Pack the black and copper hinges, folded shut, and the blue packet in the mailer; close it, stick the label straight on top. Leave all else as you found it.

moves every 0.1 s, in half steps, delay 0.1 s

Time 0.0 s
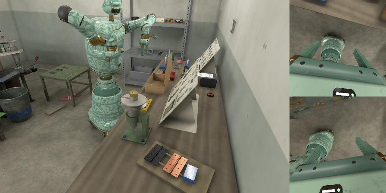C529 R442609554499600501469500405110e379521544 L501604631500600500468500405110e517539701

hold
R509486478496508497500
R524466442494522492500
R533450416490532489500
R536446408490536489500 L498498501
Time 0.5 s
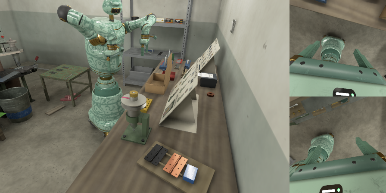C529 R447604544504600497457499410110e378520546 L501604631500600501468500405110e517539701

R536446408490536489500
R536446408488536488500
R536446408488536488500
R536446408488536488500
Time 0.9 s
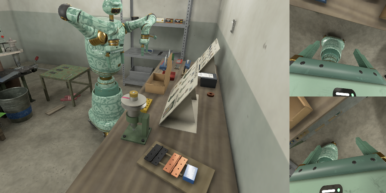C529 R455593525510599488435497424110e381518546 L501604631500600500468500405110e517539701

R536446408488534488500
R535446406488534488500
R533448411490534487500
R531452419490532489500
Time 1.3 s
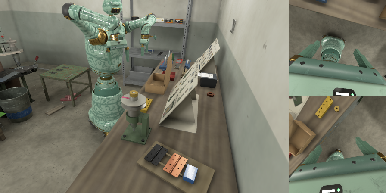C529 R462582506513597478418499443110e388517544 L501604631500600501468500405110e517539701

R522464439491524491500
R513478463493514494500
R506488484496506497500
R502494495497502499500
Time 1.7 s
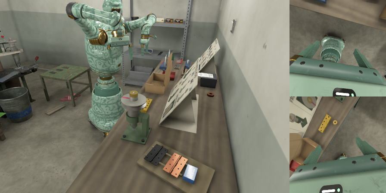C529 R466577497514595473412500453110e393516543 L501604631500600501468500405110e517539701

R501498497
hold
hold
hold
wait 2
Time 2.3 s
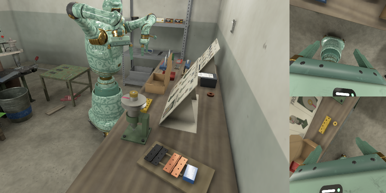C529 R466576497514595472412500453110e393516543 L501604631500600501468500405110e517539701

R499498503
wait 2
R495500509502498499496 L501496506500502500495
R485504547511490495500 L513480538498510496500
R471508589522482490496 L527460571495518494495
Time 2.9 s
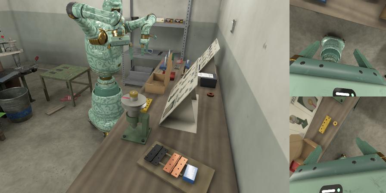C529 R466577498515595474412501452106e390516544 L501604632500600501467501406105e518538704

R463508615527476487500 L534448590495522494500
R462510622530476488496 L535446592495524494495
R464514616528476489500 L537448589497524493500
R464514616531474490496 L538448590497524493495
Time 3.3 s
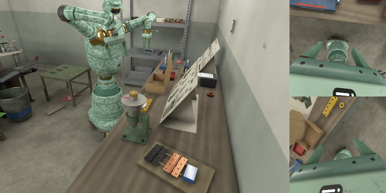C529 R457579524527596498423520439098e373523546 L509592652505600495451498413095e517536727

R461510618531474490500 L536448591497524493500
R460508621530474488496 L535448592497524493495e474512596
R461508618530474488500 L535448592498524492500
R461510618530474488496e447558514 L536448591497524493495
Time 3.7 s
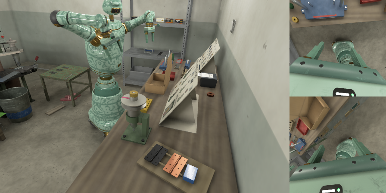C529 R449581548534591522438540433090e360531550 L516582671509599491436499423085e511538748

R461508618531474490500e450574506 L536448591497524493500
R462506611529476491500e460582499 L534452586497522495500
R476504571519484493500e477558498 L521468554500514496500
R489502527e495524498 L509486520
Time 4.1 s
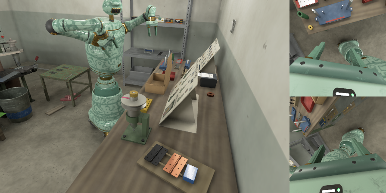C529 R442583567535584542451555432086e351545551 L522573686511598486426499433080e504541762

L503498501
hold
L499500503500500500500
hold
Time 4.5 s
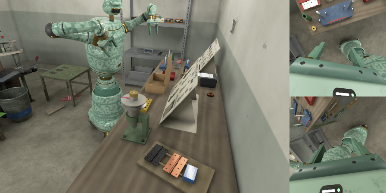C529 R442583569535583544452556433086e351546551 L523572687512598487425500433080e504541762

B500499500
R500500500 B501496500
R500500500 B503491499
B505486499
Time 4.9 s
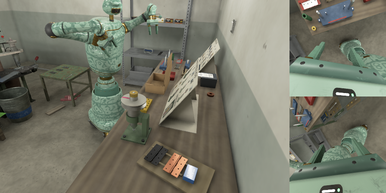C529 R442583568535583544452556433086e351546549 L523572686512598487425500433080e504541760

B507481499
B508476499
B509472498
B511467498
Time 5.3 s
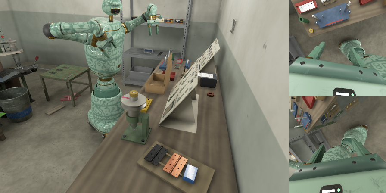C529 R442583559535583544451556433086e351546540 L523572677512598487425500434080e504541750

B513463497
B514458497
B515454497
B517450497
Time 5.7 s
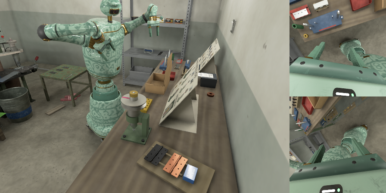C529 R441583542535583544451556433086e350546522 L523572659511598487425500434080e505541731

B518447496
B519443496
B520441496
B521437496
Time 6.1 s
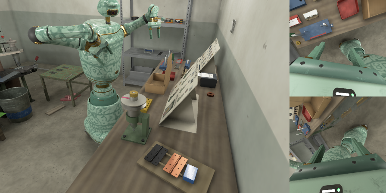C529 R439583514536583543450556434086e348546498 L523572630511598486424500435080e506541706

B522435496
B523433496
B523431495
B524429495
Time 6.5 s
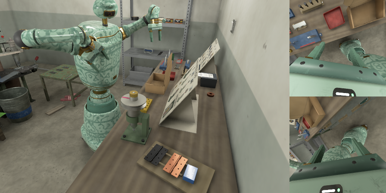C529 R438583484536583543449556434086e346546470 L523572600511598486423500436080e507541675

B524428496
B525427496
B525425495
B525426495
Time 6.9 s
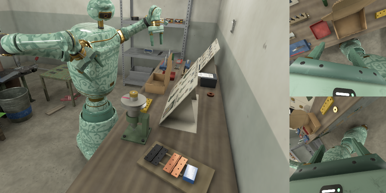C529 R435583452537583542448556435086e344546439 L522572566511598486422500437080e507541642

B525425495
B525426495
B524427495
B524427495
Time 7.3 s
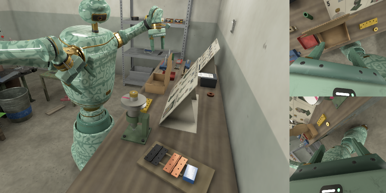C529 R432583419537583542448556436086e341546407 L521572531511598486421500438080e506541608

B524429495
B524430495
B523433496
B522434496
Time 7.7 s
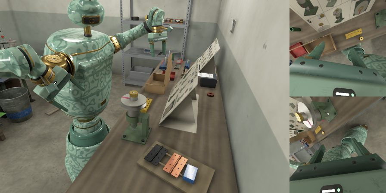C529 R429583391538583541447556437086e337546377 L519572503511598486420500439080e506541576

B521437496
B520440496
B519443496
B518447496
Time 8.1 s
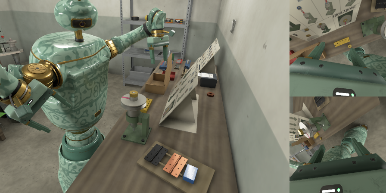C529 R426583364538583541446556437086e334546351 L517572474511598486420500440080e505541548

B517450497
B516453497
B514457497
B513462498
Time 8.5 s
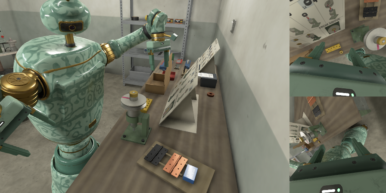C529 R423583342539583541445556438086e331546331 L516572452510598486419500441080e504541526

B511467498
B510471498
B508476498
B507480499
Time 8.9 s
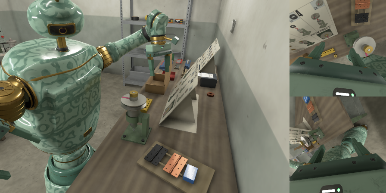C529 R422583328539583540445556438086e329546319 L514572437510598486419500441080e503541513

B505485499
B503490499
hold
hold
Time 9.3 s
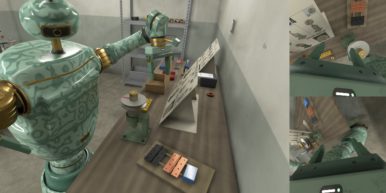C529 R421583322539583540445556438086e329546314 L514572431510598486419500442080e503541508

hold
hold
hold
hold
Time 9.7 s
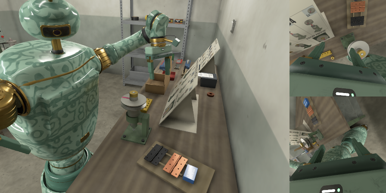C529 R421583322539583540445556438086e329546314 L514572431510598486419500442080e503541508

hold
R541510516494498501500
R582522528486498504500
R604528537484496503500
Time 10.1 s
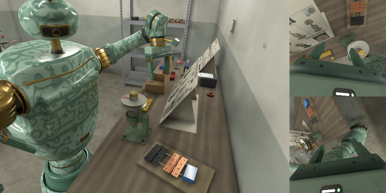C529 R428585325537585537445552435086e336546305 L513572431510598486419500442080e503541508

R602526538486496502500
R587522534487498500500
R572516526490500498500e659644416
R566514522493500499500e658632450
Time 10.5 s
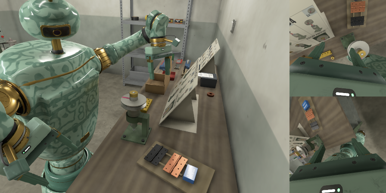C529 R446590331535589529445545429086e366565284 L514572431510598486419500442080e503541508

R577516528489500501500e667592474
R592522536486498502500
R600524539483498501500
R602526538481498502500
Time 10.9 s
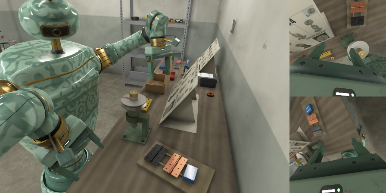C529 R464595338534592521446537425086e400579282 L514572431510598486419500442080e503541508

R599526537481496502500
R601526536483496501500
R601524536483498501500
R601524536483498501500
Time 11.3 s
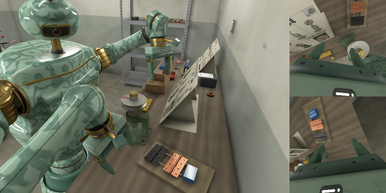C529 R487601346531595509447525419086e425577289 L514572431510598486419500442080e503541508

R601526536483496501500
R603526536483496501500
R603524536483498501500e582462561
R603524536483498501500e575460566
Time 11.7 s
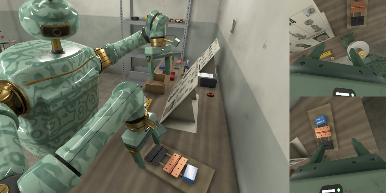C529 R506606353528596500448516416086e444572301 L514572431510598486419500442080e503541508

R600524535483496501500e570460573
R600524535483496501500e565470582
R597522532485498501500e559478587
R587520530487498500500e551480589
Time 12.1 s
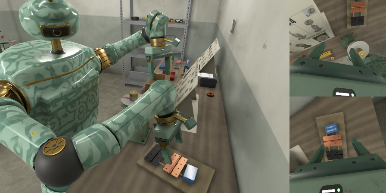C529 R526611361526596490449505414086e458566319 L514572431510598486419500442080e503541508

R565514520488498499500e535484570
R538506511
R519502502
R509500500499498498500
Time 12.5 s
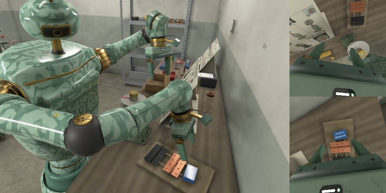C529 R536613364526595485450500413086e463564330 L514572431510598486419500442080e503541508

hold
hold
hold
hold
hold
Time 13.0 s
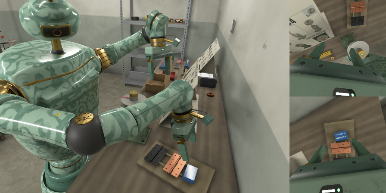C529 R536613364527595485451500413086e463564330 L514572431510598486419500442080e503541508

R504534489
R510572480
R514590473500498500500
R512584479
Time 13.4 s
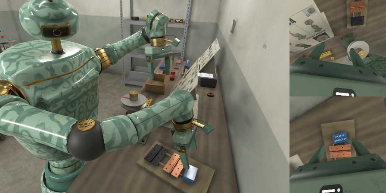C529 R538625361527595485451500413086e463571330 L514572431510598486419500442080e503541508

R507572486e497534504
R502560495
R500534500
R498512501
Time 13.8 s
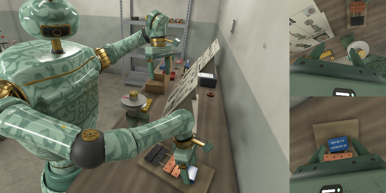C529 R539638359527595485452500413086e463577331 L514572431510598486419500442080e503541508

hold
R500498500500500500460
R500498500500500500460
R498498501500500500460
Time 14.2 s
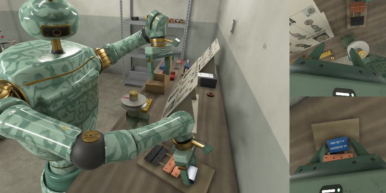C529 R540638359527595485452500413059e463577331 L514572431510598486419500442080e503541508

R498498501500500500490
R498494501500500500490
R497470499500500500490
R493442494
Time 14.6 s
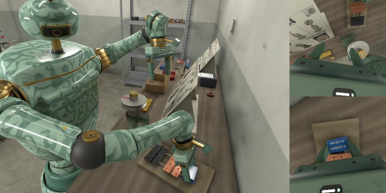C529 R539636359527595485452500413059e463575330 L514572431510598486419500442080e503541508

R478426486
R462424476
R454426469500500500500
R454432469
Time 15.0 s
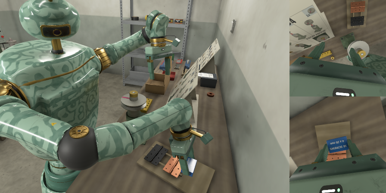C529 R532619354528595485452500412059e459566321 L514572431510598486419500442080e503541508

R468456480
hold
hold
R500500500
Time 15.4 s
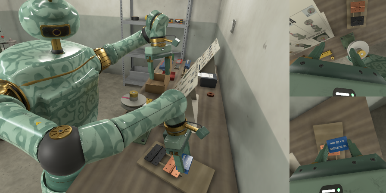C529 R529615352527595485452500413059e456562317 L514572431510598486419500442080e503541508

hold
hold
R497498499
hold
hold
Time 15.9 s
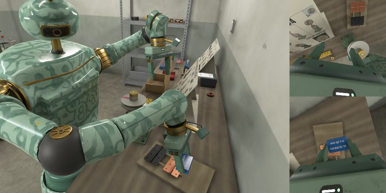C529 R529615352527595485452500412059e456562317 L514572431510598486419500442080e503541508

hold
R463476487500498500500 L509508467500516500500
R427456472 L519516432500532500500
R407444462500498500500e436474426 L524520411500540500500
R405446463501496502500e436474435 L524518411499540498500
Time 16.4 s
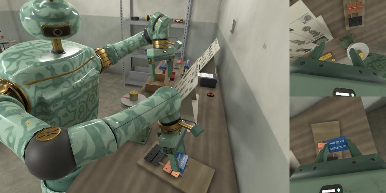C529 R520609348528595485453500412059e448558307 L516575422508599485411500454080e508542498

R407446466 L524520416499540498500
R407444466499498503500 L523522418499540498500
R407446466501498502500 L522526419499540498500
R407446466501496502500 L520530424499540498496
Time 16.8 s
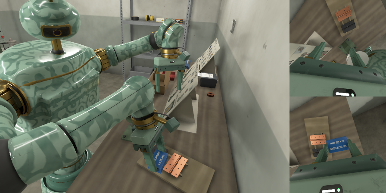C529 R501598341528595486455500411059e434552295 L522579405503599483402500481080e515547481

R407446466 L518538430499538498500
R407444466499498503500 L516544435499538498489
R407444466498498501500 L512554441499538498500
R406446465500496500500 L509562445499536498494
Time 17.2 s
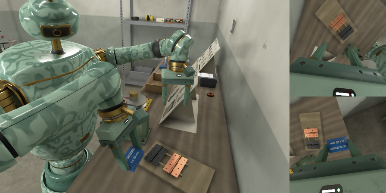C529 R482587333528595486457500410059e416547287 L525587390498599483400500509069e517555467

R404446466501496502500 L507568448499536498500
R412450468 L506570451499538498494
R445466482 L506570453497538499500
R477486493 L507570455498536501493
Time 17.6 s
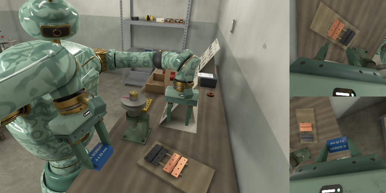C529 R464577326529595487459501409059e399545284 L527601380494599484406500535057e517566457

L506564457500534500500
L504558463499530498500
L503538474499520498500
L503522488499512498500
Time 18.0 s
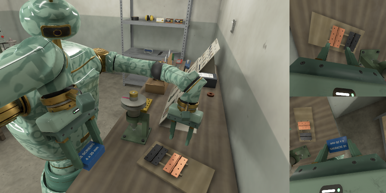C529 R463576326528595487459500409059e399545284 L528614371489598486417499555050e515574448

L500508496
hold
hold
L500500500
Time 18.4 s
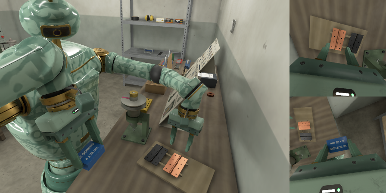C529 R463576326528595487459500409059e399545284 L528616370490598486419500558050e515575447

hold
hold
L496536497500500500486e494530496
L493574494500500500476
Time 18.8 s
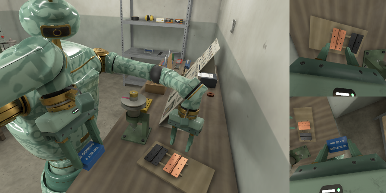C529 R463576326528595487459500409059e399545284 L528618370490598486419500558050e514577446

L490586494
L493572494
L495554498
L497542499
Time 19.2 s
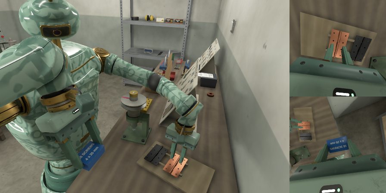C529 R463576326528595487459500409059e399545284 L527635369489598486419499558026e512587446

L500526500
L500512500499500498474
L498504501
L499504503500500500500
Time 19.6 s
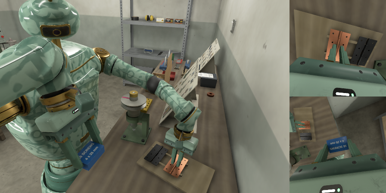C529 R463576326528595487459500409059e399545284 L527637368490598485419501558006e511589446

hold
L499502503
L502488504500496500500
L502472504500488500500
L504468503500464500500
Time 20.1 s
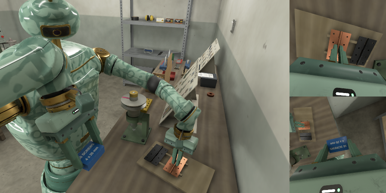C529 R463577326528595487459500409059e399545284 L527635369491598485417500555006e512588447

L504476505500440500500
L505486506501426502500
L508490507501424502500
L507492506498424501500
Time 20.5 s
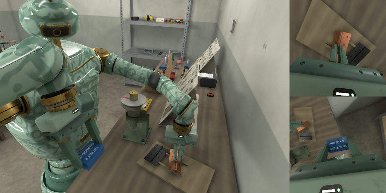C529 R463576326528595487459500409059e399545284 L528632370498599483401500510006e514584450

L508494507500422500500
L507496510500422500500
L506496508500424500500
L506498508498424501500
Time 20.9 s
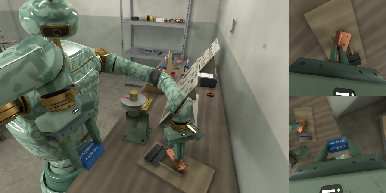C529 R463576326528595487459500409059e399545284 L530631371508599485410500456006e515581452

L506498508500426500500
L503502507500438500500
L502504504500454500500
L501510502500474500500
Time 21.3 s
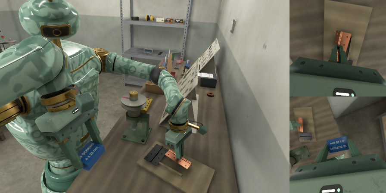C529 R463576326528595487459500409059e399545284 L531632373514598489438500421006e515578451

L498512501500490500500
L494512496
L491512491
L493510490
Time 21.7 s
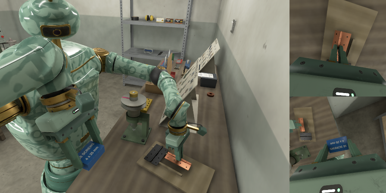C529 R463576326528595487459500409059e399545284 L530635372514599490442500419006e515579450

L494510492500500500540
L496506495498500501540
L497502499498500501540
L498498501500500500514
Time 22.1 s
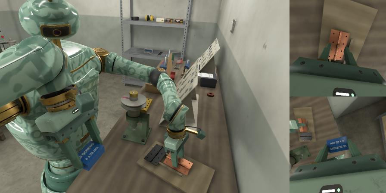C529 R463576326528595487459500409059e399545284 L530636371514599490442500419051e514580449

hold
hold
L501498502
L508496512
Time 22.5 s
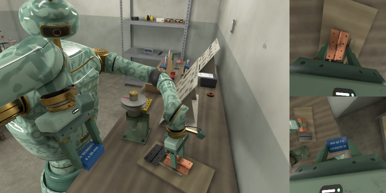C529 R463576326528595487459500409059e399545284 L530636371514599490442500419056e514580449

L514498520
L510514517
L503528507
L500524500
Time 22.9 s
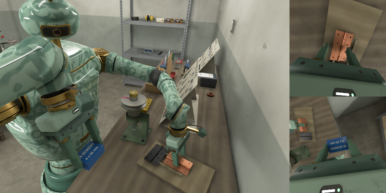C529 R463576326528595487459500409059e399545284 L532639373514599490442500419056e515582451

L500510500
L503506507
L508506512
L509506514
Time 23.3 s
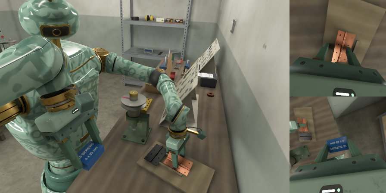C529 R463576326528595487459500409059e399545284 L532639374513599489442499419056e515582452

L507502510
L503494505
L500486500502500499478
L495484494
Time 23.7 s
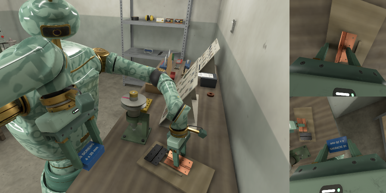C529 R463576326528595487459500409059e399545284 L533638375513599490442500419048e515582453

L491488491499500498465
L490494489
L491496491500500500487
L495498494
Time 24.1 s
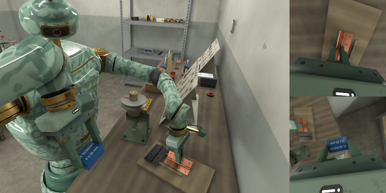C529 R463576326528595487459500409059e399545284 L531636373514598490442500419001e515581451

hold
L497498499
L498490501
L498468501
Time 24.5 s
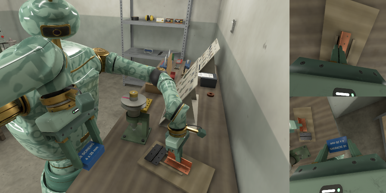C529 R463576326528595487459500409059e399545284 L531636372514598490442500419001e515580450

L498444501
L494432501
L490432502
L488434503
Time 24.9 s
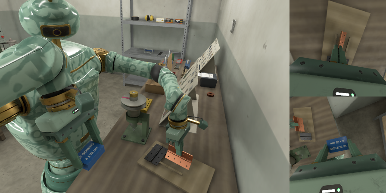C529 R463576326528595487459500409059e399545284 L530622373514598490442500419001e516573451

L489440505
L493462503
hold
hold
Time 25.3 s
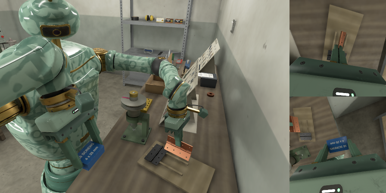C529 R463576326528595487459500409059e399545284 L529616373514598490442500419001e516568451

hold
L486462527500498500500
L473426555500496500500
L467406571500494500500
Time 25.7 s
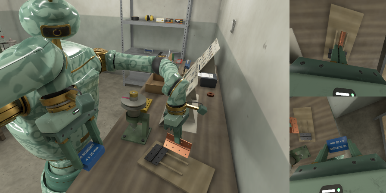C529 R463576326528595487459500409059e399545284 L525607380514598490443500418001e517563456

L468412573
L471422575501496502500
L477430584501494502500e494456576
L483442594
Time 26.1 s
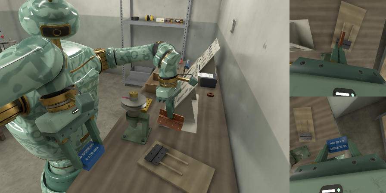C529 R463576326528595487459500409059e399545284 L521593394515598490446499416001e517551471

L486450602502496499500
L489462607502494499500
L488470612501494502500
L487484614501494502500
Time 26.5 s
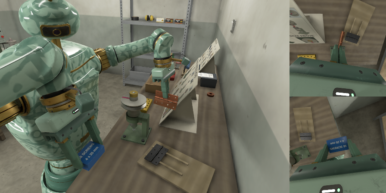C529 R463576326528595487459500409059e399545284 L518584415516598490449500414001e512546491

L486494615
L483506614503496501500
L483514614503494501500
L483520614501494502500
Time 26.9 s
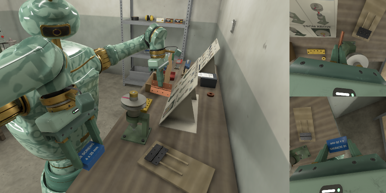C529 R463576326528595487459500409059e399545284 L515585438516598491452500413001e502550513

L481520615501496502500
L480520613501496502500
L480520613503494501500
L481522615503494501500
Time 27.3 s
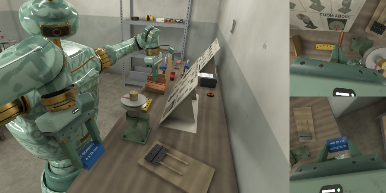C529 R463576326528595487459500409059e399545284 L511589461516598491454499411001e484559532

L484522616503494501500
L486522615
L487522614502496499500
L496522613502494499500e401546529
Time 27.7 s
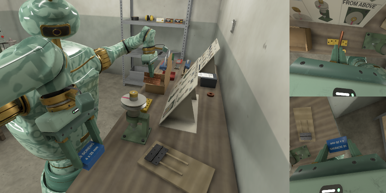C529 R463576326528595487459500409059e399545284 L508594488516598492458500409001e461569544

L506522612501494502500e417538517
L520524612501494502500e432528510
L528524611e450520506
Re502502499 L532524611502494499500e469524499
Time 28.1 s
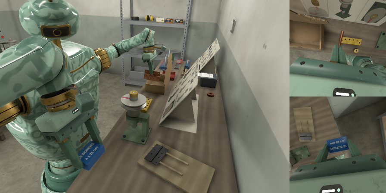C529 R463576326528595487459500409059e399545284 L512599508516598492460499408001e447576546

L537524611502494499500e488528497
L537526611502494499500e496528495
L537526611e505522496
L537522611502494499500e515516495
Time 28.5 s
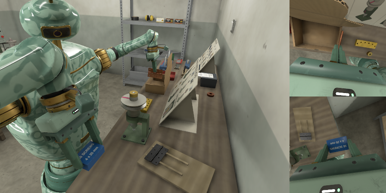C529 R463576326528595487459500409059e399545283 L519604530516598493464499407001e446581545

L534524610502494499500e522516494
L534524601502494499500e528514493
L531520589e532508494
L520512561
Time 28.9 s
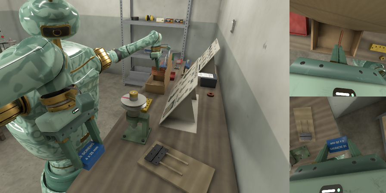C529 R463576326528595487459500409059e399545283 L526609551516599493467498406001e451584544

L510506535504498498500
L503502516
hold
L501500502
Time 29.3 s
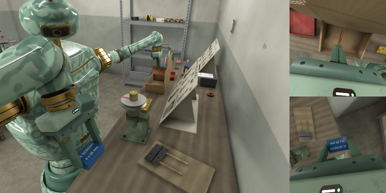C529 R463576326528595487459500409059e399545283 L527609555516599494468500405001e453584544

hold
hold
hold
L505536502
L512574501e500534491
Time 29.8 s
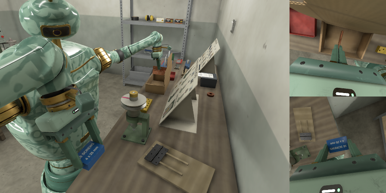C529 R463576326528595487459500409059e399545283 L528610556516598495468500405001e453585543

L516592501e501540488
L517586503e501524493
L514568511500498500500e501508497
L511548519e506500499
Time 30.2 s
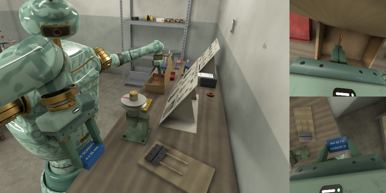C529 R463576326528595487459500409059e399545283 L531628556516599494468500405001e453590542

L509532524e509494500
L507526525e505486502
L506522522
L502518514
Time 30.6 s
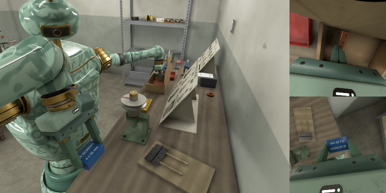C529 R463576326528595487459500409059e399545283 L533635561516599494468500405001e455588542

L502516508
L502516504499500498517
hold
L499508503500500500500
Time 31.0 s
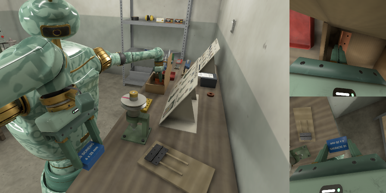C529 R463576326528595487459500409059e399545283 L533638563516598494468500405018e456588542

hold
L497498499500500500518
L496492491
L495484485
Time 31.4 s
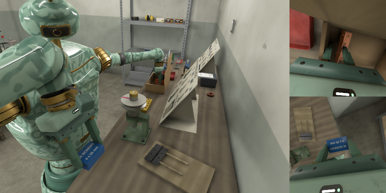C529 R463576326528595487459500409059e399545283 L533639563516598494468500405036e455588542

L494480483
L492482484
L492490479
L492498473500500500500
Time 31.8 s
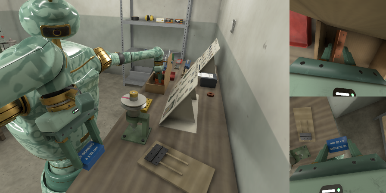C529 R463576326528595487459500409059e400545283 L532635559516598494468500405036e453588542

L489508472e486516498
L491516476e488516497
L494522483e490510498
L495516489e493506499
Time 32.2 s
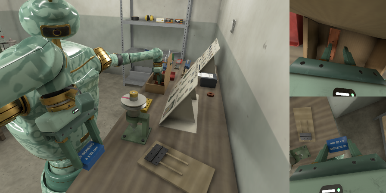C529 R463576326528595487459500409059e399545283 L530638554517598495468500405036e450590542

L497468495e499492503
L499414498e506472508
L500384500e511458510
L498386501e515458508
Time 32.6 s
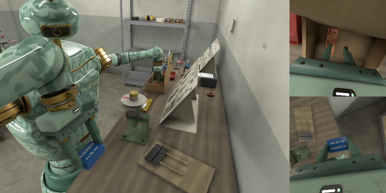C529 R463576326528595487459500409059e400545283 L530628553517598495468500405036e451586543

L500426500
L500470500
hold
hold
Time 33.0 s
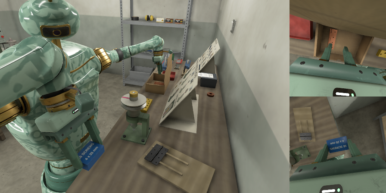C529 R463576326528595487459500409059e400545283 L530616553517598494468500405036e452583544

L481486460500512500500
L462472419500526500500e469504504
L450462400500532500500e467498505
L450462400500532500500e473494504
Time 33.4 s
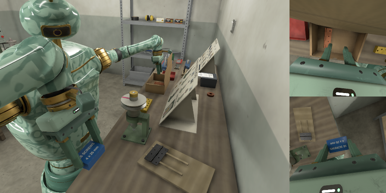C529 R463576326528595487459500409059e400545283 L525612542516598493458500409036e447583545

L452464399498532501500e480484505
L452466399498532501500e485482505
L451464397499532503500e494482505
L451464397499532503500e506478504
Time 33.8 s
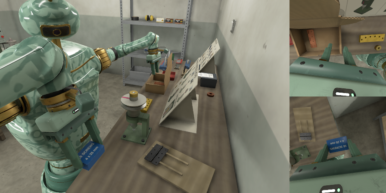C529 R463576326528595487459500409059e400545283 L516605521515598490439501421036e444580545

L460464395498532501500e518474505
L468468394498532501500e537474503
L480470392498532501500e560472496
L490470390498534501500e579468489
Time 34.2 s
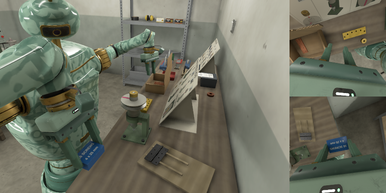C529 R463576326528595487459500409059e399545283 L508598500512599487423501437036e451574546

L501472389498534501500
L509474387498532501500
L513474383498532501500
L513474383498532501500
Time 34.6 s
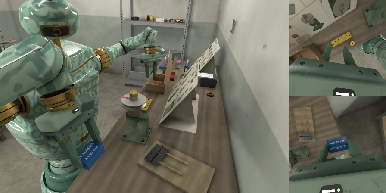C529 R463576326528595487459500409059e399545283 L509593477508599485410500456036e471566540

L514474385498532501500
L514474385497532499500
L514474385497532499500
L513474386497532499500
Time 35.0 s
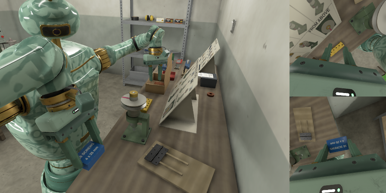C529 R463576326528595487459500409059e399545283 L513588451503599484402500480036e492557526

L513476386497532499500
L513478386499532498500
L511488387499532498500e559476399
L508500386497532499500e549482397
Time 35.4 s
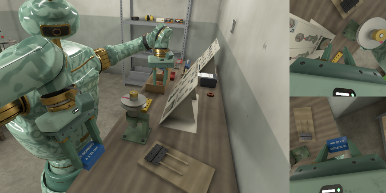C529 R463576326528595487459500409059e399545283 L515584427499599484400499503036e507551506

L507514388497532499500e544502400
L504524392497532499500e538516398
L500536396497532499500e531524401
L496544402497532499504
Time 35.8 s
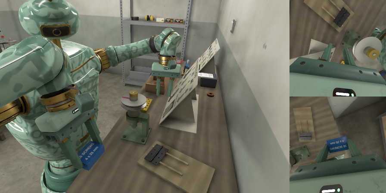C529 R463576326528595487459500409059e400545283 L517588408495599484403499523036e515552485

L491554416499530498500
L488562428499528498505
L483572441497526499500
L479576450497526499505
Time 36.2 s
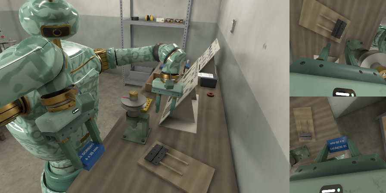C529 R463576326528595487459500409059e400545283 L514602390491599486410499545045e518561470

L479574459497524499500
L482566466499520498500
L488546479499514498500
L492524488499508498500
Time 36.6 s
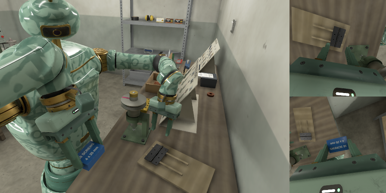C529 R463576326528595487459500409059e400545283 L511614383490599487417499556050e518570463

L496508495497504499500
hold
L500500500
hold
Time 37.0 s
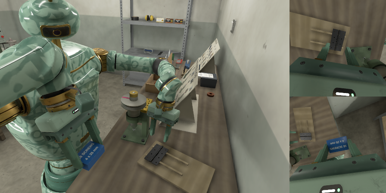C529 R463576326528595487459500409059e399545283 L510616383490598486419500558050e518572463

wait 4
L498498501
hold
L498498501
hold
hold
L495538498500500500485
L494574496500500500476
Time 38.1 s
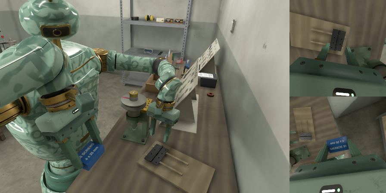C529 R463576326528595487459500409059e399545283 L510618382490598486419500558035e518573462

L494586496
L495570498
L496554500
L498540501
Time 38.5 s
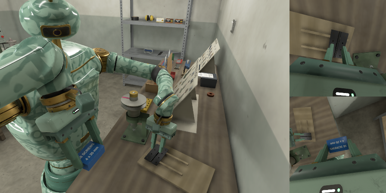C529 R463576326528595487459500409059e400545283 L509634382489598486419500558026e516583462

L500526500e494524501
L498514501500498500474
hold
hold
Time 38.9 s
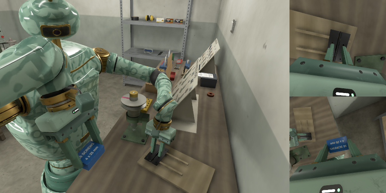C529 R463576326528595487459500409059e399545283 L509637382490598486418500558006e515586462

hold
L502500499
L509484496
L521466492500494500500
L528464489500470500500
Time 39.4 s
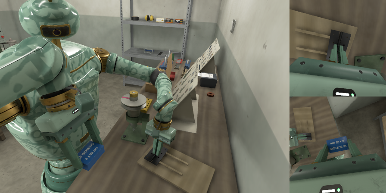C529 R463576326528595487459500409059e399545283 L510635381490598486418500557006e516584461

L530476488500442500500
L530488488499426498500
L530494488499422498500
L530496488500422500500
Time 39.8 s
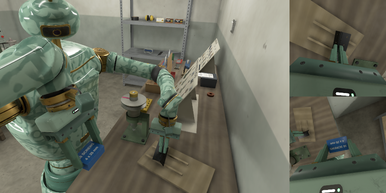C529 R463576326528595487459500409059e399545283 L517631379497599483402500519006e517579460

L531496490500424500500
L531496490498424501500
L530496493498422501500
L530498493500422500500
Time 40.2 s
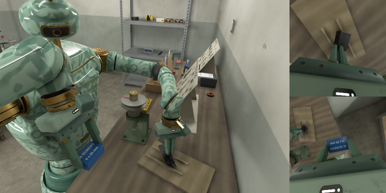C529 R463576326528595487459500409059e399545283 L523631376506598484407499464006e517575458

L527498492500426500500
L525500493500434500500
L520502495499448498500
L510508498499470498500
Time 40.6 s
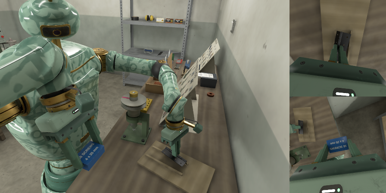C529 R463576326528595487459500409059e399545283 L529631375513599489436500424006e516572453

L501514497
L496514495
L492512493
L491510491
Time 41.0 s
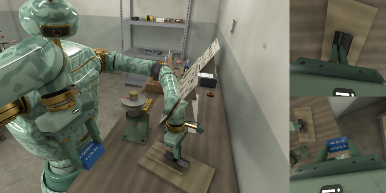C529 R463576326528595487459500409059e399545283 L529634374514598490442500418006e516573452

L491510491500500500540
L495506494500500500540
L497502499500500500540
L498500501500500500514
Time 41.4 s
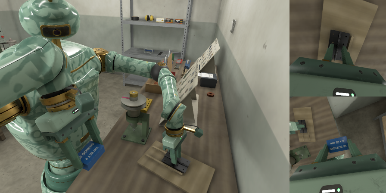C529 R463576326528595487459500409059e399545283 L528636372514598490442500418051e516574450

hold
L500498500
L502498504
L508496512
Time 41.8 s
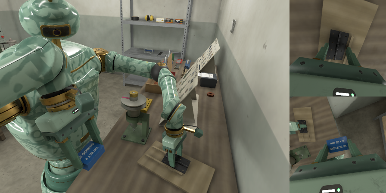C529 R463576326528595487459500409059e399545283 L528636372514598490442500418056e516574450

L514498520
L509512515
L503528507
L498524501
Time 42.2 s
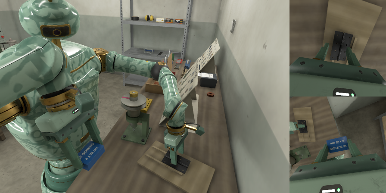C529 R463576326528595487459500409059e399545283 L530638375514598490442500418056e516576453

L500510500
L503506507
L508506512
L509504514
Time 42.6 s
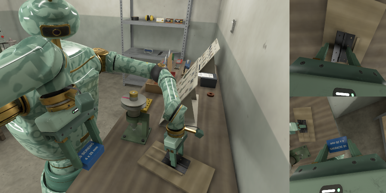C529 R463576326528595487459500409059e399545283 L530639375514598489442499418056e516576454

L507502510
L503494505
L500486500502500499478
L495484494
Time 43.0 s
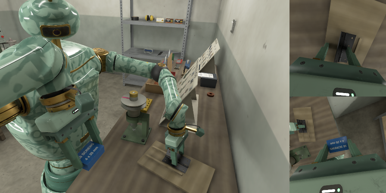C529 R463576326528595487459500409059e400545283 L531639377514599490442499418056e516576454

L491488491500500500469
L490494489
L490496489500500500487
hold
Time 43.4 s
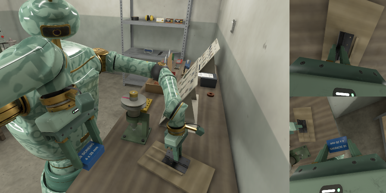C529 R463576326528595487459500409059e399545283 L530636374514598490442499418000e516574452

hold
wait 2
L500500500
L500492500
L498466501
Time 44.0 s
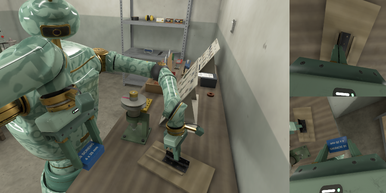C529 R463576326528595487459500409059e399545283 L530636374514599490442500418001e516574452

L496434502
L493408503
L488396503
L484390503
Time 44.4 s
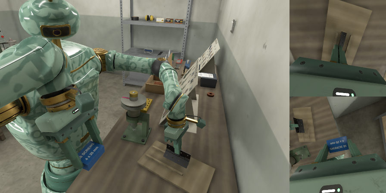C529 R463576326528595487459500409059e399545283 L529619375514598490442500418001e517564453

L481392502
L476394500500496500500
L469398499500494500500
L461402496500490500500
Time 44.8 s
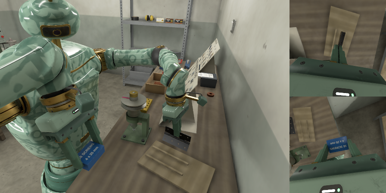C529 R463576326528595487459500409059e399545283 L525600375514598490443500418001e515550453

L454408495500486500500
L448410493501484502500
L447414492501484502500
L447416490500484500500
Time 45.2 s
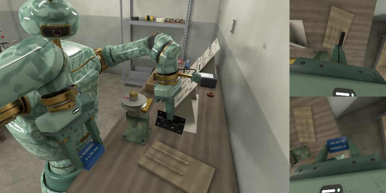C529 R463576326528595487459500409059e400545283 L515582373515598491452500413001e509535450

L449424491500486500500e465444481
L467450496
L488480499
hold
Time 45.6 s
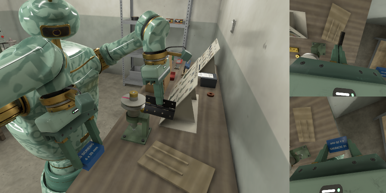C529 R463576326528595487459500409059e400545283 L507569372516598493459500409001e504527448

L500500500500500500500
hold
B499502500
B498506500
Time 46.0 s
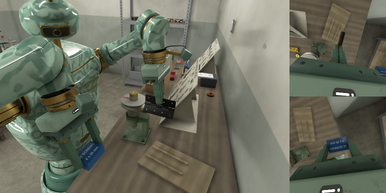C529 R463576326528595487459500409059e400545284 L507569372516598493459500409001e504527448

B496511501
B494516502
B493520502
B492524502
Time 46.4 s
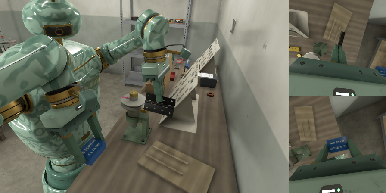C529 R464576333528595487459500409059e401545290 L508569379516598493459500409001e505527455

B490529502
L499498503 B488534503
B486537503
B485541503
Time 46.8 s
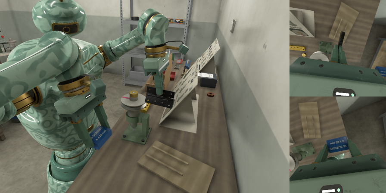C529 R466576345528595488460500409059e403545304 L510569392516599493460500409001e505527470

B484545504
B483548504
B482550504
B481553505
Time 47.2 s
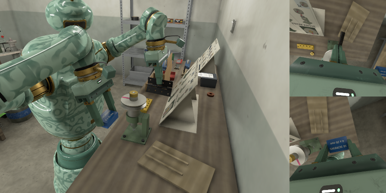C529 R469576369528595488461500408059e406545325 L512569416516599493461500408001e507527491

B480556505
B479558505
B479559505
B479560505
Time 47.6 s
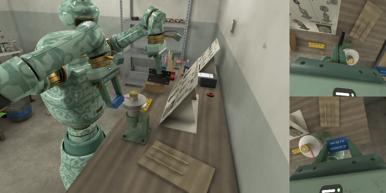C529 R471576392528595488462500408059e409545350 L514569439516599493462500408001e508527518

B478561505
B478562505
B477562505
B478561505
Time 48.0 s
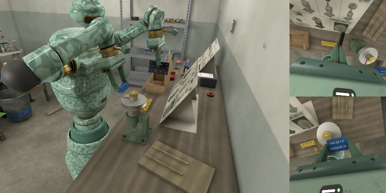C529 R473576420529595489463500407059e412545378 L515569468516598493463500407001e508527547

B478561506
B478561505
B479559505
B480557505
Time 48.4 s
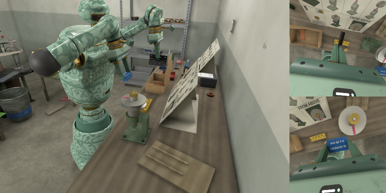C529 R476576452529595489465500406059e415545405 L517569500516598494465500406001e509527575

B480555505
B481553504
B482551504
B483548504
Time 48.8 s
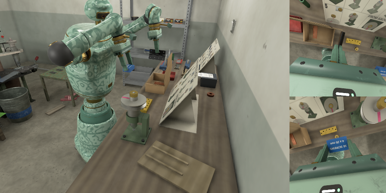C529 R477576473529595489466500406059e417545428 L518569522516598494466500406001e508527600

B484544504
B485540504
B487536503
B488533503
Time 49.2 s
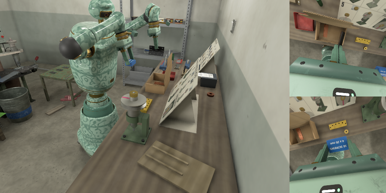C529 R478576493529595490467500406059e419545447 L518569543516598494467500406001e508527620

B490529502
B491525502
B493519502
B495515502
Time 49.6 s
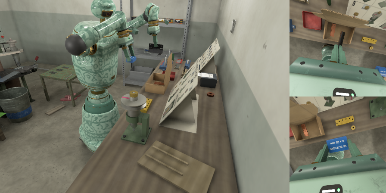C529 R479576506529595490468500405059e419545458 L518569556516598494467500405001e508527631

B496510501
B498506500
hold
hold
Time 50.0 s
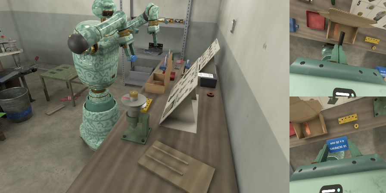C529 R479576510529595490468500405059e420545461 L518569560516598494468500405001e508527635

hold
hold
hold
L504536489
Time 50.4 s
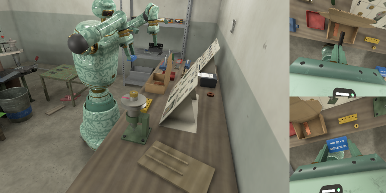C529 R479576510529595490468500405059e420545461 L518569559516598494468500405001e508527635

L511576477
L516598473
L517596474
L512594474
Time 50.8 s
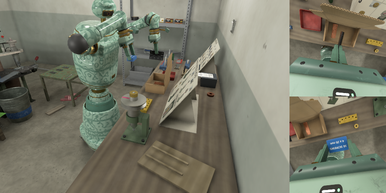C529 R479576510529595490468500405059e420545461 L522589554516599495468500405001e512537630

L512594474
L513588476
L512576479
L508552485499498498500
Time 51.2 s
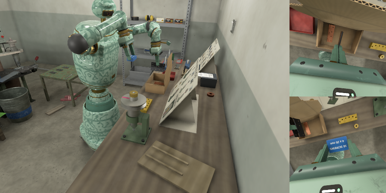C529 R479576510529595490468500405059e420545461 L524606549516599495468500405001e514548625

L503530492
L501510497
hold
hold
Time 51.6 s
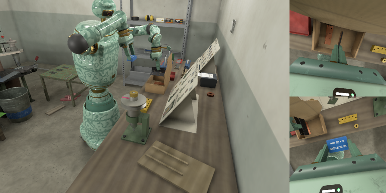C529 R479576510529595490468500405059e420545461 L525609548517598494468500405001e514551624

hold
L504536498
L507576497e507556492
L509596496
L509590496
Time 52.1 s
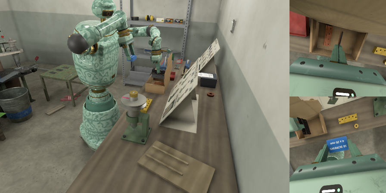C529 R479576510529595490468500405059e420545461 L526619548516598494468500405001e515560623

L507570506
L508550516
L509534524
L508528527
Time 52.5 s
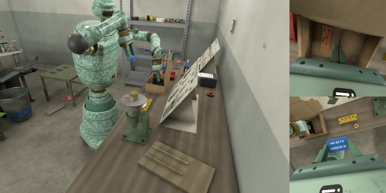C529 R479576510529595490468500405059e420545461 L528633549517598494468500405001e516567625

L506522522
L505520515
L502518510
L501516506500500500517
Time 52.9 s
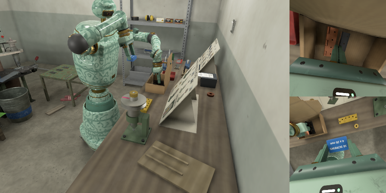C529 R479576510529595490468500405059e420545461 L529638553517598494468500405001e517570628

L500512504
hold
L500500500
L497498499500500500518
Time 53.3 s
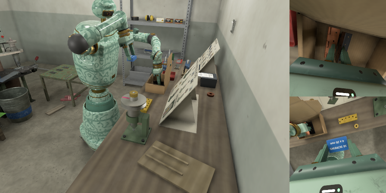C529 R479576510529595490468500405059e420545461 L529640554516598494468500405018e517571628

L497492493
L495484485
L494480483
L492480484
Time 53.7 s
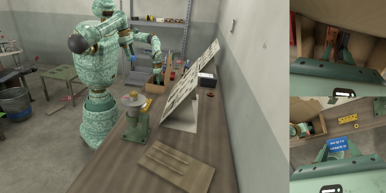C529 R479576510529595490468500405059e420545461 L528638552516599494468500405036e516570626

L491488480
L490498474
L489508472
L491516476
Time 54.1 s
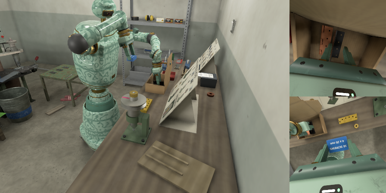C529 R479576510529595490468500405059e420545461 L527636547516599494468500405036e515570621

L494522483
L495516489
L497468495
L499414498
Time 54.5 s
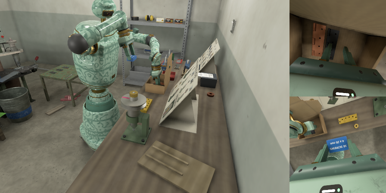C529 R479576510529595490468500405059e420545461 L526640544516599495468500405036e514571618

L501382502
L497386504
L499426503
L498472501
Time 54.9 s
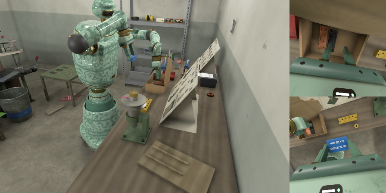C529 R479576510529595490468500405059e420545461 L526617544517598494468499405036e514558620

L500496500
hold
R502502504 L499496507499498503500
R523518516 L494486534493482514500
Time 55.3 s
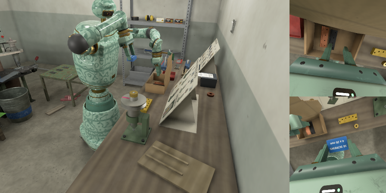C529 R479577510529595490468500405059e420545461 L526616544516599494469499405036e514558620

R546536531 L491472562486464527500
R559548541 L495466578483456534500
R560548543 L495466580482454537500
R558548539 L500470575484454536500
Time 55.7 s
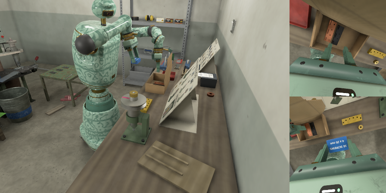C529 R488584516529595490468500405059e432547465 L525611556500599487493487401036e519555639

R558548539 L508472574484454536500
R561548540 L522474574482454537500
R561548540 L531476576482454537500
R559548541 L538480575482456537500
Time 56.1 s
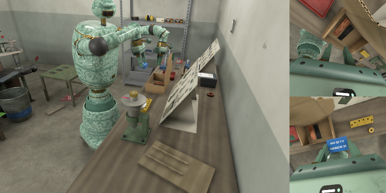C529 R501594524529595490468500405059e446551471 L527605571483594471530477407036e519557660

R558548539501498497500 L542480571482456537500
R558548539 L548482559484454536500
R560548538 L552486549484454536494
R560548538 L556490534483458534500
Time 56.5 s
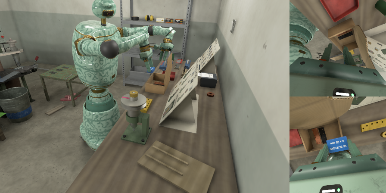C529 R513605532529595490468500405059e457556479 L536602584472583452564479426036e515561675

R555544536 L560492518484460532490
R535528523 L563496501485462529500
R513510509 L566498489487462528491e507534481
L562498482488466526500e509544472
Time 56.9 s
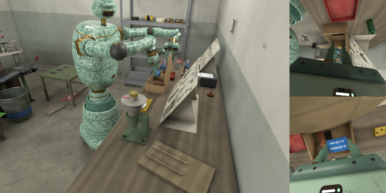C529 R522612538529595490468500405059e463560485 L549601587471570435586489450012e516567675

L556500483489470523500e508542470
L541502488492478515500e505530478
L523500492494488507500e502520486
L509498496496494502500e501512493
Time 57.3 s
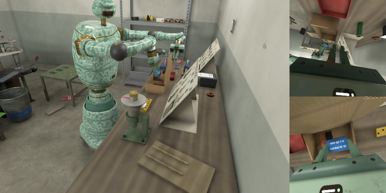C529 R522612538530595491468500405059e463560485 L560601585474561425594500467012e517573670

L501498497e501508497
Le500506500
hold
hold
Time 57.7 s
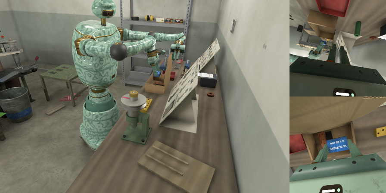C529 R522612538530595491468500405059e463560485 L561601584475560424595500469012e517575670

hold
hold
hold
R501498502
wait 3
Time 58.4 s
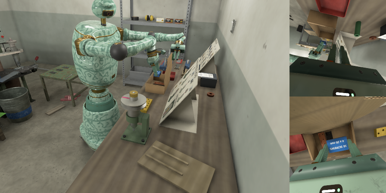C529 R522612538530595491468500405059e463560485 L561601584475560424595500469012e517575670

R502538499
R507576497e502552499
R508596494498498501500e504564503
R508588494
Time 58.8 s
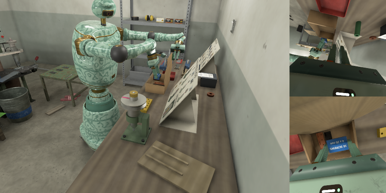C529 R523622538529595491468500405059e464568486 L561601584475560424595500469012e517575670

R505570497
R502550499
R500536500
R498528501502500499510
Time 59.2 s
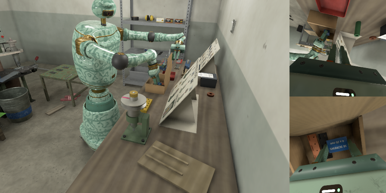C529 R525636537529595490469500405059e464575486 L561601584475560424595500469012e517575670

R498516501502500499508
hold
hold
R498492501
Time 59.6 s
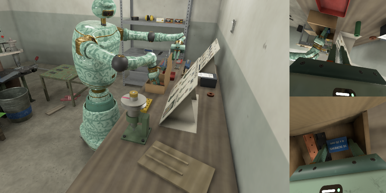C529 R525639537529595491469500405067e464576486 L561601584475560424595500469012e517575670

R500466500
R500436500
R500420500
R498418501
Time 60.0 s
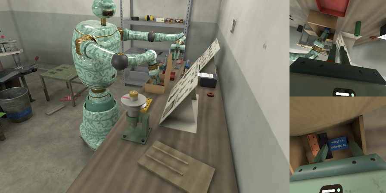C529 R525629537530595491469501405067e464570485 L561601584475560424595500469012e517575670

R498420501e500458500
R498424501e501460502
R500450500e501474502
hold
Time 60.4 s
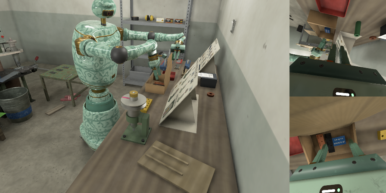C529 R524614537530595491469500405067e464562485 L560601584475560424595500468012e517575670

hold
hold
R476484491514516507500
R456468481529534515500
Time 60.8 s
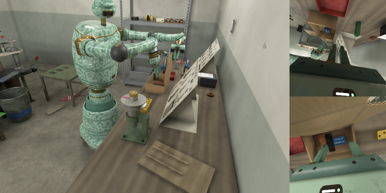C529 R524614537529595491469501405067e463562484 L561601584475560424595500469012e517575670

R452466474538542520500
R459472475540542519500
R468476469540542519500
R471476456539542521500
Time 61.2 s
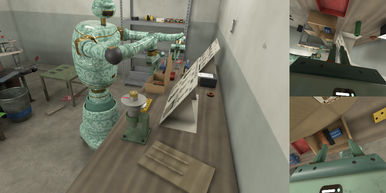C529 R515607531515598513438520424067e454565475 L561601584475560424595500469012e517575670

R474480444539542521500
R478480435538542520500
R484482433537542518500
R490484432538542520500
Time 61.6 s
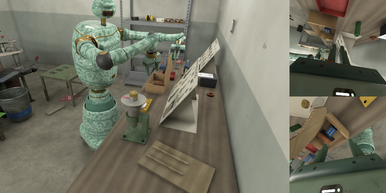C529 R511603520509594533418526449067e443569467 L561601584475560424595500469012e517575670

R498488439538542520500
R508488446538542520496
R517490457537542518500
R527494463537542518493
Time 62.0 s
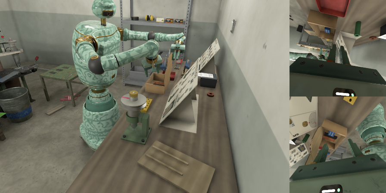C529 R512600508510583555404522483063e437573465 L561601584475560424595500469012e517575670

R537496471535540519500
R547498478534538517494
R551498481532536516500
R550500483528532513500
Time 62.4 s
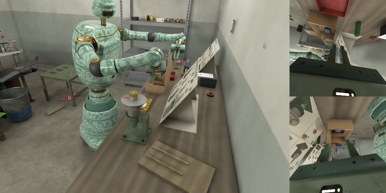C529 R522600502518567572402507519050e440577467 L561601584475560424595500469012e517575670

R536500487519524509500
R520500495511514504500
R506498499504506500500
R502498499
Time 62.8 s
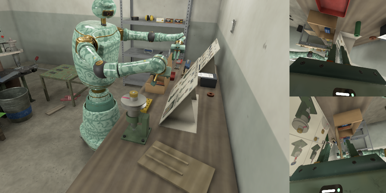C529 R527600500524560576405500530050e443579468 L561601584475560424595500469012e517575670

R500500500
hold
hold
hold
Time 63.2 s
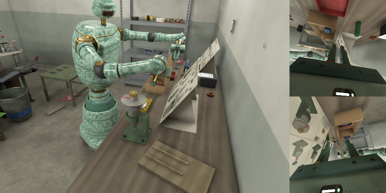C529 R527600500525560576405500530050e443579469 L561601584475560424595500469012e517575670

R512500539500500500497 L501520488e503520483
R523500577500502500494 L502540477500502500500e503532470
R531502598 L501544473e502530471
R530502596500502500496e532524527 L497530475
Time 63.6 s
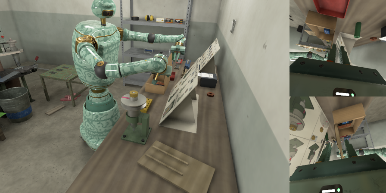C529 R531600512525560576405500531044e446582471 L561607580474560424595500467012e517579666

R528500597 L491518476
R527500591500500500490 L492514477
R517498560 L492510479
R506500526 L492510484
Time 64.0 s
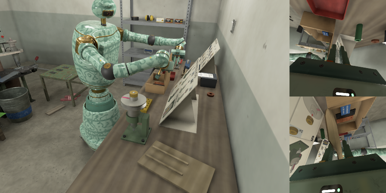C529 R536601529524561576405500531030e453585477 L560610576474560424595500468012e517581663

R500500504 L493504490
hold
hold
R498498501500500500470
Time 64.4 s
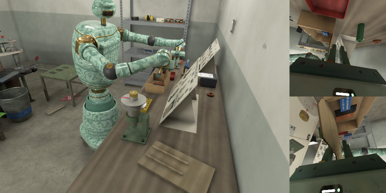C529 R536601530525561576405500531030e453585478 L559611574474560424595500468012e517582662

hold
hold
L498500501
L496500502500500500507
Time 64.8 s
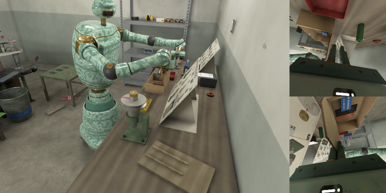C529 R536601530525561576405500531003e453585478 L559611574474560424595500468012e517582662

L483500506
L468498511500500500514
L459498506
R500498500500502500500 L459498493500500500511
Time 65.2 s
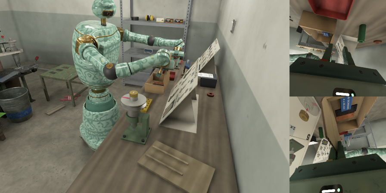C529 R536601531524561576405500530003e454585478 L555611576475560424595500468033e516583668

L466498474
L473498462
L481498451
L486498447500500500496
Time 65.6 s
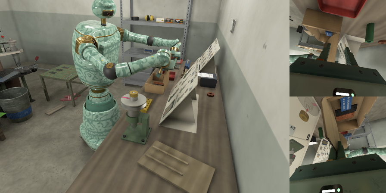C529 R536601530525561576405500531003e453585477 L549611570475560424595500468045e516583666

L488498446
L488498451500500500493
L488498455
L487498462500498500490
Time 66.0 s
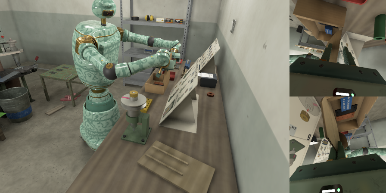C529 R536601530525561575405500532003e453585477 L547611560474561425594500467036e517583659

L489498476
hold
hold
hold
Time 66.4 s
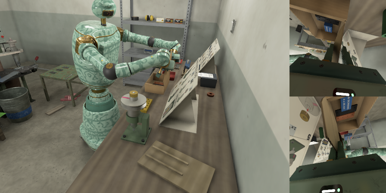C529 R537601530525561575405500532003e453585477 L545611556474561425595500468026e518583657

L498498501498500501474
hold
hold
hold
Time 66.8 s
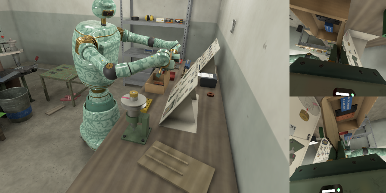C529 R537601530525561575405500532003e453585478 L545611556473560425594500467008e518583657

R498498501500500500523
hold
hold
R497500499
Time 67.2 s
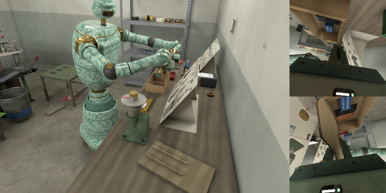C529 R537601531525561575405500531026e453585478 L545611556474560425595500468007e518583657

R491502476
R476508434
R465512402500500500504
R461514390
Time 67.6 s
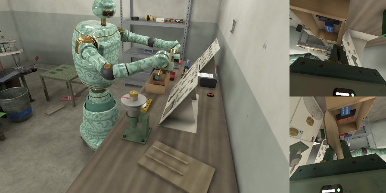C529 R532603516525560575405500532030e448584473 L545611556474560424595500468007e518584657

R467512403
R478510424
R490510445501500502494
R502508462
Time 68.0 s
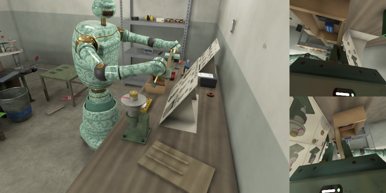C529 R528605502525560576405500532023e443583469 L545611556474560424595500468007e518584657

R506506480
R505502491
hold
hold
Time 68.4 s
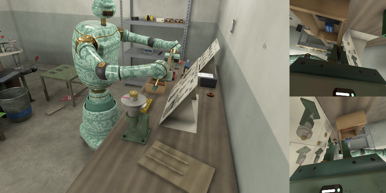C529 R529606499525560576405500532024e445582470 L545611556474560424595500468007e518584657

hold
R522512501499498498492
R546522503500496500500
R542520518
R524510533
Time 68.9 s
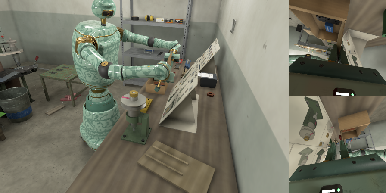C529 R535609500524560577405499530016e453581476 L545611556474560424595500468007e518584657

R511508537
R506506537499500498505
R489504527
R469500519500500500512
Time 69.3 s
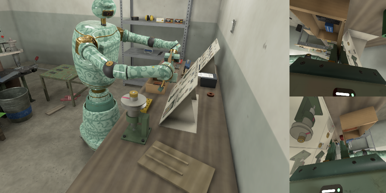C529 R537611507524560576404500530020e452583476 L545611556474560424595500468007e518584657

R462498518
R467498524500500500513
R484498536
R498498543
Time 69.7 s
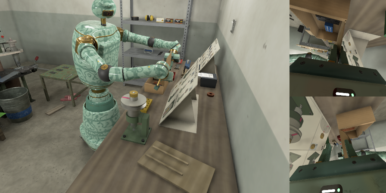C529 R531611512524561576405500531044e446586472 L544611556472560425594500466007e518584657

R510498550
R518498553502498499492
R522498556
R521498554500500500489
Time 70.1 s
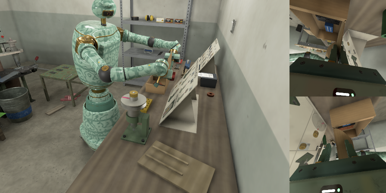C529 R534611522523560576404500529036e450588475 L545611557474560424595500468007e518584658

R514498535
R505498515
hold
hold
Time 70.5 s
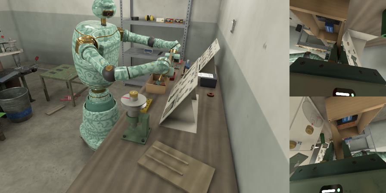C529 R536611527523561576404500529026e452588477 L545611556474560424595500468007e518584658

hold
R498498501500500500474
hold
hold
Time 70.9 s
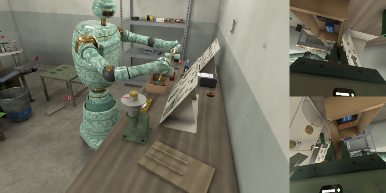C529 R536611527523561576404500529007e452588477 L545611556474560425594500467007e518584657

hold
R500498500502502499518
hold
hold
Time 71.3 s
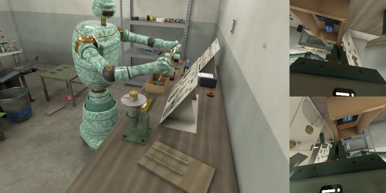C529 R536611527523560576404500529024e452588477 L545611556474560424595500468007e518584657

hold
R496500500500502500511
R489500494
R480496476500500500503
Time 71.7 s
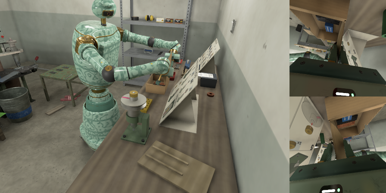C529 R535611526524560576405500530036e450589476 L545611556474560424595500468007e518584657

R473490453
R472476440500500500494 L497500499500500496500
R474460439 L494500501498500490500
R480440448500500500474 L489500505494500483500
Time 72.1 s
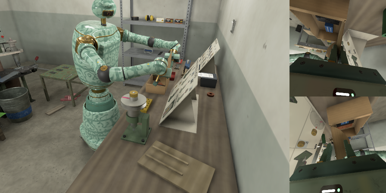C529 R530606515524560576405500530038e445585471 L545611556476560424595497468007e517584658

R485420454 L484502508492500473500
R485414467497500499461 L479504508488500466500
R485428483492502497500 L477506508487500462500
R483450506482506495500 L479508508488502461500
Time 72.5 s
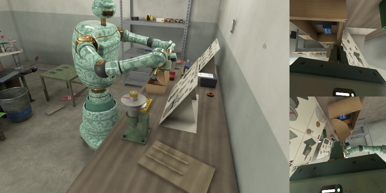C529 R527591508525562575405502531000e443577468 L541612557491558419591473470007e515587667

R481468525472510493500 L479510508489502463500
R476482538467514491500e475492485 L479512508489502463500
R474494548466514489500 L479514508489502463500e483516534
R474500552466514489500 L479516508489502463500
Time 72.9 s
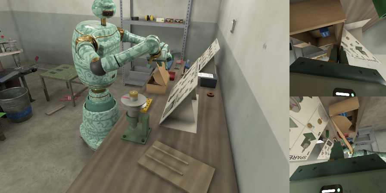C529 R522587516537576554409517538000e439574465 L537614559508550414578443474007e512591674

R476500551464514490500 L479518508490500465500
R476500551464514490500 L481518507490500465500
R474498552464514490500 L485520505490502465500
R473500555464514490500 L486516504492502473500
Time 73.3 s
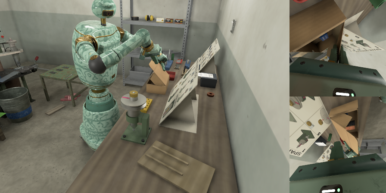C529 R517587525546583533414532540000e440570466 L534617559518541411562425478007e507597679

R475504560464514490500
R481508568470512492500
R490510573480508494500
R496518581488504497500 L500504500500500500500
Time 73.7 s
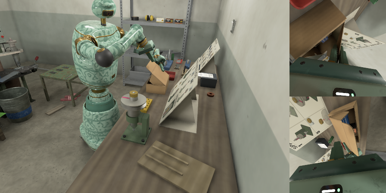C529 R513589539553584511420546539000e450563472 L533617560520538410558421480007e505599680

R502524594
R502530594
R497534583
R485540558
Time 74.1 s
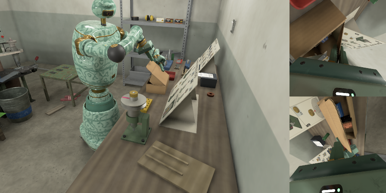C529 R513595557554584508421547539000e463562485 L533618560520538410558421480007e505600680

R476544533e516530515
R476548514e503530501
R481554507e497522493
R494556501e495518494 L502498499
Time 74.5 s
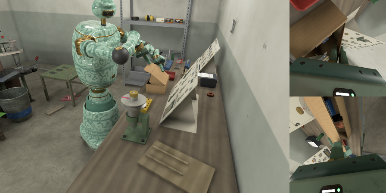C529 R509604561554584508421548539000e465566487 L533618560520538410556420479007e505600680

R504560498e496522495
R514554493e496514495
R524544491e496510495
R530532488e498512496
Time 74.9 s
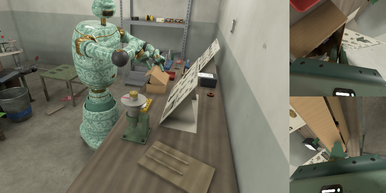C529 R512614561554584508421548539000e464569486 L533618560521539410557420479007e505600680

R532522487
R525514488
R514508493
hold
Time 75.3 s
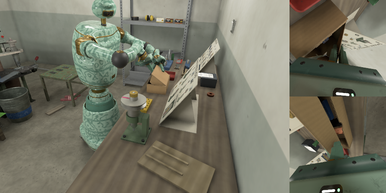C529 R516617559554584509421547539000e464571486 L534618560521539410557421479007e505600680

hold
R503502496
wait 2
R501510497 L492502502497500493500
R499516498 L490506502493500486500
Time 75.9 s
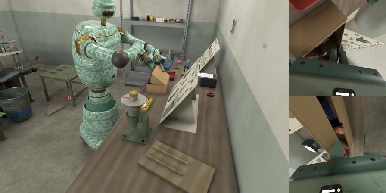C529 R516617559554584509421547539000e464571486 L534618560522538410556419480007e505601680

R499518498 L488508503491502482500
R499516498 L488510503494502483500
R497514499 L488510503494502483500
R494512501 L488512503495502485500
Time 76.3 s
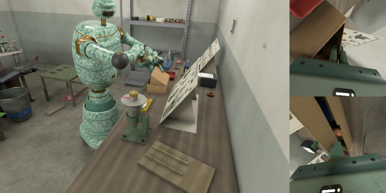C529 R515621559554584509420547539000e464573486 L533620560527530409544412484007e501607681

R494510501 L490512502495504485500
R490506502 L490512502495502485500
R478490506 L492510502498502490500
R467472509
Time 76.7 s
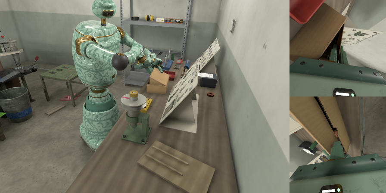C529 R512622560553584508420546539000e464574486 L532621560529524407535407487007e497611682

R474456506 L495506503
R490448498
R511438490
R524440486
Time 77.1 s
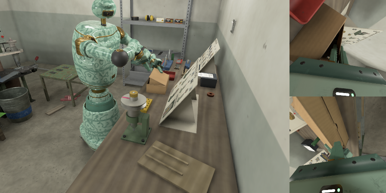C529 R510612560554584508421547539000e464567485 L531621560529524407535407487007e497611682

R542466482
R552498480
R550520483
R534526488
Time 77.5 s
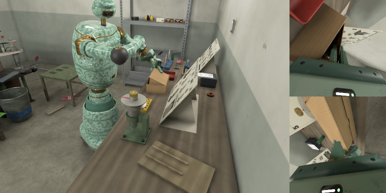C529 R519609557553584508420547539000e464566485 L531621560529524407535407487007e497611682

R514528496
R496528502
R492518502
R496508500 L498504501500500500511
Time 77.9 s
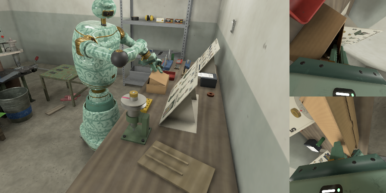C529 R521614556554584508421547539000e463570485 L531622560529524407534407487007e497611682

L498502501501500502500
hold
L500498500
L500498500500500500516
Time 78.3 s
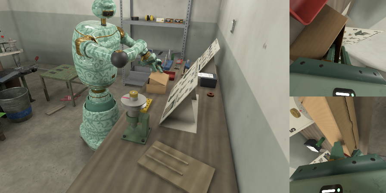C529 R521615556554584508421547539000e463570485 L531622561529524407535407487018e497611682

L504492498
R498504501 L501494502
L500490520
L498488543
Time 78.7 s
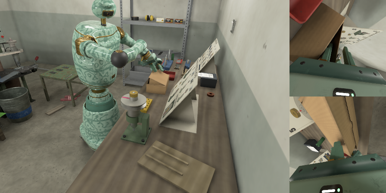C529 R521615556554584508421547539000e463570485 L532620562529524407535407486034e498609683

L495486560
L494486567
R496510500 L506486570
R494518501 L521486568
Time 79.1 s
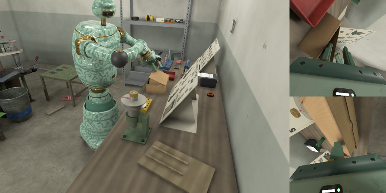C529 R521615556554584508421547539000e463570485 L531617575529524407535407487034e494601695

R492524502 L535486556
R492524502 L542488547
R492524502 L545488539
R492528502 L533490529
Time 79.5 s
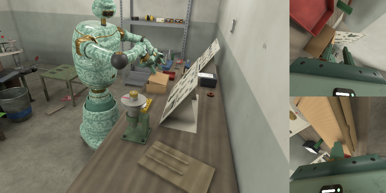C529 R519620557554584508421547539000e463573485 L539615585528524407535407487034e497585702

R492532502
R495524503
R496514502
L498500501
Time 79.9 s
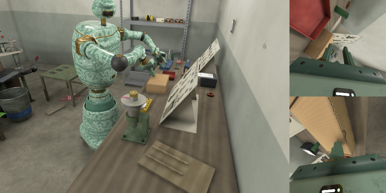C529 R518625557554584508421547539000e463576485 L541614587529524407535407486034e498580702

R498500501
R499472498501498502500
R502436495502498504500
R511424481501494513500
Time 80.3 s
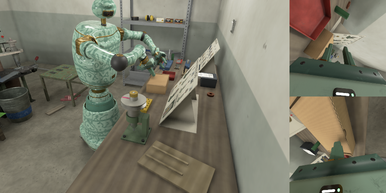C529 R519617556552585509419545538000e463572484 L541615587528524407535407486034e498579702

R520438468504486522500
R527452459505480529500
R528460456505480529500
R528462456505480529500
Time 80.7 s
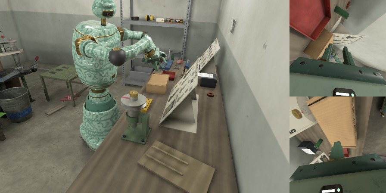C529 R524607548532593517408527528000e461565482 L541615587528524407535407486034e498579702

R526464457506480531500
R525466459507482528500
R522468463505484524500
R516476473503488516500
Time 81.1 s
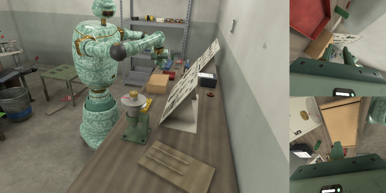C529 R529601541513596524402509517000e464559486 L541615587529524407535407486034e498579702

R508486485502492510500
R503494492500496504500
hold
hold
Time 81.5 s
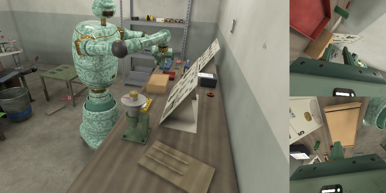C529 R530599538508597525401504514000e465557488 L541615587528524407535407486034e498579702

hold
L520500491500492496500e492548493
L542502485500484491500
L557506484500478491500
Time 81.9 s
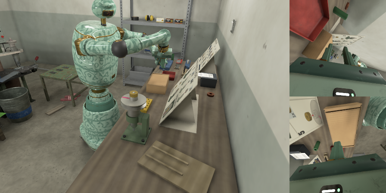C529 R530599538508597525401504514000e465557488 L545615585534524409533406488034e497588700

L569504483501474488500
L582504481502468486497
L586504481501466484500
L588504481501464484500
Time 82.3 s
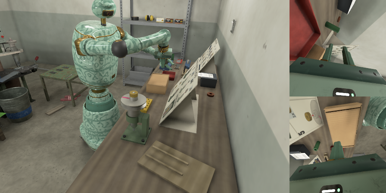C529 R530600538508597525401504514000e465557488 L561616581553521417526404493031e495606690

L585504480501464484500
L585504480501464484500
L585504480500466482500
L584504480501466484500e491548392
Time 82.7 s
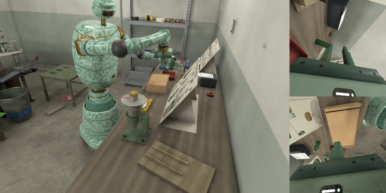C529 R530600538508597525401504514000e465557488 L579617577572514432516401497031e494620671

L576504482502468486500e491536392
L567502482502470486500e491526396
L547502487502478490500e491516420
L525500493499486494500e492508451
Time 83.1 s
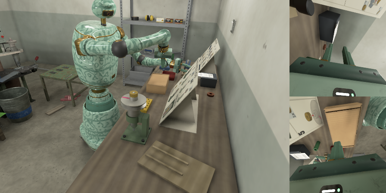C529 R530600538508597525401504514000e465557488 L593618574585508449508400497031e493625651

L510496498e495504476
Le497502488
hold
hold
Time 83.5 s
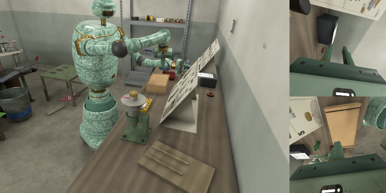C529 R530600538508597525401504514000e465557488 L594618574586507450507400498031e493626648

hold
L517516490
L534532479
L542532476
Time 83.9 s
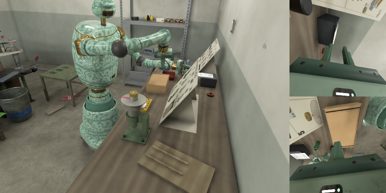C529 R530600538508597525401504514000e465557488 L598621572586506450507400498031e494625644

L540522477
L538510478
L536502478500500500485
L524500484
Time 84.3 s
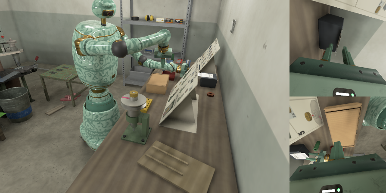C529 R530600538508597525401504514000e465557488 L606624567586506450506400498016e498619635

L512498492
L504498498
hold
hold
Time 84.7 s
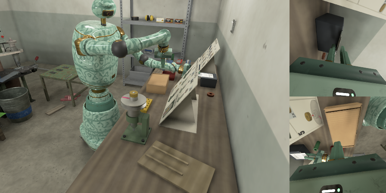C529 R530600538508597525401504514000e465557488 L608624566586506450506400498016e499617633

L498498501500500500484
hold
hold
hold
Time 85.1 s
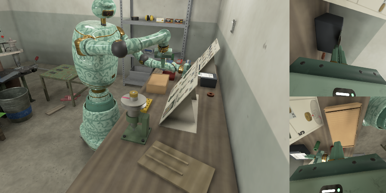C529 R530600538508597525401504514000e465557488 L608624566586506450506400499000e499617633

L498502501
L498500501
L498494501
L493482503
L486466504
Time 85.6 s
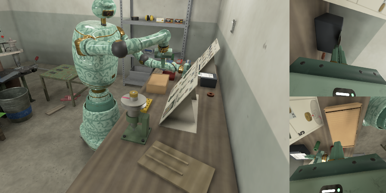C529 R531600538508597525401504514000e465557488 L607623566586506450506400498000e500617634

L485456505
L489452505
L492450506
L492452506e514490524
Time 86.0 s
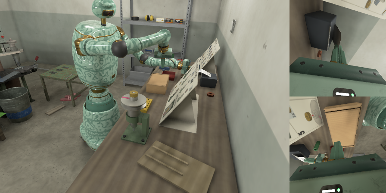C529 R530600538508597525401504514000e465557488 L605612567586507450507400498000e501617639

L493468503
hold
hold
hold
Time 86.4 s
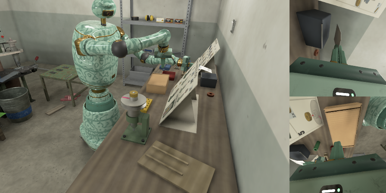C529 R530600538508597525401504514000e465557488 L604610567586507450507400498000e502616641

hold
hold
L499496503
hold
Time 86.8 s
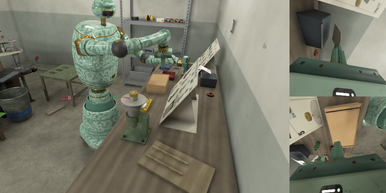C529 R530600538508597525401504514000e465557488 L604609568586506450507400498000e502616641

hold
hold
R504508494486500504500 L454496497
R508516489471500509500 L407494495500498500500
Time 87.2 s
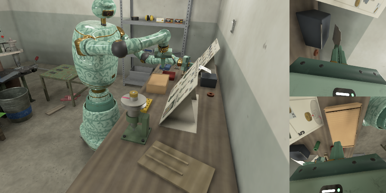C529 R531600538507597522401504514000e466556489 L601609567586507450506400498000e500618642

R510516489466498512500 L381492496e435566517
R509514487468498511500 L383488495500498500500e435558513
R506510489478500506500 L381490492e432552506
L380492490e428550497
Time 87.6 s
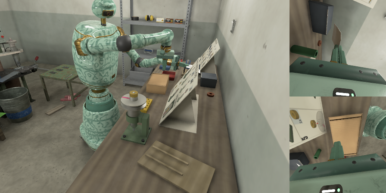C529 R533604535500600501401500513000e470551498 L578607566587507451507400498000e487631645

L381494487e424544489
L383498482500498500500e423540483
L390500477e423532477
L395502474e421528473
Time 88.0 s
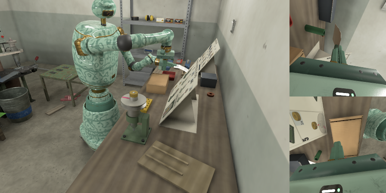C529 R533604535500600500401500513000e471551498 L551607562587507452507400498000e471639642

L399506468499498498500e420522471
L402510465e422518470
L403512459e424512470
L404514457e430508473
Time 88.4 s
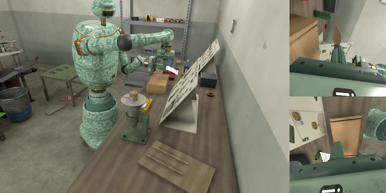C529 R533604535500600500401500513000e471551498 L534609556588507453507400498000e455643636

L412512458e452502483
L423512463500498500500e468500489
L449508476e484500494
L469506486e495500498
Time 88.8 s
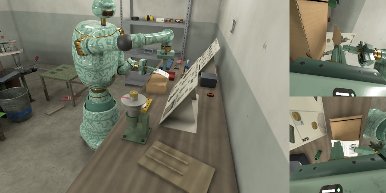C529 R533604535500600500401500513000e470551498 L518611548588507454506400498000e447643633

L486502493
hold
hold
hold
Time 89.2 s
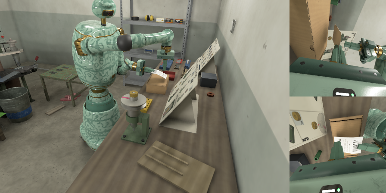C529 R533604535500600500401500513000e470551498 L517611547588507454507400498000e447643633

hold
R502520514 L501514502
R506540526 L504528505
R509552533 L507536506e490504516
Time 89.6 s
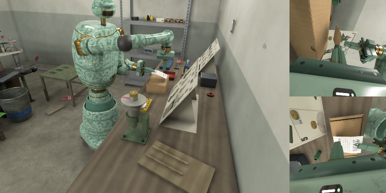C529 R533608538500600500401500513000e472553500 L517614548588507454507400498000e447643634

R508550532 L504532505e480504509
R506548531 L499526503e479502508
R505544524 L496518502
R504542518 L496510502
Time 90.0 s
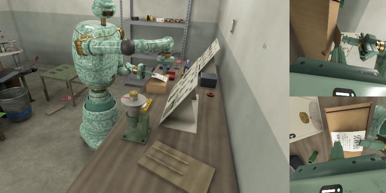C529 R535618544500600500401500513000e475559504 L518620548588507454507400498000e444644636

R502542510
R501538506
R499532503 L500498500500500500513
R498520501
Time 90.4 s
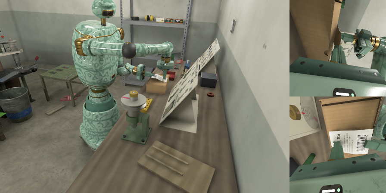C529 R535626545500600500401500513000e475564505 L518621548588507454507400498004e443644636

L497496504500504500500
L487496510500516500500
L476494520500530500500
L468492531500538500500
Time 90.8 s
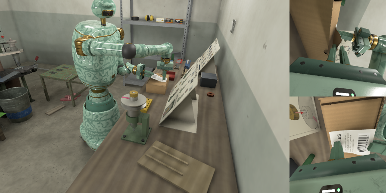C529 R535626545500600500401500513000e475564505 L515620550583507444506400498013e446644644

L469490532500538500500e556494600
L481482540500532500500e562486595
R497506499 L498470552500522500500e561478586
R482494504 L517456569500512500500e554472583
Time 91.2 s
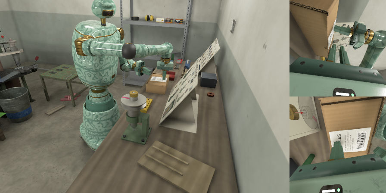C529 R535626545501600500401501513000e475564505 L511616559568507427506400496013e457642663

R466482507 L535448583500504500519e552466582
R457482512 L550452587500496500500e543464577
R457494512 L561460588500490500520e534460572
R470510507e492514484 L571468586500488500500e528458569
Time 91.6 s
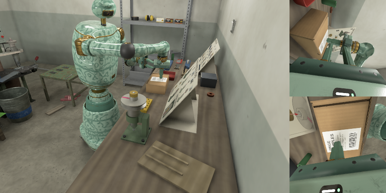C529 R528624547501600500401501513000e473563500 L520607576569507428506400496050e466634679

R484520503 L576472586499486498519e523456569
R494518501 L576474586499486498500e520452566
R496506500 L571476579500486500500e510458555
R482492504 L544484552e502478528
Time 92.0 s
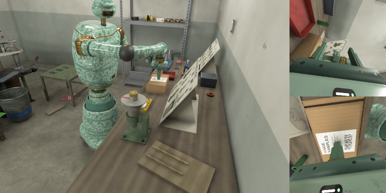C529 R526626548501600500401501513000e472565499 L535602594575507434506400497069e470625693

R467480509 Le497496508
R459480511
R459494511
R470512507
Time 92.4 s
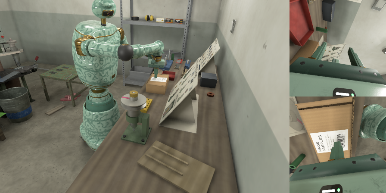C529 R518624549501600500401501513000e470564495 L537601596576507436506400497069e470624694

R486522504 L500500500
R496518500
R498500501500500500514
R499460498
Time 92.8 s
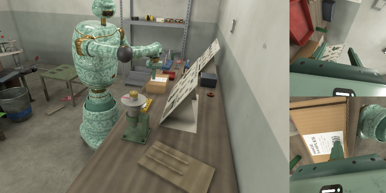C529 R516626550500600500401500513009e470565494 L538601597576507436506400497069e470624694

R503418496500500500540
R507394492500500500540
R510396489500500500540
R514406487501500502540
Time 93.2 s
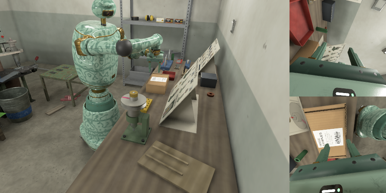C529 R518608548501600500401501513083e469554495 L538601597576507436506400497069e470624694

R512418488499500503527
R507442492498500501500
R503468496
R499488498
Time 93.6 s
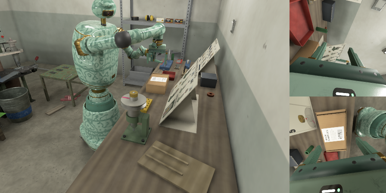C529 R520595547500600500401500513110e468546496 L538601597576507436506400497069e470624694

hold
R500498500
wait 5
L500502500
hold
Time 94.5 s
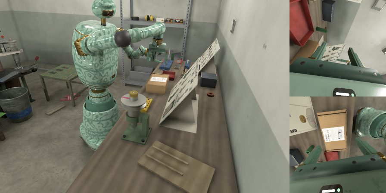C529 R520595546500600500401500513110e468545497 L538601596576507436506400497069e470624694

hold
hold
hold
hold
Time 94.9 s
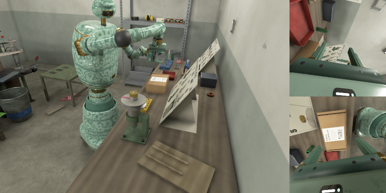C529 R520595546500600500401500513110e468545497 L538602596576507436506400497069e470624694

hold
hold
hold
hold
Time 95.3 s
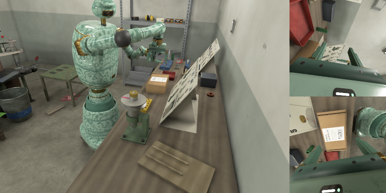C529 R520595546500600500401500513110e468545497 L538602596576507436506400497069e469624694

hold
hold
hold
hold
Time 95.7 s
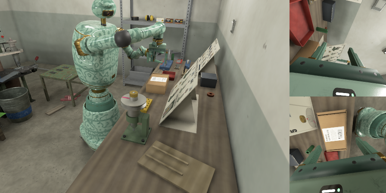C529 R520595546500600500401500513110e468545497 L538602596576507436506400497069e469624694

done
